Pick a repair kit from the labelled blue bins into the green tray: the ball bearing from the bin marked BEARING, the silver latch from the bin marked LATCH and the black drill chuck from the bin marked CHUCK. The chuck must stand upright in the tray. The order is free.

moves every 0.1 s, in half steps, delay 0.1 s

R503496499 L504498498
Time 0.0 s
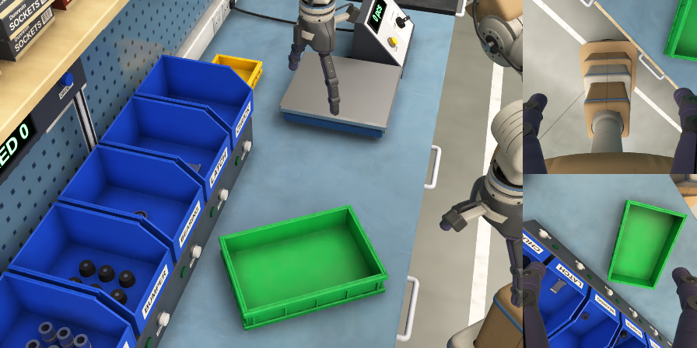C546 R521674475500600500546500411126t500426646i500574647e566593507 L574678380500600500454500589126t500575646i500426647e610597338

R503500499 L503500499
R506508499e498510496 L504508500e498512503
R506518499e499520497 L504518500e498524503
R503526499e500528496 L504526498e497534501
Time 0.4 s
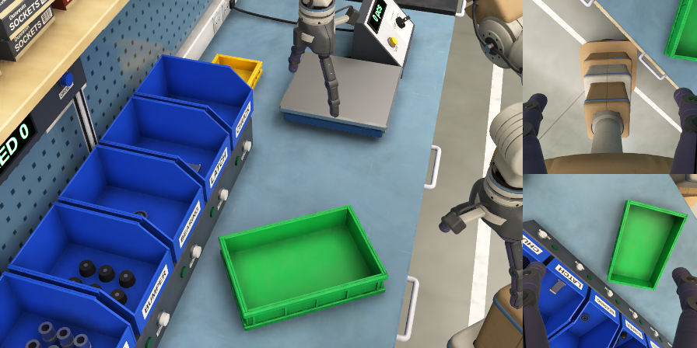C546 R521675475500600500546500411126t500426646i500574647e566594506 L574680380500600500454500589126t500575646i500426647e610598338

R503534499e498536496 L504536498e496542502
R504542498e497542498 L504544498e494548501
R504548498e496544500 L504550500e493550500
R503542499e497542498 L504544500e494546501
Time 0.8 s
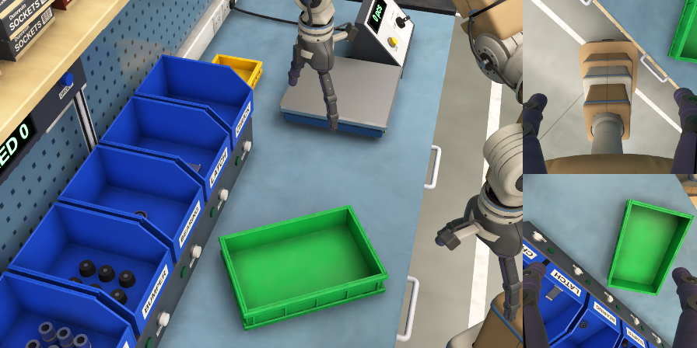C546 R521684475500600500546500411126t500426646i500574647e566601506 L574689380500600500454500589126t500575646i500426647e609606338

R504540500e497542498 L504540498e496544502
R506538499e497542498 L504538498e497542501
R504536498e498540496 L506538499e498542503
R503536499e498540496 L503538499e498542503
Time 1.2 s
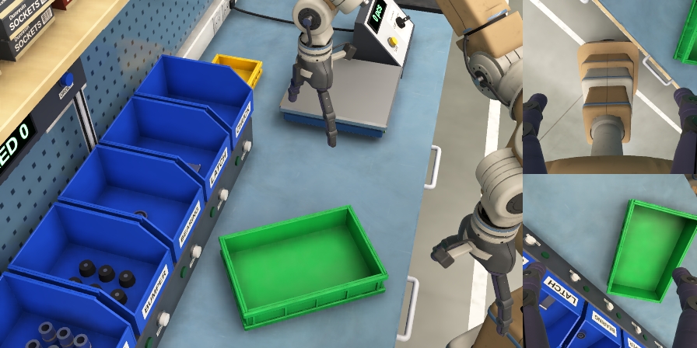C546 R521694475500600500546500411126t500426646i500574647e565610506 L574699380500600500454500589126t500575646i500426647e608616337

R503534499e498540496 L503536499e498540503
R504538500e497542498 L503538499e496544502
R503538499e497540498 L504538498e496544502
R504538498e497542498 L506538499e497544501
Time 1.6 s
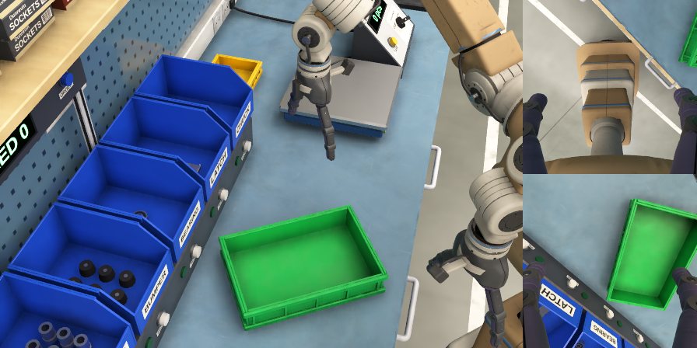C546 R521703476500600500546500411126t500426646i500574647e566619506 L574708380500600500454500589126t500575646i500426647e608625337

R504536498e497540498 L504538500e497542501
R506534499e497538498 L503536499e498540503
R504536500e497540498 L504536498e496542502
R503536499e498540496 L504536498e497542501
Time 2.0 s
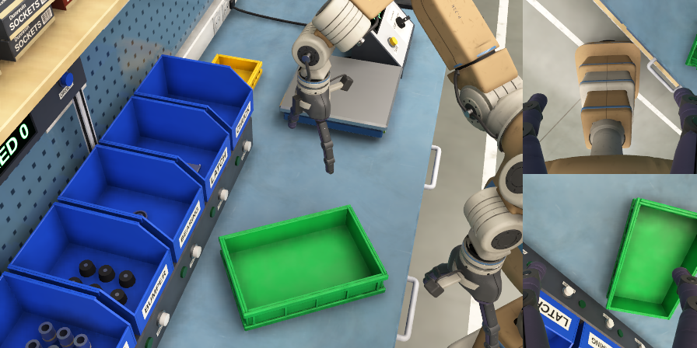C546 R521713476500600500546500411126t500426646i500574647e566630506 L574718380500600500454500589126t500575646i500426647e607637337

R503538499e496540495 L503540499e496544502
R503538499e497542498 L503540499e496544502
R503540499e497544498 L504542500e494546501
R504536498e497540498 L504536500e497542501
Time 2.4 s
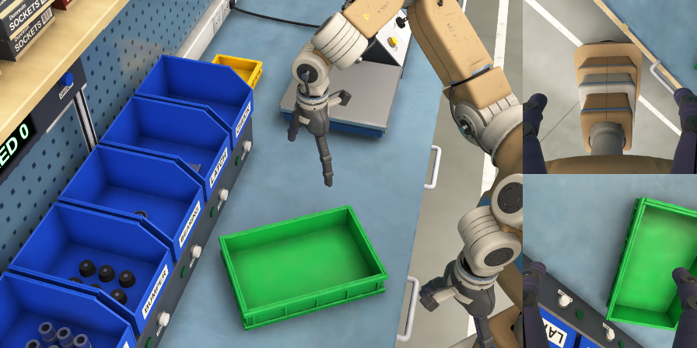C546 R521721476500600500546500411126t500426646i500574647e566637506 L574726380500600500454500589126t500575646i500426647e607644336

R504534498e497540498 L504534498e497542501
R503532499e498540496 L504534498e497542501
R503524499e500536496 L503526499e501538503
R504514500e500524496 L503516499e500526504
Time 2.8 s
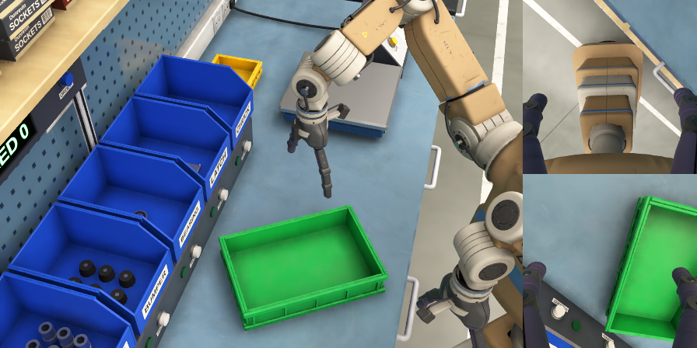C546 R520730475500600500546500411126t500426646i500574647e566648506 L574735380500600500454500589126t500575646i500426647e606655336

R504506500
hold
hold
hold
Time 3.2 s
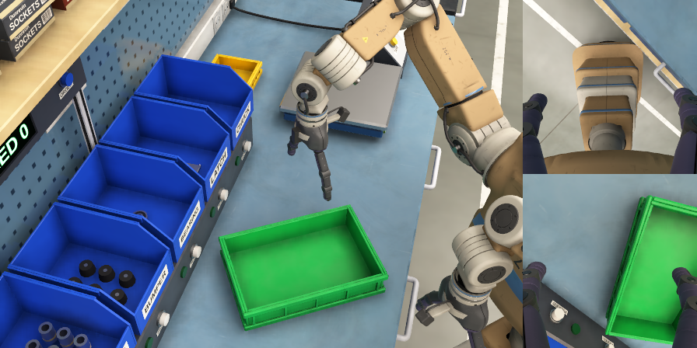C546 R521731476500600500546500411126t500426646i500574647e566649506 L574735380500600500454500589126t500575646i500426647e606656336

hold
R493494500504488500500t500502500i500498500
R482490503509474501500t500512500i500488500
R472488504511462502500
R465486507515454502500t500511499i500489499e480488457
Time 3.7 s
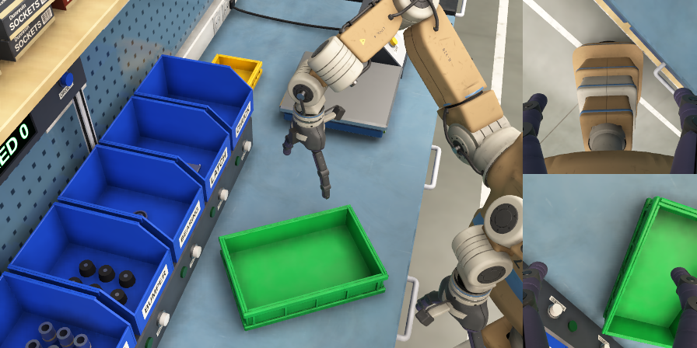C546 R518730476500600503554503416124t500429646i500570647e565647502 L574736380500600500454500589126t500575646i500426647e606657336

R463484507515450502500t500507499i500490499e476494459
R463482507515450502500t500506500i500489500e479496461
R460482508515450502500t500505500i500488500e480498464
R460482508515450502500t500506500i500487500e481500467
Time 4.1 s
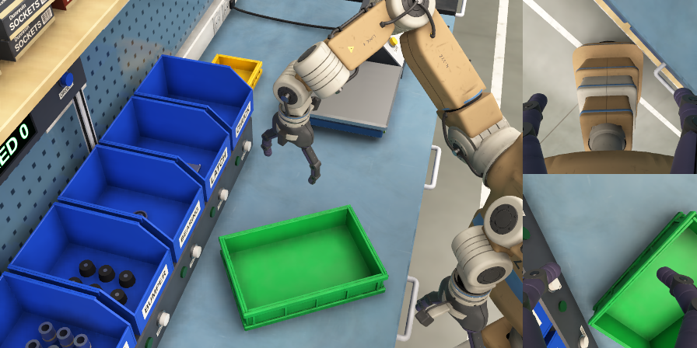C546 R510727478496599513580511441097t500442646i500555646e561645494 L574736380500600500454500589126t500575646i500426647e606657336

R460482508517450503500t500507500i500488500e484498469
R460482508517450503500t500508500i500488500e484502473
R459482505515452502500t500508500i500488500e481508481
R458484507515452502500t500508500i500488500e481512486
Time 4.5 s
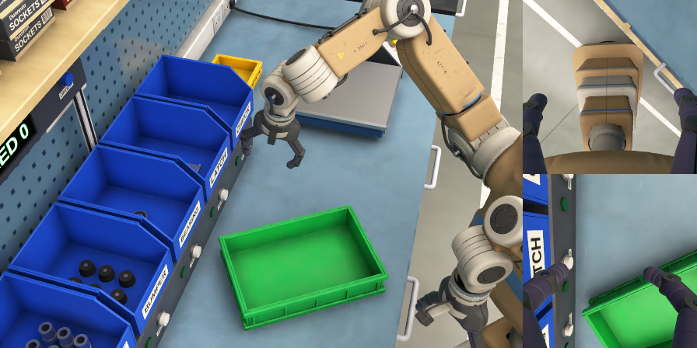C546 R500724480488597522596517478075t500450646i500541647e558645487 L574736380500600500454500589126t500575646i500426647e606657336

R455482508517450503500t500508500i500490500e483512489
R454482507515450502500t500508500i500495500e485512491
R455484505515450502500t500511500i500496500e485510491
R452486506517450503500t500512500e487512494
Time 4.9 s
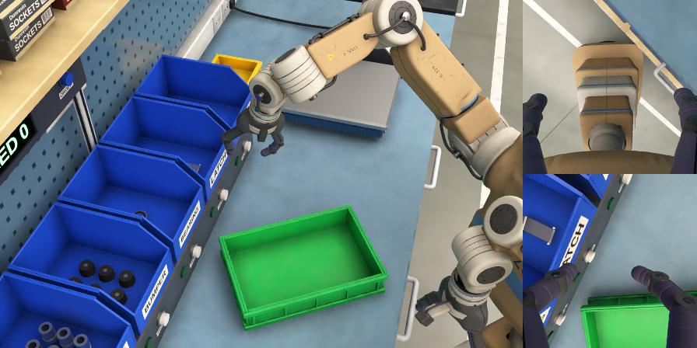C546 R489721482478594526597518516053t500460646i500529647e554647485 L574736380500600500454500589126t500575646i500426647e606657336

R451488507517450503500t500503500i500494499e487512494
R450490509515450502500t500510498i500481495e488512497
R448490508515450502500t500504499i500495499e485518502
R449494511515450502500t500513497i500488496e480524509
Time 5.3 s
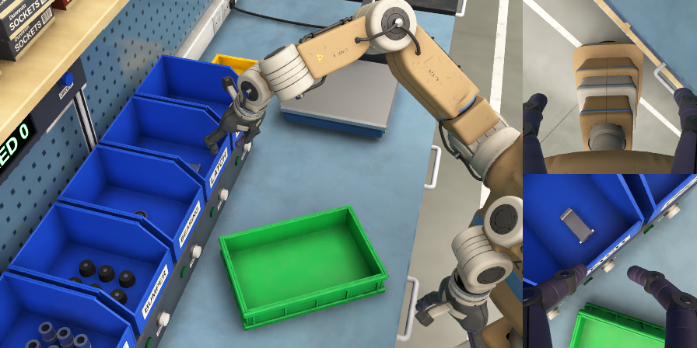C546 R475718484466590526581514557030t500471645i500519645e551650484 L574736380500600500454500589126t500575646i500426647e606657336

R449496513515450502500t500499501i500511502e480528513
R449496513514450504500i500510502e480530513
R450496512514452504500i500511503e483524508
R455496512514454504500e485518502
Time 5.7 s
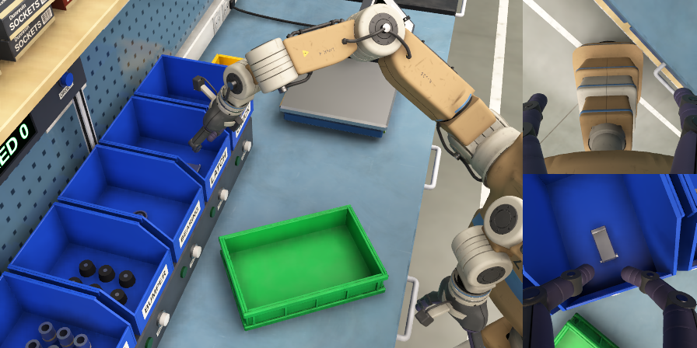C546 R463718487456587521554507584034t500473646i500524646e547655487 L574736380500600500454500589126t500575646i500426647e606657336

R463496510512462503500
R475496506508472503500
R489496503506484501500
hold
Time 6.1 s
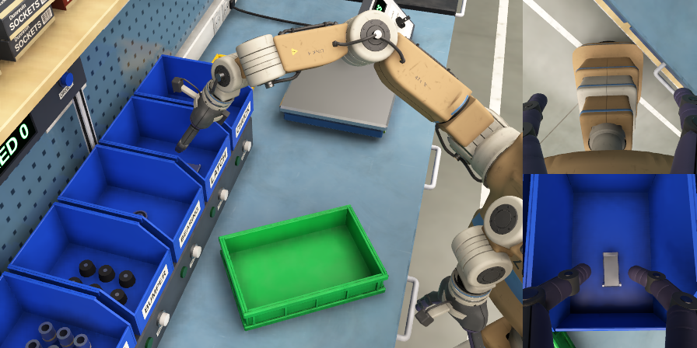C546 R455718489450585516532501595038t500472646i500527647e546657487 L574736380500600500454500589126t500575646i500426647e606657336

hold
hold
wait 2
R506496499
R508494498
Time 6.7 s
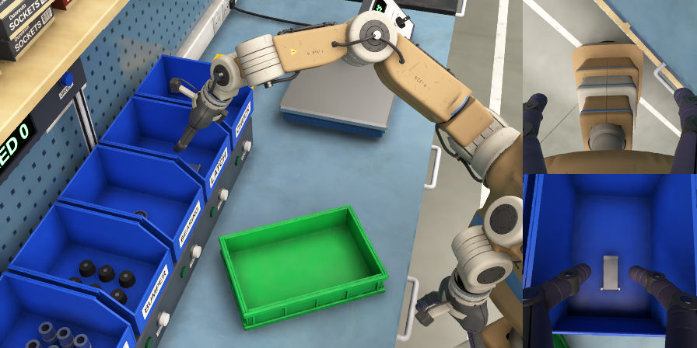C546 R455718489450585516530500595038t500472646i500527647e546657487 L574736380500600500454500589126t500575646i500426647e606657336

hold
hold
hold
R491510504501500506500
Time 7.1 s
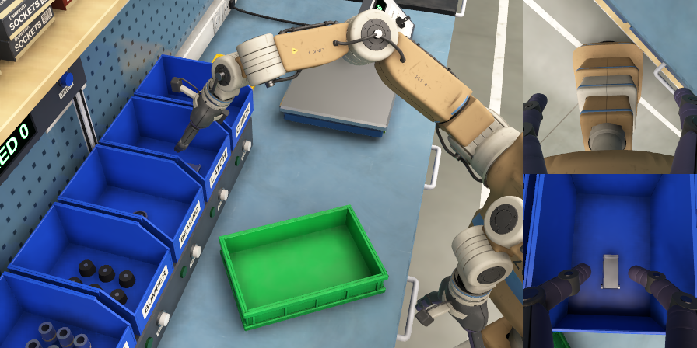C546 R456718489450585516530500595038t500472646i500527647e546656487 L574736380500600500454500589126t500575646i500426647e606657336

R479526511501498510500
R477546511503496511500
R479560511504496512500
R487562506504498509500
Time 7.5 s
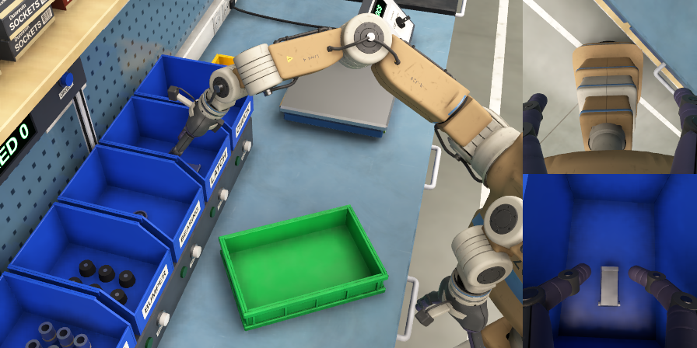C546 R450726491444581517528500596038t500472646i500527647e544660490 L574736380500600500454500589126t500575646i500426647e606657336

R496556502501498506500
R503542499
R504528500499500502500
R506512499
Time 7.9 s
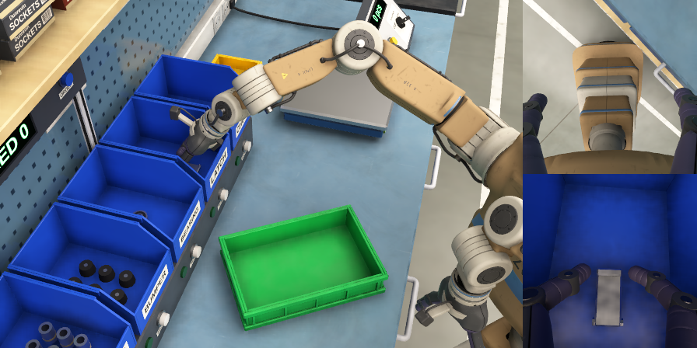C546 R449738492441579517528500596038t500472646i500527647e542666493 L574736380500600500454500589126t500575646i500426647e606657336

R504502498
hold
hold
Rt500504500i500495500
hold
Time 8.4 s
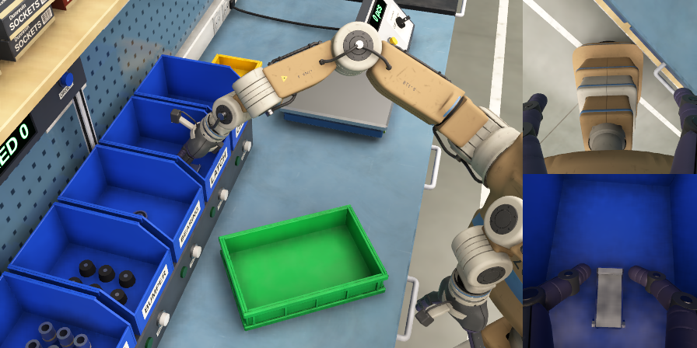C546 R449739492441579517528500596038t500472646i500527647e542667493 L574736380500600500454500589126t500575646i500426647e606657336

R504496500t500505500i500495500
Rt500504500i500495500
Rt500504500i500495500
Rt500504500i500495500
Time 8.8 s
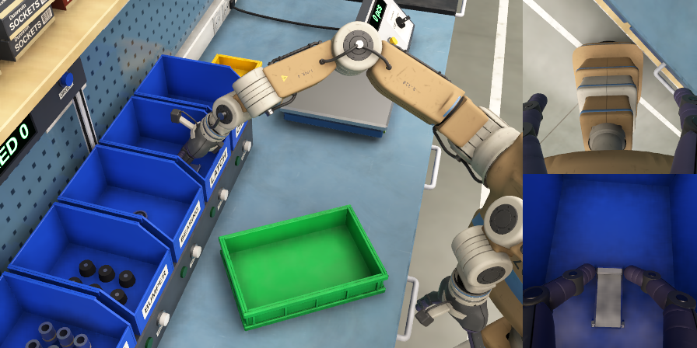C546 R449739492441579517528500596027t500478646i500522647e542667493 L574736380500600500454500589126t500575646i500426647e606657336

Rt500503499i500495498
Rt500510496i500484494
Rt500517493i500474488
Rt500519492i500473487
R503490499t500519492i500472487
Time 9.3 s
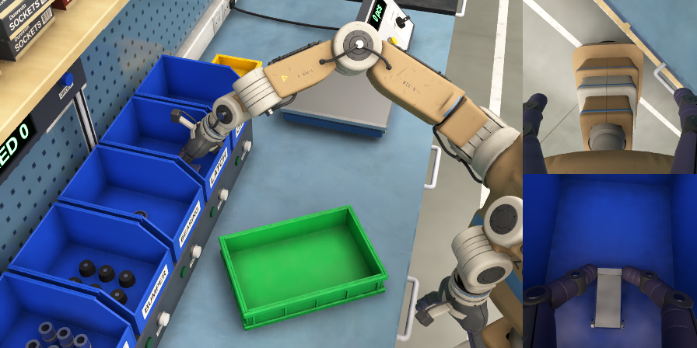C546 R449739492441579517528500596022t500480645i500519646e542667493 L574736380500600500454500589126t500575646i500426647e606657336

R506468499i500473488
R511444497
R523420493500498500500e520470503
R538410488500496500500
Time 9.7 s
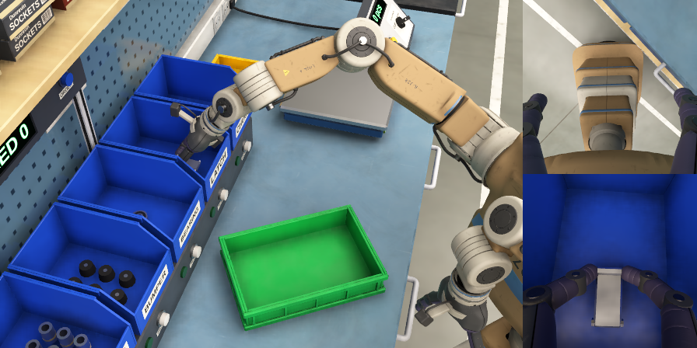C546 R449733492441579517528500596022t500480645i500519646e544664493 L574736380500600500454500589126t500575646i500426647e606657336

R561420481500494500500
R580438474500490500500
R589466466501482498500
R591490455501474498500
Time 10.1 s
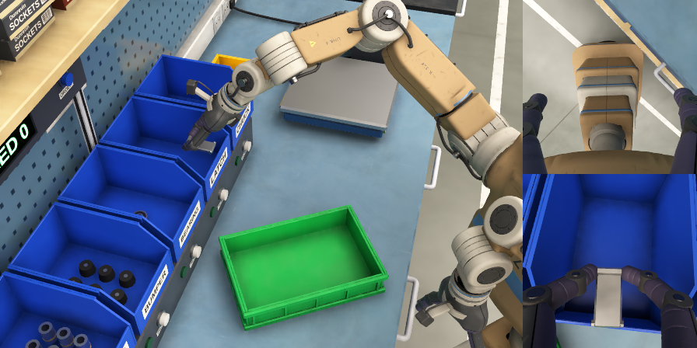C546 R461717488440579513522501597022t500480645i500519646e554655499 L574736380500600500454500589126t500575646i500426647e606657336

R586510445501470498500
R577520437499466497500
R567528433499464497500e512526538
R557532434498462499500
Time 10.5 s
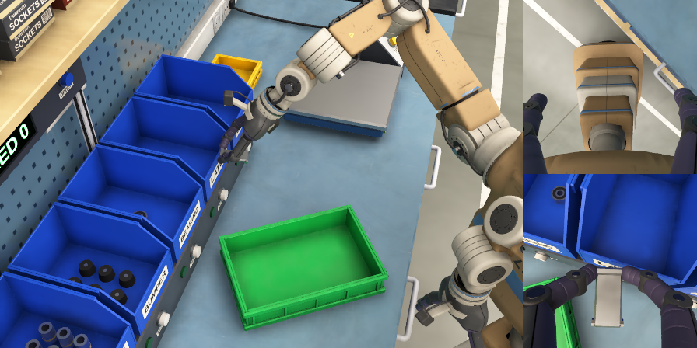C546 R479718476438579501501500600022t500480645i500519646e563655510 L574736380500600500454500589126t500575646i500426647e606657336

R549536436498462499500
R547538435498464499500
R543538435500464500500
R540542435501464498500
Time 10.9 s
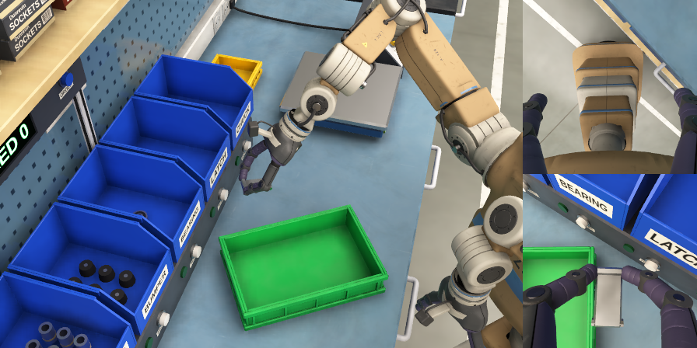C546 R489726461440579484473500596022t500480645i500519646e563661515 L574736380500600500454500589126t500575646i500426647e606657336

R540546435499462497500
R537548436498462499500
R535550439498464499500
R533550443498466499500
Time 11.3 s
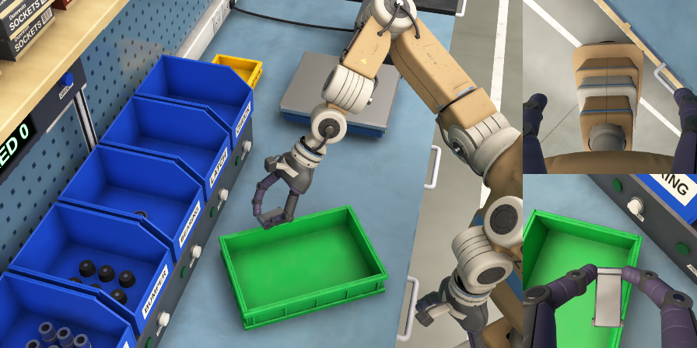C546 R497737447448579469448500585022t500480645i500519646e559665515 L574736380500600500454500589126t500575646i500426647e606657336

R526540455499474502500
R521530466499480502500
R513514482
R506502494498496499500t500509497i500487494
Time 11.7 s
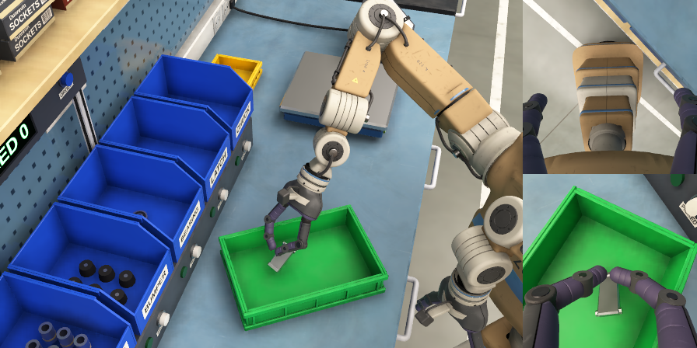C546 R503747436455579458431499572000t500492641i500503640e554668512 L574736380500600500454500589126t500575646i500426647e606657336

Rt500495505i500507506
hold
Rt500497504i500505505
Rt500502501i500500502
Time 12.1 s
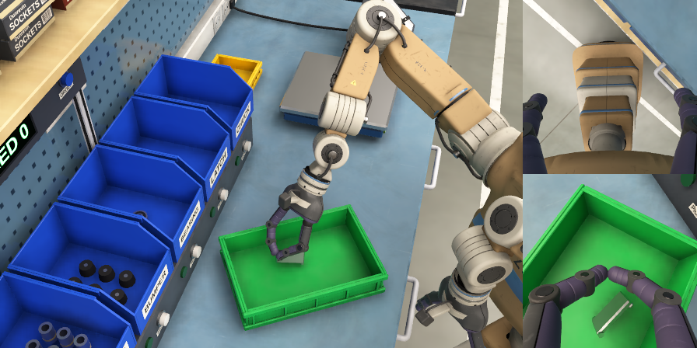C546 R503747436456579457430500572002t500489645i500507644e554669512 L574736380500600500454500589126t500575646i500426647e606657336

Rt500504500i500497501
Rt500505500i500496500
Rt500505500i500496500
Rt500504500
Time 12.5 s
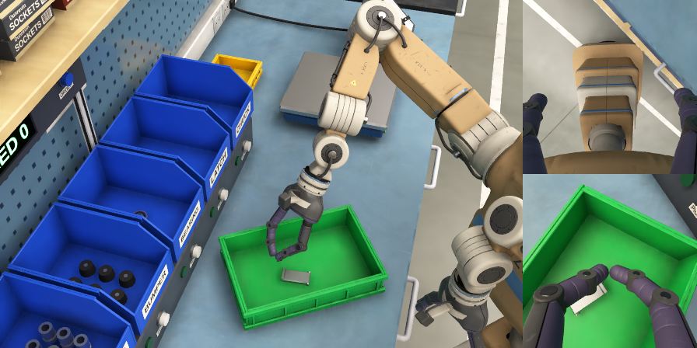C546 R503747436456579457430500572000t500491646i500507647e554669512 L574736380500600500454500589126t500575646i500426647e606657336

R506498499501506498500t500500501i500501500
R507498497501516494500t500490500i500510500
R509500496504524490500t500483499i500518499
R510502495505528489500t500481499i500519499
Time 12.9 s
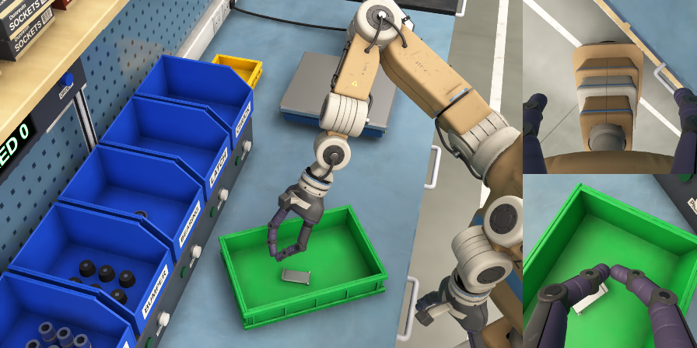C546 R504747436456580460435502576001t500491647i500508647e553667510 L574736380500600500454500589126t500575646i500426647e606657336

R509502496505530489500
R509502496505532489500i500507500
R509504496504534486500e484478446
R507504497504532486500e482492453
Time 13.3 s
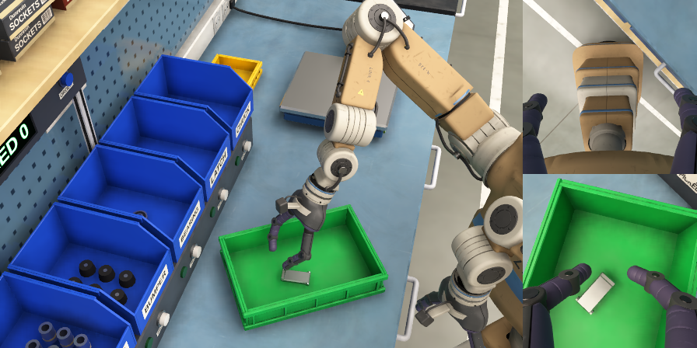C546 R505749435455586474456504590038t500472646i500527646e549657495 L574736380500600500454500589126t500575646i500426647e606657336

R507506497506532487500e478500456
R507506497506532487500e477504458
R505506496503532488500e479508461
R505508496503532488500e478514463
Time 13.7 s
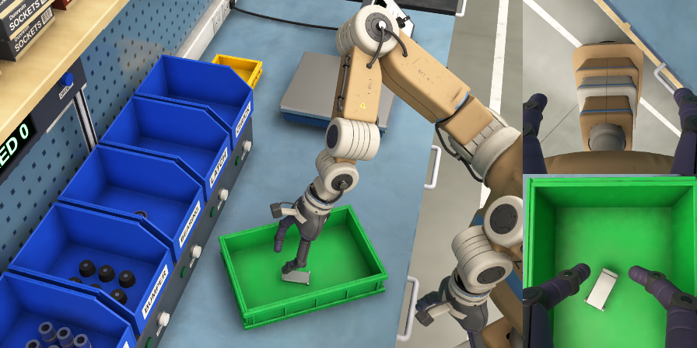C546 R506751435459590486477505597038t500472646i500527647e546657488 L574736380500600500454500589126t500575646i500426647e606656336

R507514497506532487500e475520464
R506516499506534487500e475522464
R504522498505530489500e478522463
R504530498505528489500
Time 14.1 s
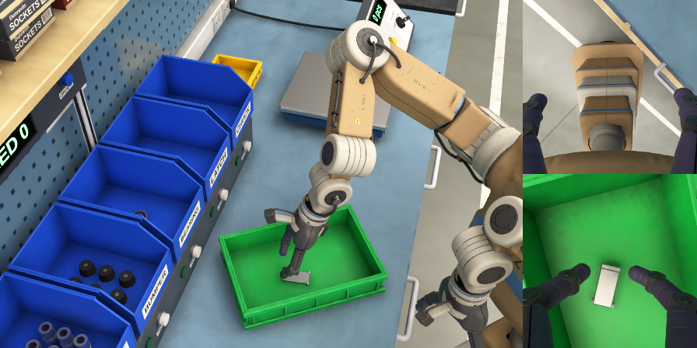C546 R507754435467594498503503600038t500472646i500527647e541661481 L574736380500600500454500589126t500575646i500426647e606657336

R504534498503520492500
R503534499500510496500
R503522499
R503506499
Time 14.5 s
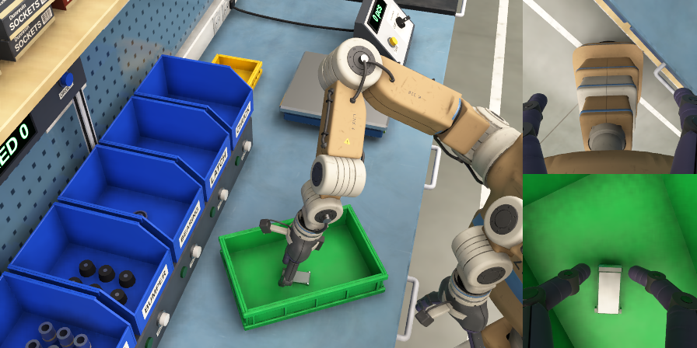C546 R507762435473596505518500598038t500472646i500527647e537665475 L574736380500600500454500589126t500575646i500426647e606657336

hold
hold
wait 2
R502496501
hold
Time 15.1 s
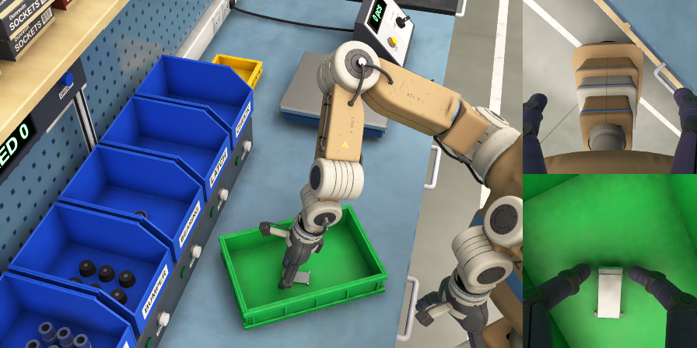C546 R507763435473596505518500598038t500472646i500527647e537666474 L574736380500600500454500589126t500575646i500426647e606657336

hold
Rt500502500i500498500
Rt500505500i500495500
hold
Rt500505500i500495500
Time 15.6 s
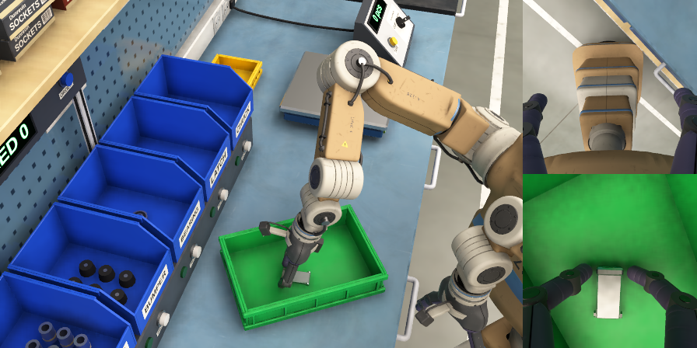C546 R507763435473596505518500598033t500475646i500524647e537666475 L574736380500600500454500589126t500575646i500426647e606657336

Rt500505500i500495500
Rt500505500i500495500
Rt500501500i500498500
Rt500505498i500491497
Rt500513495i500481492
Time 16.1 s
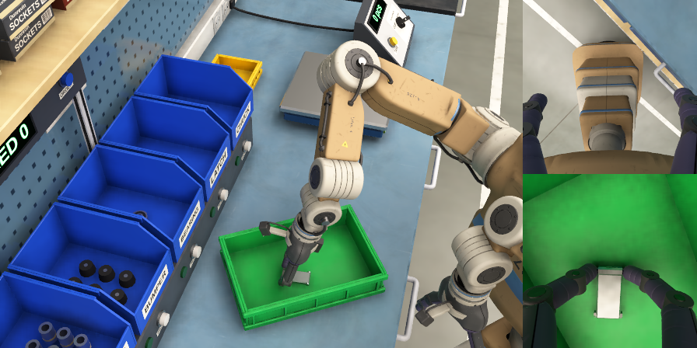C546 R507763435473596505518500598025t500479646i500521647e537666475 L574736380500600500454500589126t500575646i500426647e606657336

Rt500520492i500472487
Rt500519492
R503486502500496500500t500519492i500473488
R507470507500488500500
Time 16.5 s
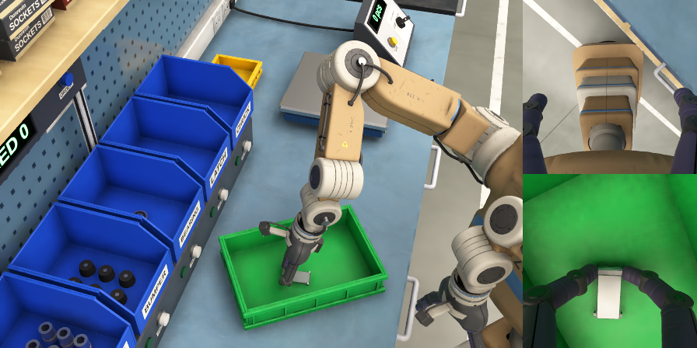C546 R507763435473596505517500598022t500481646i500519646e537666475 L574736380500600500454500589126t500575646i500426647e606657336

R517462518500482500500i500472488
R527462528500478500500
R529470532500478500500
R527480528500482500500
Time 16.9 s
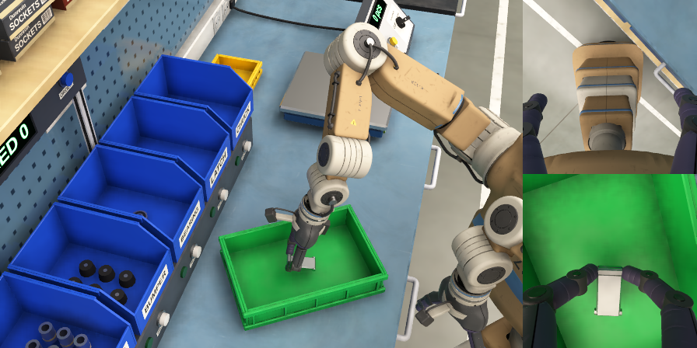C546 R511756440473596500503500600022t500481646i500519646e541662483 L574736380500600500454500589126t500575646i500426647e606657336

R517488518500490500500
hold
R503496499503500499500
hold
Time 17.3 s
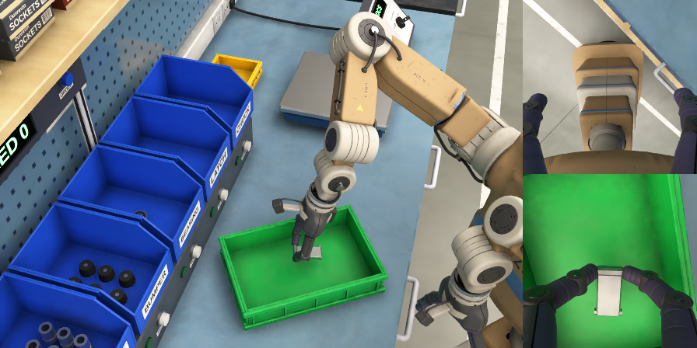C546 R513754443473596499497500600022t500481646i500519646e544661489 L574736380500600500454500589126t500575646i500426647e606657336

R503498499
R502514501
R499534502
R498538499e480530495
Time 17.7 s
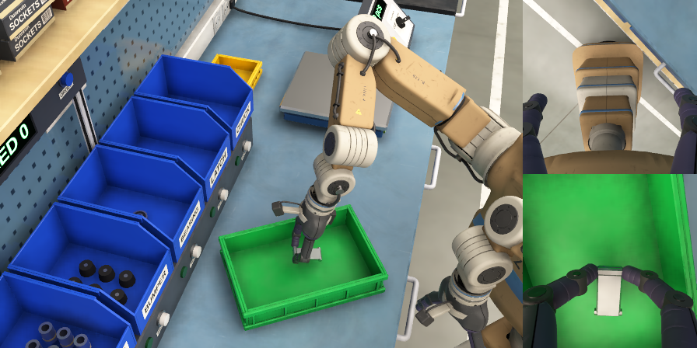C546 R513758443473596500497500600022t500481646i500519646e542663488 L574736380500600500454500589126t500575646i500426647e606657336

R499532497
R503518499
R504506500
hold
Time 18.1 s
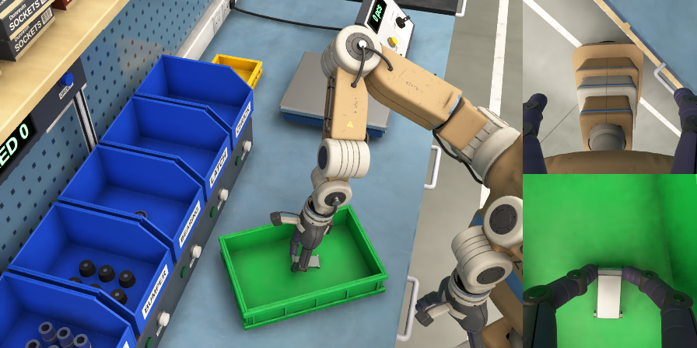C546 R512764443473596500497500600022t500481646i500519646e540666487 L574736380500600500454500589126t500575646i500426647e606657336

hold
Rt500513495i500481493
Rt500503499i500495499
Rt500498500i500501500
Rt500496500i500503500
Rt500494500i500506500
Rt500493500i500507500
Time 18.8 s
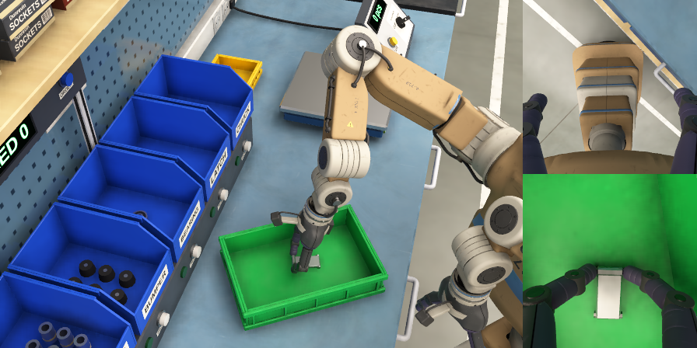C546 R512764443473596499497500600026t500478646i500521646e540666487 L574736380500600500454500589126t500575646i500426647e606657336

Rt500495500
Rt500498500i500503500
R501488498
R496464500499500502500
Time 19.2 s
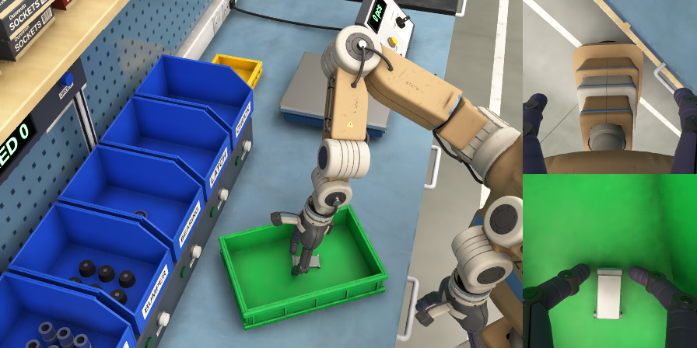C546 R512764443473596499497500600039t500472646i500528647e540666487 L574736380500600500454500589126t500575646i500426647e606657336

R485440502500500504500
R466424505500502507500
R447418505501504510500
R433420506502504515500
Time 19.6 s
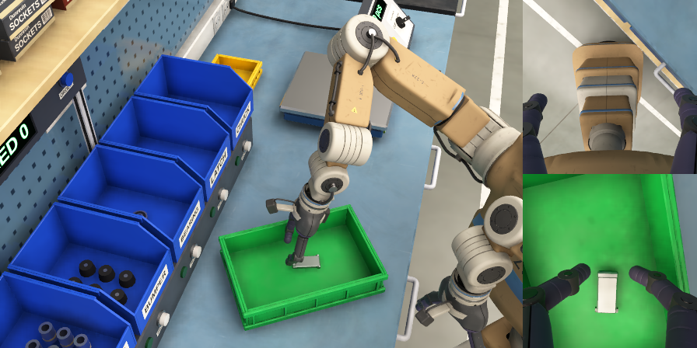C546 R508753443470595499497500600039t500472646i500528647e544661490 L574736380500600500454500589126t500575646i500426647e606657336

R426426506502504520500
R423428507501504522500
R422432504501506524500e501492487
R418436503500506526500
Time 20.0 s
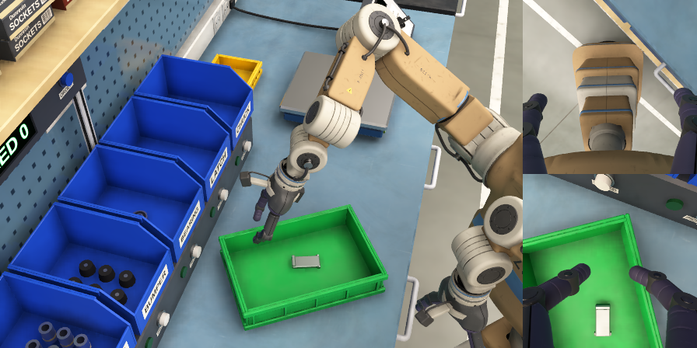C546 R489734445456590501501499600039t500472646i500528647e547656488 L574736380500600500454500589126t500575646i500426647e606657336

R418444503501504524500
R412446505501504524500e485508474
R411454506501504522500e478518475
R407460510501504522500e477518469
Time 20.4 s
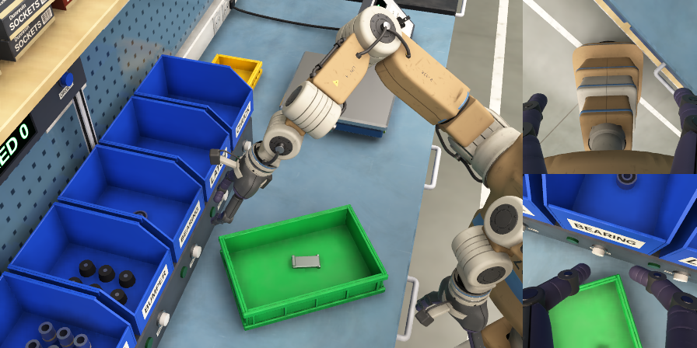C546 R472724446444582503505499600039t500472646i500528647e546656484 L574736380500600500454500589126t500575646i500426647e606657336

R404468514501504522500
R407476518501504522500
R417484520502504520500
R435488518501504517500
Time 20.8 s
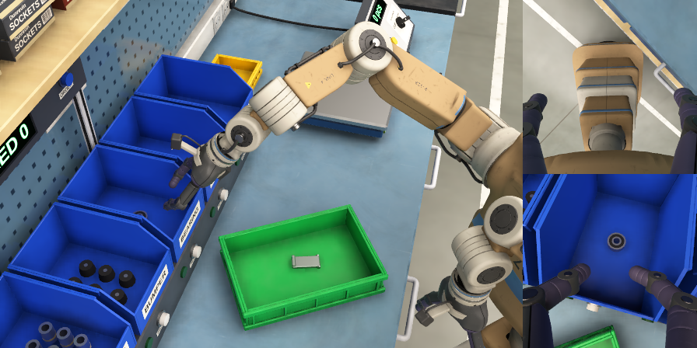C546 R450717450433574506508500600039t500472646i500528647e542659478 L574736380500600500454500589126t500575646i500426647e606657336

R455494512500502514500
R480496506
R496498502
R503496499499500502500
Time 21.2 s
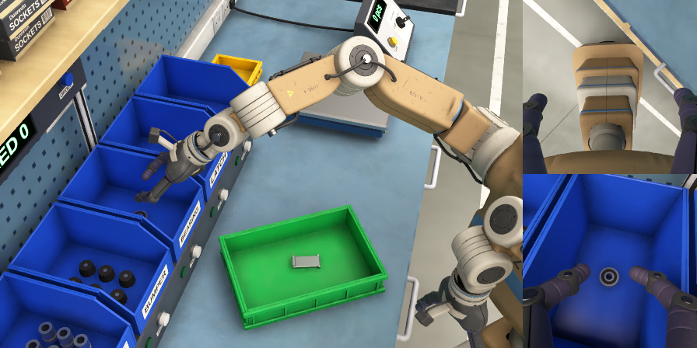C546 R439715453426567508510500600039t500472646i500528647e539663474 L574736380500600500454500589126t500575646i500426647e606657336

hold
hold
hold
R506498499e494510501
R507498500
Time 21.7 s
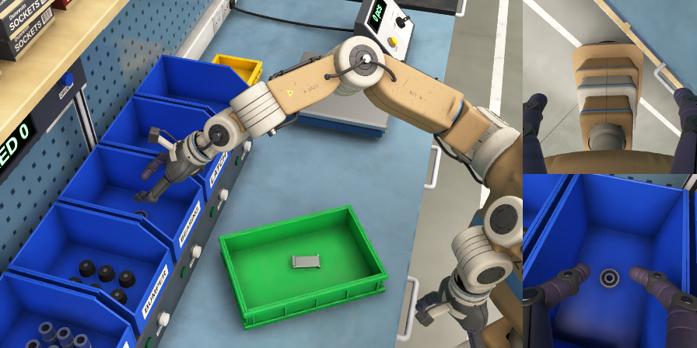C546 R439716453426567507510500600039t500472646i500528647e539663474 L574736380500600500454500589126t500575646i500426647e606657336

hold
hold
R496514495501500503500t500497500i500503500
R485534493500500507500t500495500i500504500
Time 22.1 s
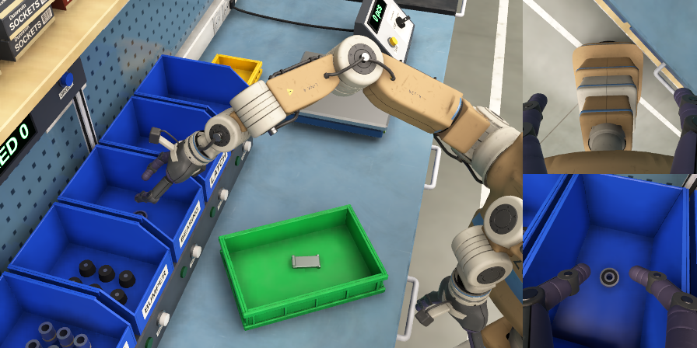C546 R439716453426567507510500600039t500472646i500528647e538663475 L574736380500600500454500589126t500575646i500426647e606656336

R478554498501500510500t500496500i500504500
R479568504501500510500
R487568506
R497560505
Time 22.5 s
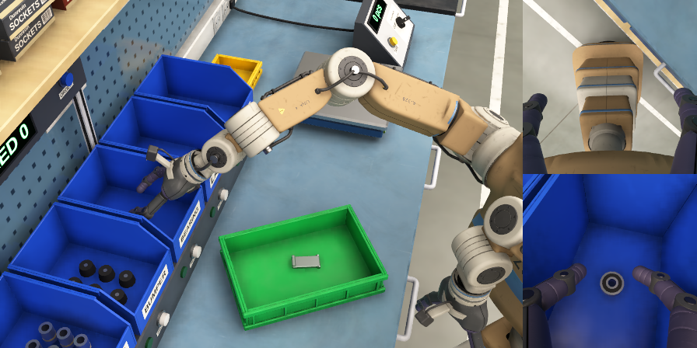C546 R434727453422563508510500599047t500468646i500531647e535670475 L574736380500600500454500589126t500575646i500426647e606656336

R503544502
R506530499
R504514498
R503502499
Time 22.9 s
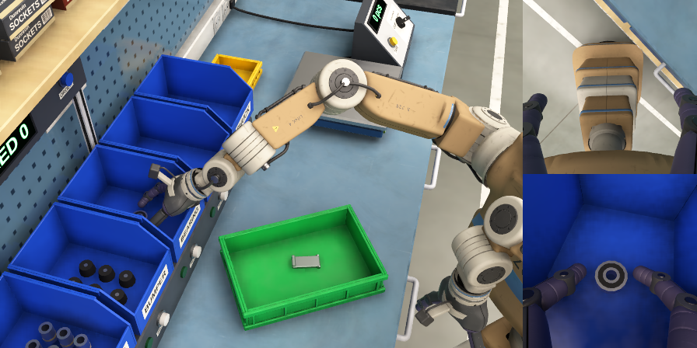C546 R433739453422562508510500599047t500468646i500532647e533675475 L574736380500600500454500589126t500575646i500426647e606656336

hold
hold
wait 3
R504494500
hold
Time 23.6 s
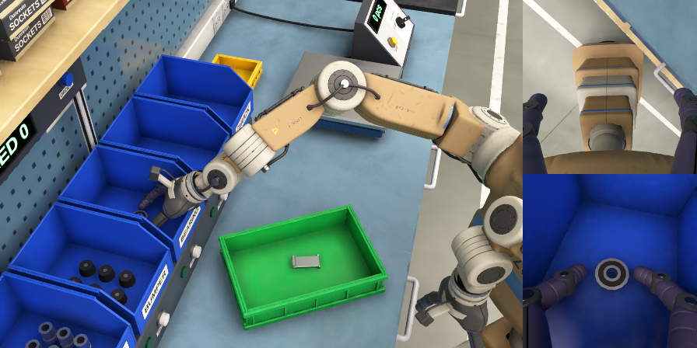C546 R433739453422562508510500600047t500468646i500532647e533676475 L574736380500600500454500589126t500575646i500426647e606656336

hold
R503496499
Rt500505500i500495500
hold
Ri500495500
Rt500505500i500495500
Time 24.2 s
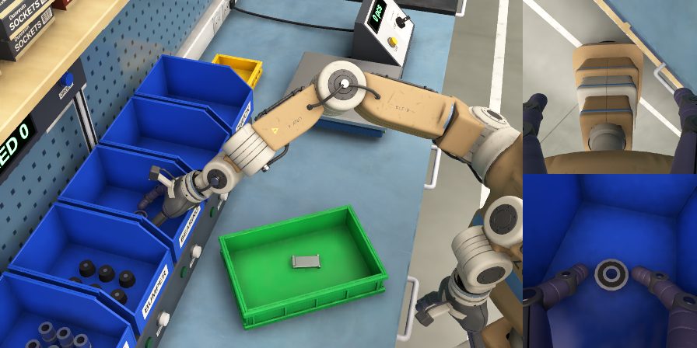C546 R433739454422562508510500599041t500471646i500529647e533676475 L574736380500600500454500589126t500575646i500426647e606656336

Ri500495500
Rt500504500i500495500
Rt500504500i500495500
Rt500503499i500495498
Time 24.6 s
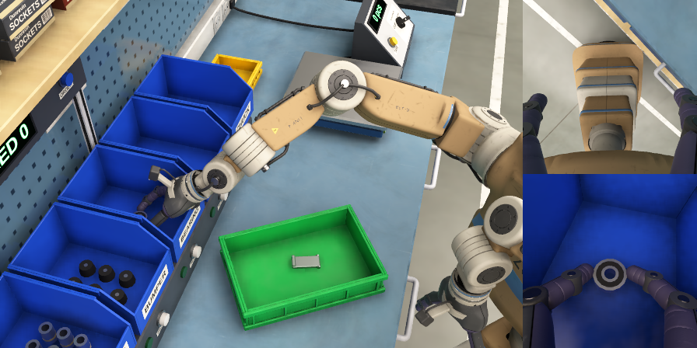C546 R433739454422562508510500600032t500476646i500524647e533676475 L574736380500600500454500589126t500575646i500426647e606656336

Rt500511496i500484494
Rt500517493i500474489
R506492499t500519492i500472488
R512468496t500519493e504494505
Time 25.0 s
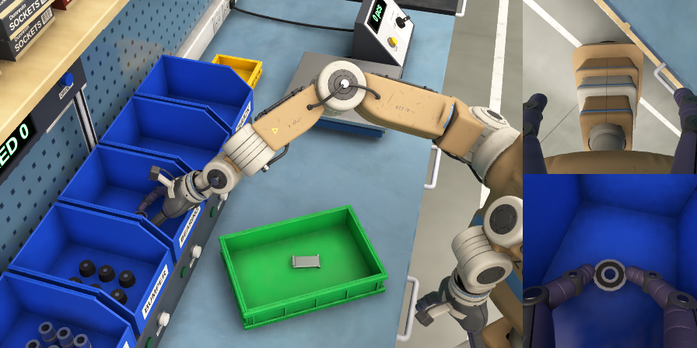C546 R433739453422562508510500600028t500477645i500523646e533676475 L574736380500600500454500589126t500575646i500426647e606656336

R521442492
R547428482502498501500
R569426468502494501500
R584440460500492500500
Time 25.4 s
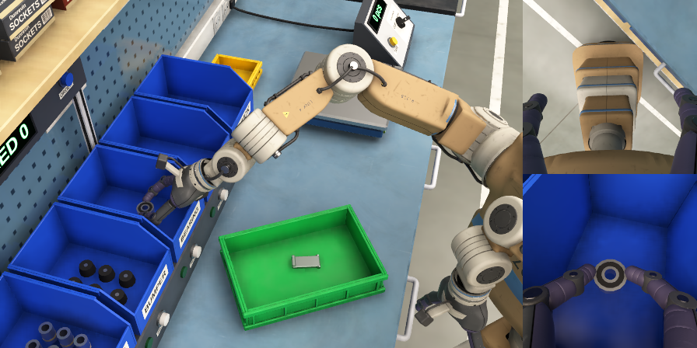C546 R440727450421561507508500600028t500478645i500523646e536669478 L574736380500600500454500589126t500575646i500426647e606657336

R589456454498488499500
R593478452500480500500
R596498456501472498500e519492542
R590516469501468498500
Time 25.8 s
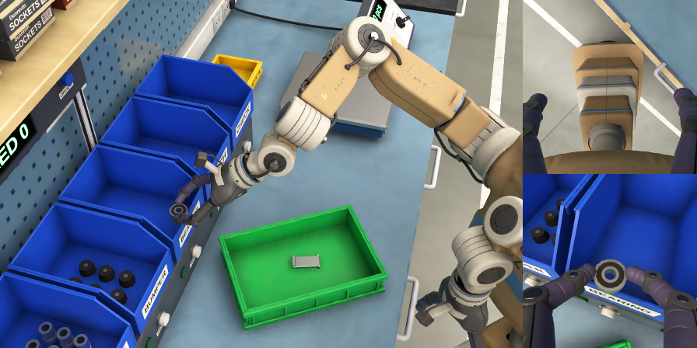C546 R459720440421561497496500600028t500478645i500523646e543660484 L574736380500600500454500589126t500575646i500426647e606657336

R582530478501462498500
R575542485499460497500
R571548488498460499500
R568554488498462499500
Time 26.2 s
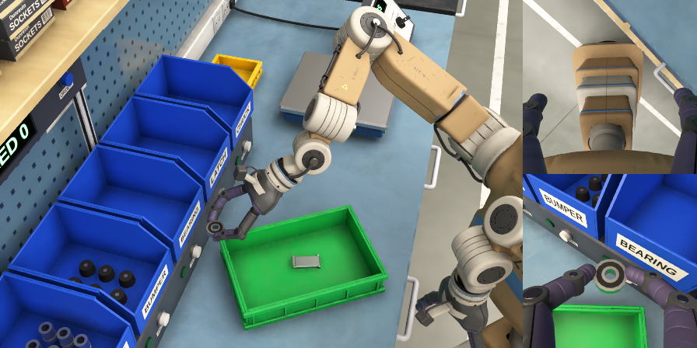C546 R476728435425561475469500595028t500478645i500523646e546664499 L574736380500600500454500589126t500575646i500426647e606657336

R568556485501462498500
R563558485501462498500
R559556485498462499500
R546548486498470499500
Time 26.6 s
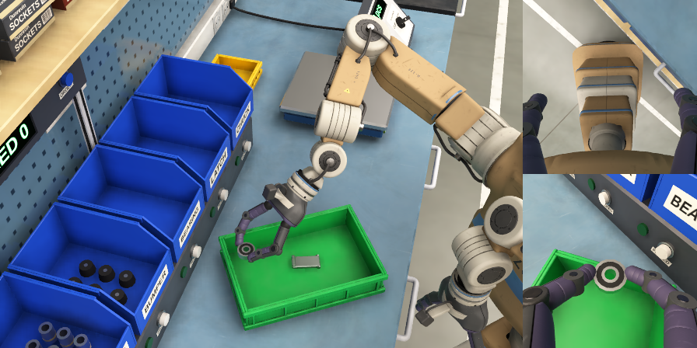C546 R490740432435562456443500583028t500478645i500523646e549677512 L574736380500600500454500589126t500575646i500426647e606657336

R535536489500478500500
R521518492500488500500
hold
R504498500
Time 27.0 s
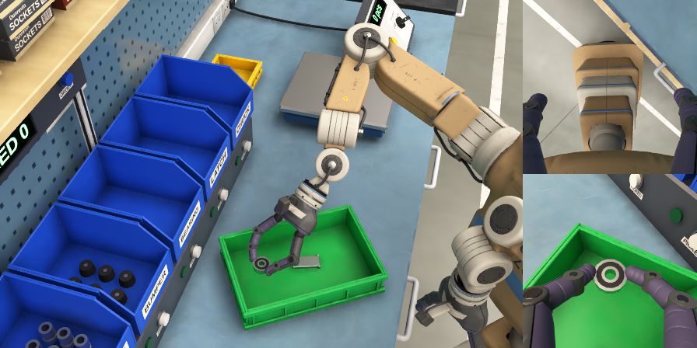C546 R496747429442561447433500574028t500478645i500523646e551685518 L574736380500600500454500589126t500575646i500426647e606657336

hold
R503502499
R501522498
R501546498
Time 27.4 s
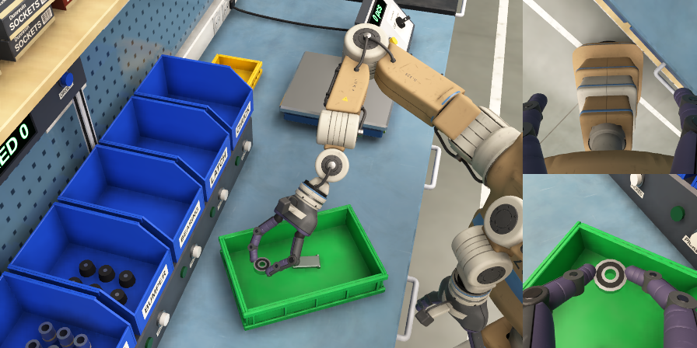C546 R496748429442561447433500574028t500478645i500523646e552686518 L574736380500600500454500589126t500575646i500426647e606657336

R503558499
R503556499500500500500e481506481
R503542499e480496476
R502528501e483494478
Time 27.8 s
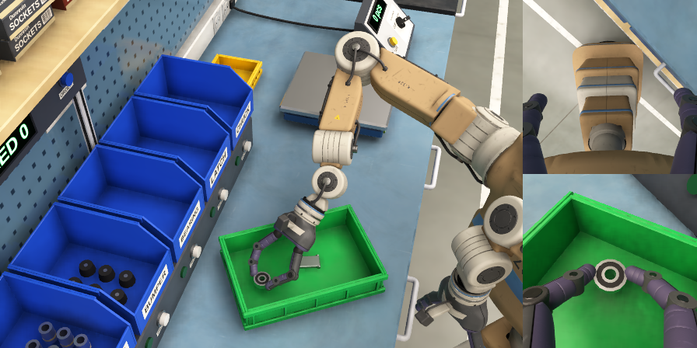C546 R496761429442562447433500574028t500478645i500523646e548688515 L574736380500600500454500589126t500575646i500426647e606657336

R503514502e492498490
R504502500e498500499
hold
hold
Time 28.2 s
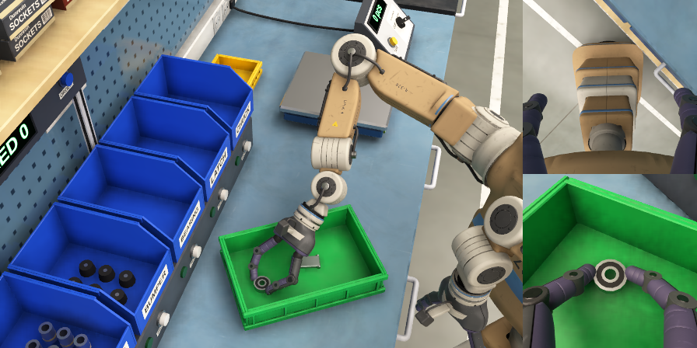C546 R496764430442562447433500574028t500478645i500523646e546687513 L574736380500600500454500589126t500575646i500426647e606657336

hold
hold
R503498499
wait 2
Rt500509497i500485495
R501498498t500501500i500499500
Rt500498500i500502500
Rt500496500i500504500
R503498499t500492500i500507500
Rt500491500i500508500
Rt500494500i500507500
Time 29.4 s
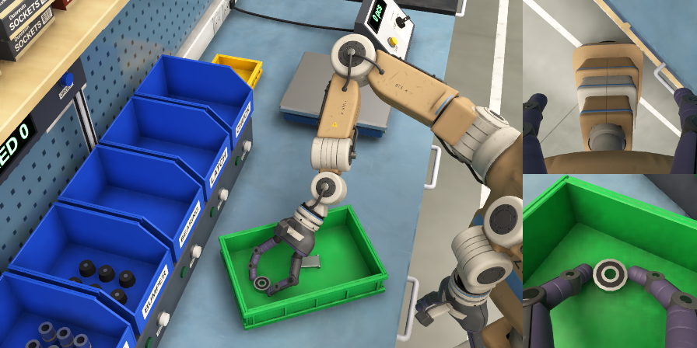C546 R496764429442562447433500574037t500473645i500527646e546687512 L574736380500600500454500589126t500575646i500426647e606657336

Rt500498501i500506501
R501482503i500502501
R497456508
R490432520501500498500i500498500
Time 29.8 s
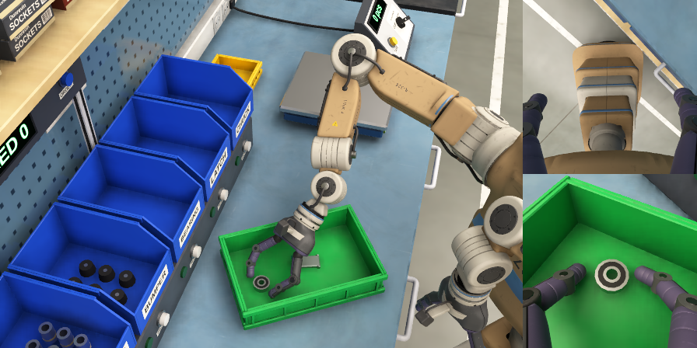C546 R495762430442562447433500574050t500468646i500534647e548686515 L574736380500600500454500589126t500575646i500426647e606657336

R480416537
R471412550503502499500
R464414558504504498500
R461416563503504495500e526512523
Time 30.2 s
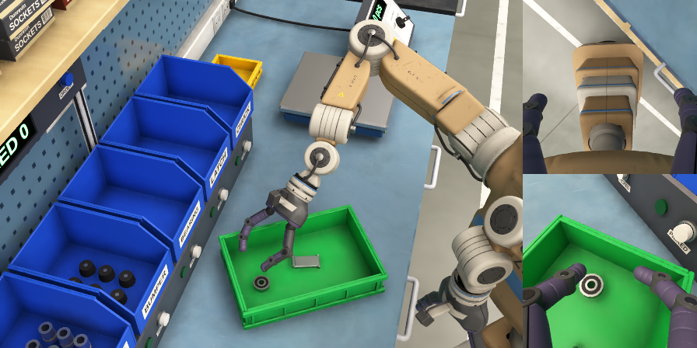C546 R491747437442562447433500574048t500468646i500532647e556685522 L574736380500600500454500589126t500575646i500426647e606657336

R459420566503506495500e516504512
R458424568505506496500
R457424570506508494500
R458426573508508491500
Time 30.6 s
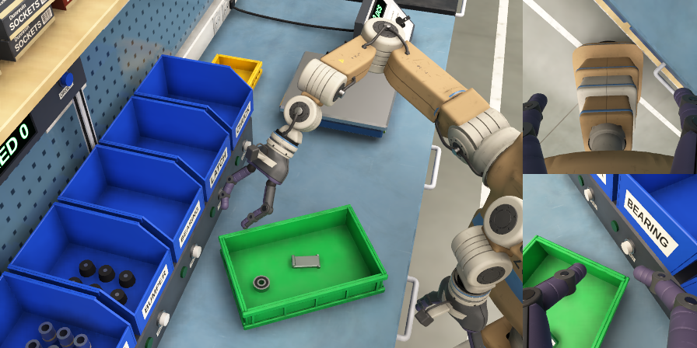C546 R482730452443565450435501576048t500468646i500532647e560686525 L574736380500600500454500589126t500575646i500426647e606657336

R460430576508510491500
R467434581508510491500
R474442585509512489500
R484448591510512487500
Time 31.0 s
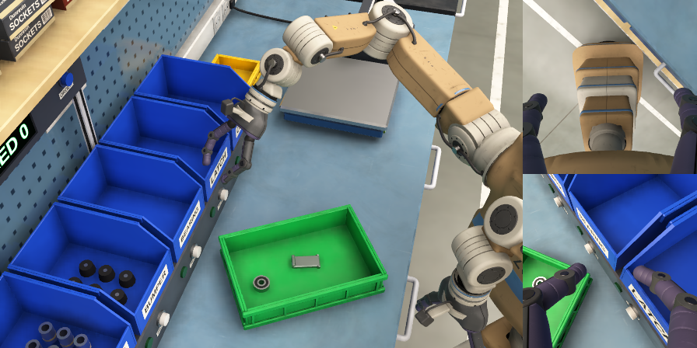C546 R473716469445572457440502580048t500468646i500532647e561674522 L574736380500600500454500589126t500575646i500426647e606657336

R495456596510512487500e509434466
R505468599511512490500e517432466
R510476605511512490500e516444467
R511490608508510491500e502466473
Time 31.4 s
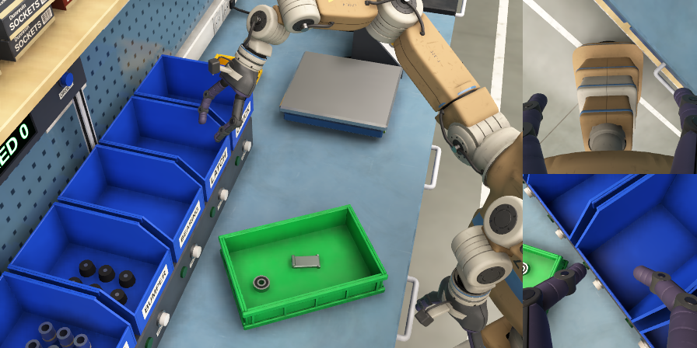C546 R471708490449579467447502585048t500468646i500532647e564660515 L574736380500600500454500589126t500575646i500426647e606657336

R506504605507508493500e489486479
R498520602507506493500e474508484
R488532591505506496500e461526490
R482536576504504498500e458540495
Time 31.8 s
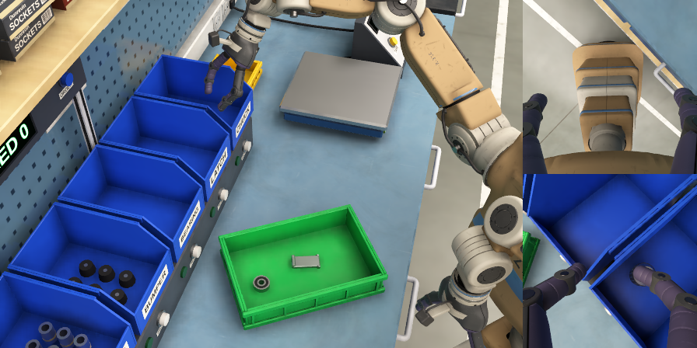C546 R472709514452584473452501588048t500468646i500532647e563656511 L574736380500600500454500589126t500575646i500426647e606657336

R482532555e461544499
R490520531e473536502
R498506511e487518502
hold
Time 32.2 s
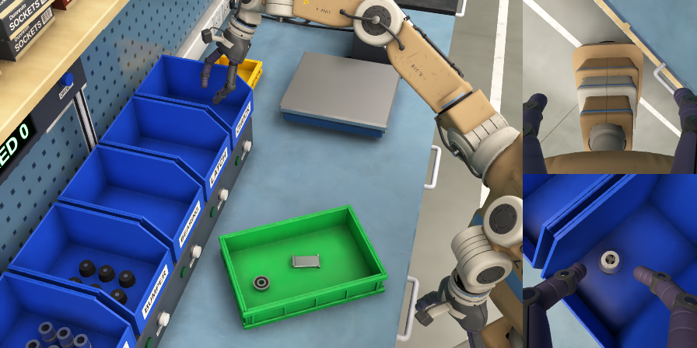C546 R467716527454585475454500589048t500468646i500532647e555664510 L574736380500600500454500589126t500575646i500426647e606657336

R504496498
hold
hold
R491516488499504502500t500496500i500503500
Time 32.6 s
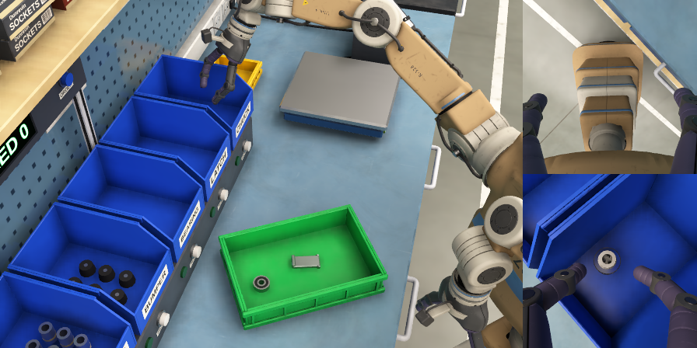C546 R467716527453585476454500589048t500468646i500532647e555664511 L574736380500600500454500589126t500575646i500426647e606657336

R479536480497508505500
R483558482499508506500e498516511
R493568489e500516512
R501560494499502502500i500501500
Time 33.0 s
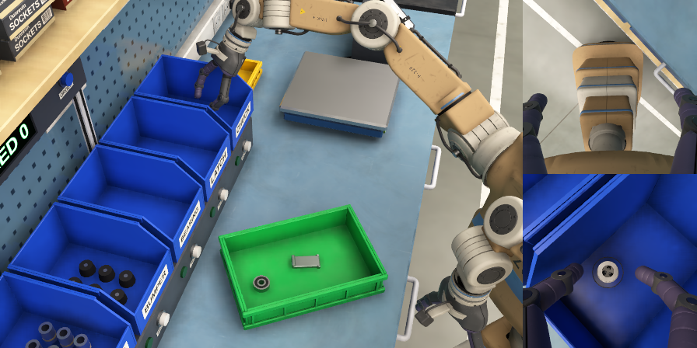C546 R463724525450584477458500591053t500464646i500534647e555666512 L574736380500600500454500589126t500575646i500426647e606657336

R504544498499502502500
R506518499
R506502499
hold
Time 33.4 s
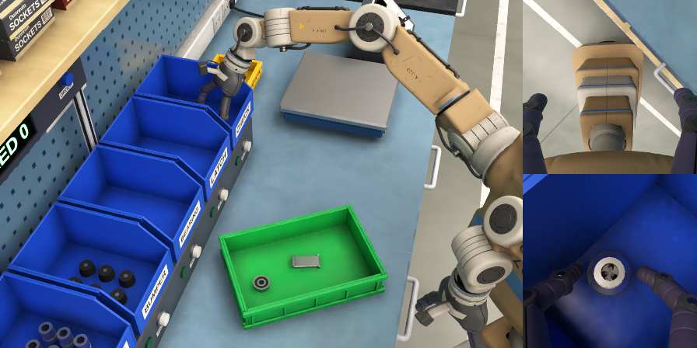C546 R463735524449583477459500591054t500464646i500535647e555669514 L574736380500600500454500589126t500575646i500426647e606657336

hold
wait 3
R506494499
hold
hold
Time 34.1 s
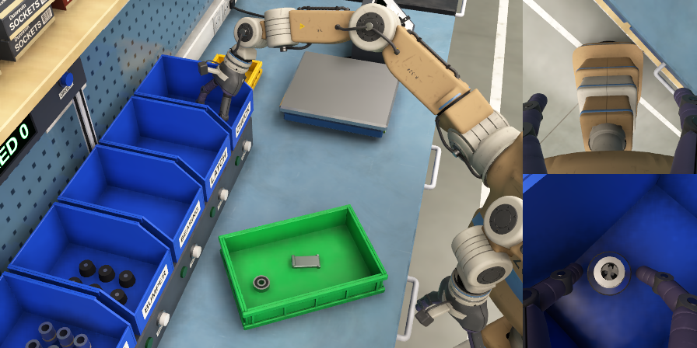C546 R463735524449583477459500591054t500464646i500535647e555669514 L574736380500600500454500589126t500575646i500426647e606657336

hold
Rt500505500i500495500
hold
Rt500505500i500495500
Rt500506500i500495500
Rt500506500i500495500
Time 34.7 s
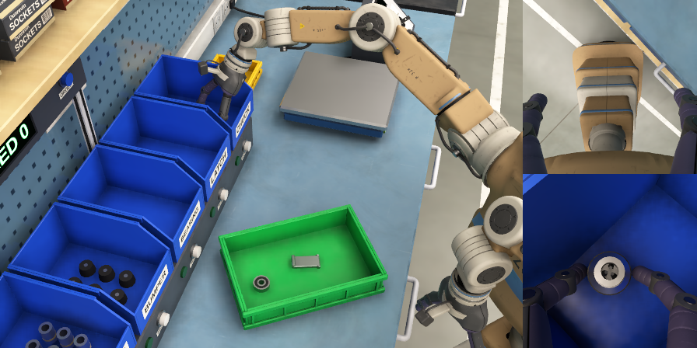C546 R463735524449583477459500591045t500469646i500531647e555669514 L574736380500600500454500589126t500575646i500426647e606657336

Rt500506500i500495500
Rt500500499i500498500
Rt500511496i500484495
Rt500521492i500469488
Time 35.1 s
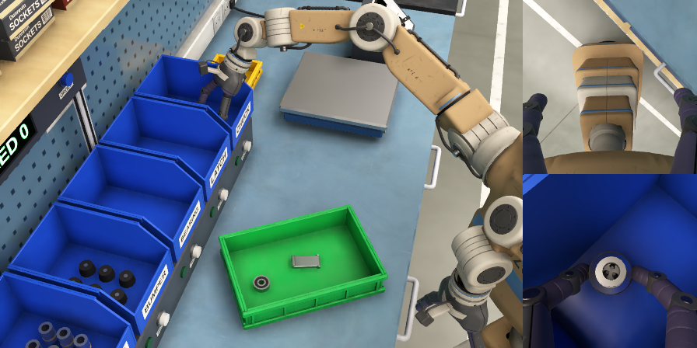C546 R463735524449583477459500591039t500472646i500528647e555669514 L574736380500600500454500589126t500575646i500426647e606657336

Rt500530488i500460480
R507480497i500461481
R511456497i500460481
R526434492500498500500
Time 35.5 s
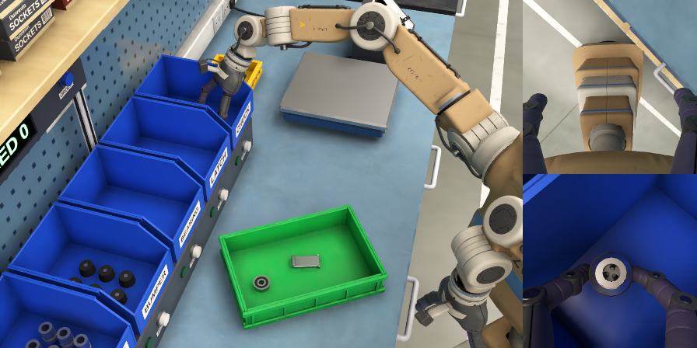C546 R463732524449583477459500591035t500475645i500526646e555668514 L574736380500600500454500589126t500575646i500426647e606657336

R551420487
R570426478500496500500
R581444463500492500500
R580464446500486500500
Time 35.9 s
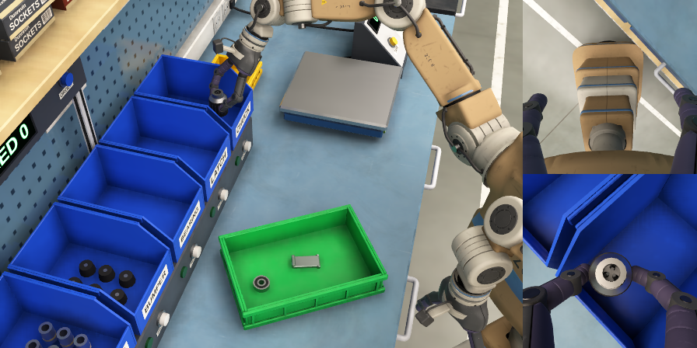C546 R476716519449583475456500590035t500475645i500526646e570653514 L574736380500600500454500589126t500575646i500426647e606657336

R575484429500484500500
R563498417499482497500
R552508408499480497500
R544516402498480499500
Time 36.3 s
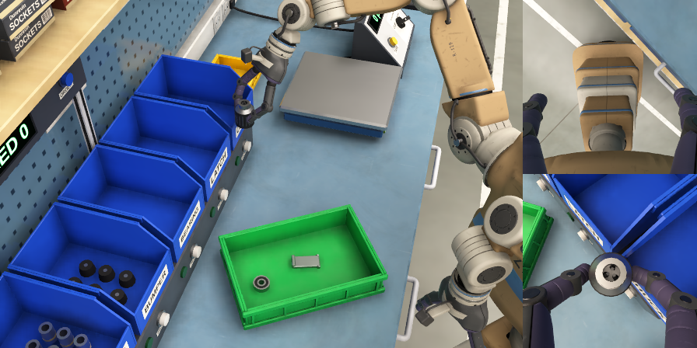C546 R489715504452583470446500584035t500475645i500526646e581648514 L574736380500600500454500589126t500575646i500426647e606657336

R538520401500480500500
R534522403500480500500e496504502
R532524402498480499500e488514512
R531526404498482499500e480514506
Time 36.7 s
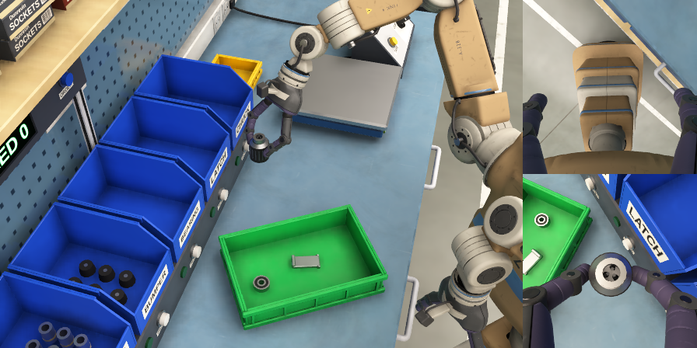C546 R496721483457583464435499576035t500475645i500526646e584646513 L574736380500600500454500589126t500575646i500426647e606657336

R529530403500482500500e468518506
R527530404500482500500e461518502
R526532405498482499500e455512489
R526534408498482499500
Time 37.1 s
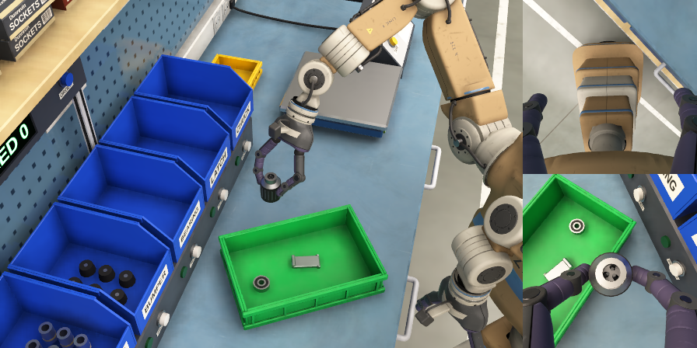C546 R501729462463583459425499566035t500475645i500526646e578649514 L574736380500600500454500589126t500575646i500426647e606656336

R526536405500482500500
R525536407499482502500
R523536413497484501500e439520469
R521532424498486499500e442522471
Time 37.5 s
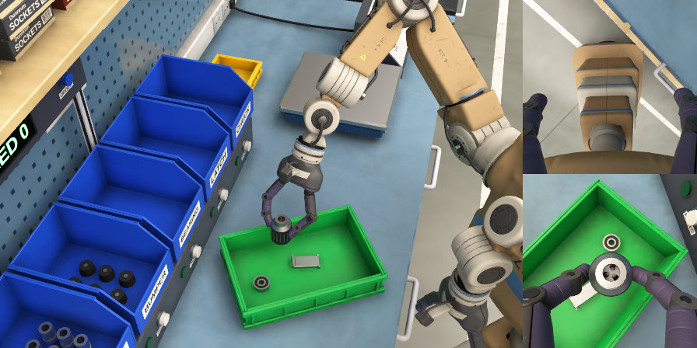C546 R507739438470583454416500555035t500475645i500526646e563651505 L574736380500600500454500589126t500575646i500426647e606657336

R515524441500488500500
R513514461499492502500
R509504482
hold
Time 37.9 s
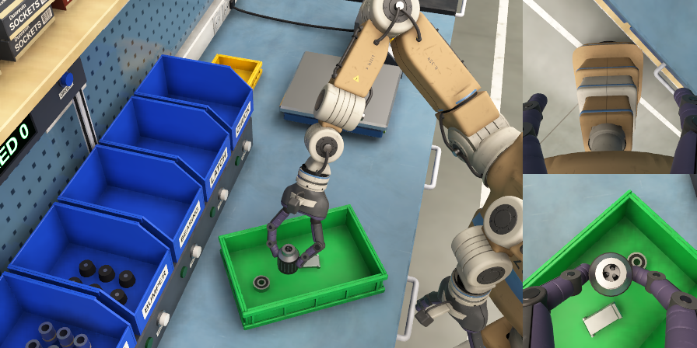C546 R509743430472583452413500550035t500475645i500526646e557652501 L574736380500600500454500589126t500575646i500426647e606656336

hold
hold
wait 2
R500496500
hold
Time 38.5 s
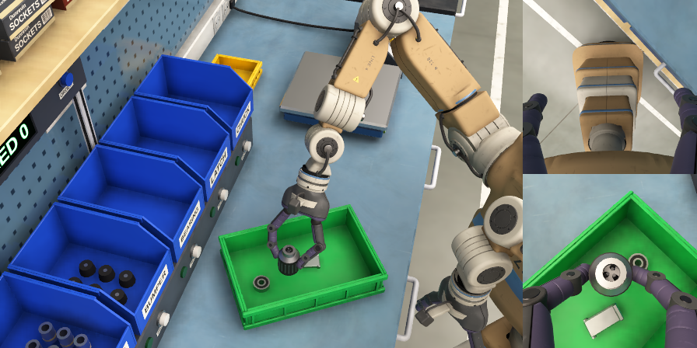C546 R509743430472583451413500550035t500475645i500526646e557652501 L574736380500600500454500589126t500575646i500426647e606656336

R502496501
hold
hold
R503520499
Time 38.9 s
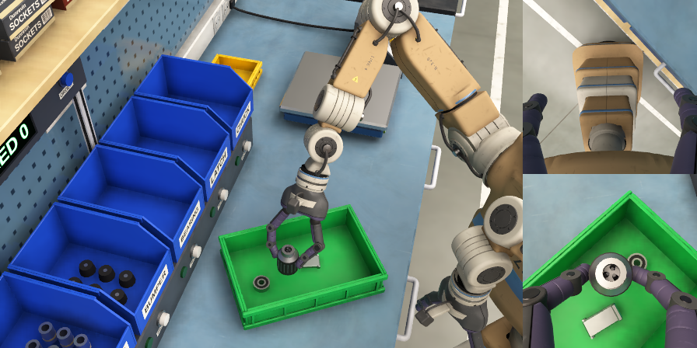C546 R509743430472583451413500550035t500475645i500526646e557652501 L574736380500600500454500589126t500575646i500426647e606656336

R503546499
R503558499
R503554499
R504542500
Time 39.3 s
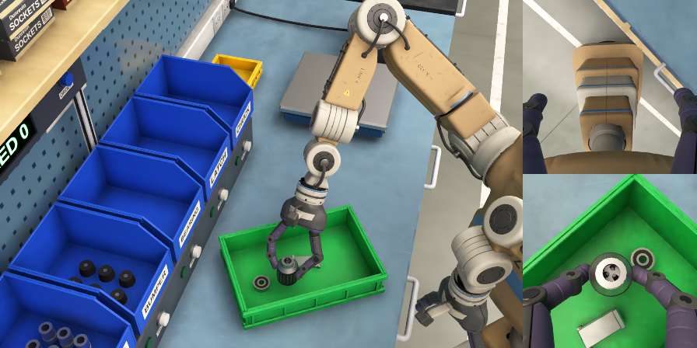C546 R508754430472583452413500550035t500475645i500526646e552657500 L574736380500600500454500589126t500575646i500426647e606657336

R504528500
R503512499
R503500499
hold
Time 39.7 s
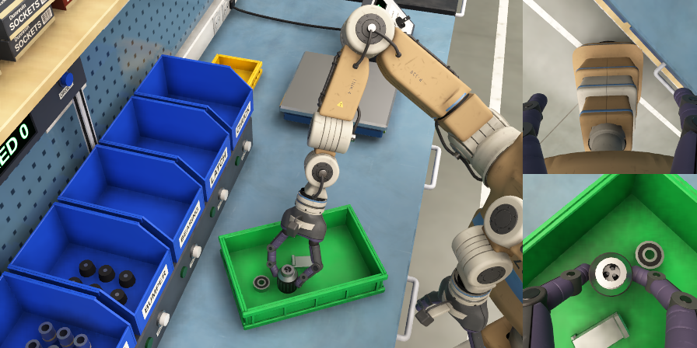C546 R509759430472583451413500550035t500475645i500526646e548661499 L574736380500600500454500589126t500575646i500426647e606656336

hold
R503498499t500521492i500468487
Rt500507498i500488497
Rt500499500i500501500
Rt500497500i500503500
Rt500495500i500504500
Rt500489500i500509500
Rt500491500i500509500
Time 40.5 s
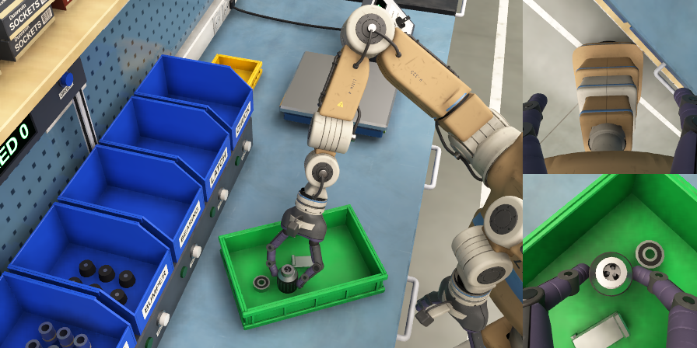C546 R509760430472583451413500550041t500471646i500530646e548662499 L574736380500600500454500589126t500575646i500426647e606657336

Ri500505500
Rt500499500
hold
R503492499
R502468501
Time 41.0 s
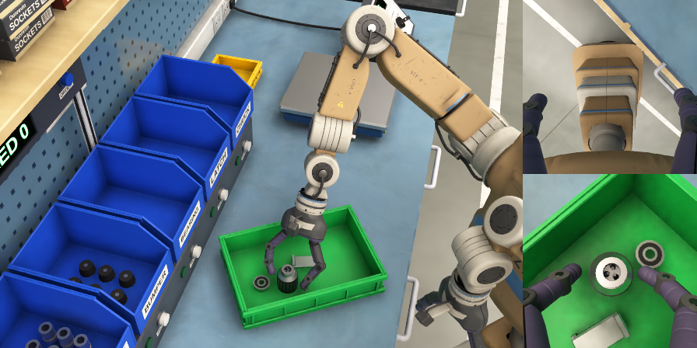C546 R509760430472583451413500550057t500463646i500537646e548661499 L574736380500600500454500589126t500575646i500426647e606656336

R504440505
R509414515
R512402526
R515404540
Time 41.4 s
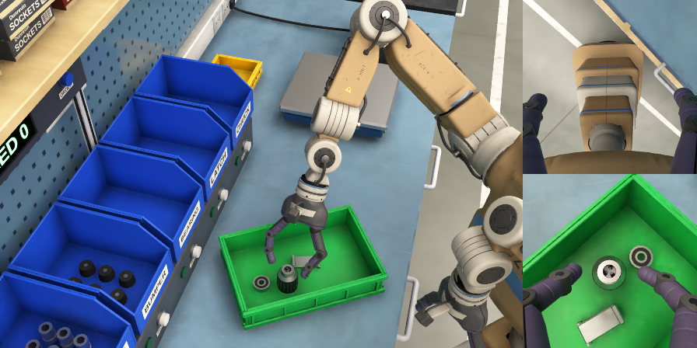C546 R509748432472583451413500550057t500463646i500537646e555656503 L574736380500600500454500589126t500575646i500426647e606656336

R519418549
R518436547e563484532
R515458537
R509476520
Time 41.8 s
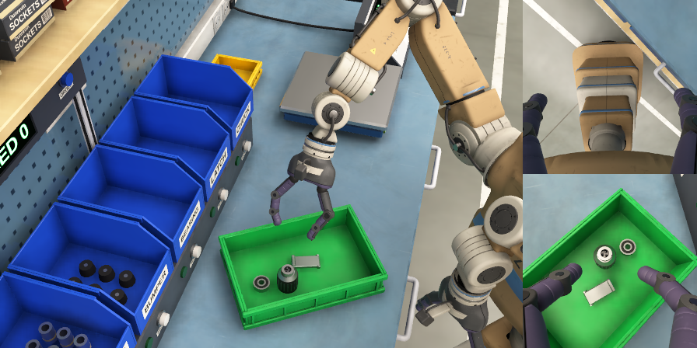C546 R512731441472582451413500550057t500463646i500537646e571650512 L574736380500600500454500589126t500575646i500426647e606657336

R506490506
hold
hold
hold
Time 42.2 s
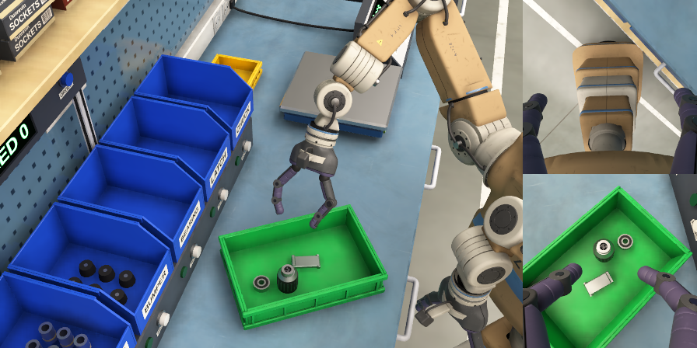C546 R513728444472583451413500550057t500463646i500537646e574650513 L574736380500600500454500589126t500575646i500426647e606657336

hold
hold
hold
hold
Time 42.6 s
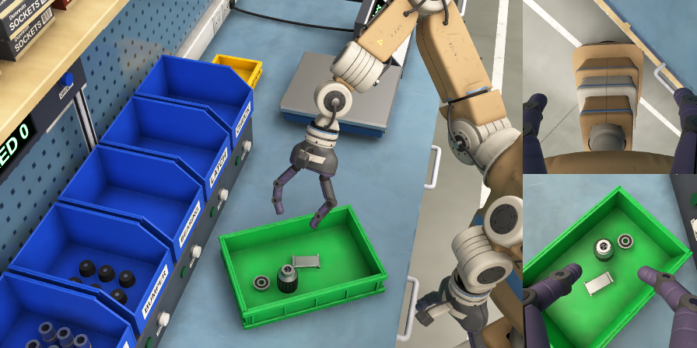C546 R513728444472583451413500550057t500463646i500537646e574650513 L574736380500600500454500589126t500575646i500426647e606657336

hold
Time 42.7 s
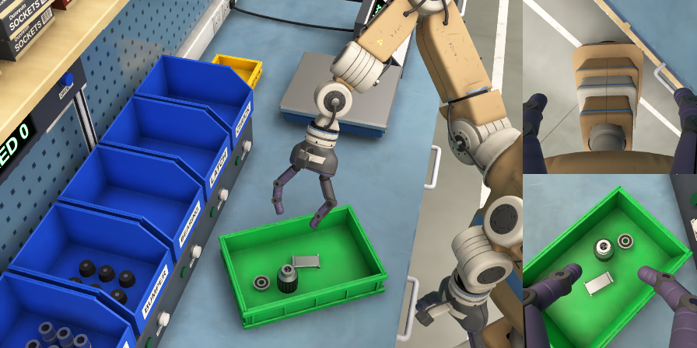C546 R513728444472583451413500550057t500463646i500537646e574650513 L574736380500600500454500589126t500575646i500426647e606657336

hold
hold
hold
hold
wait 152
done
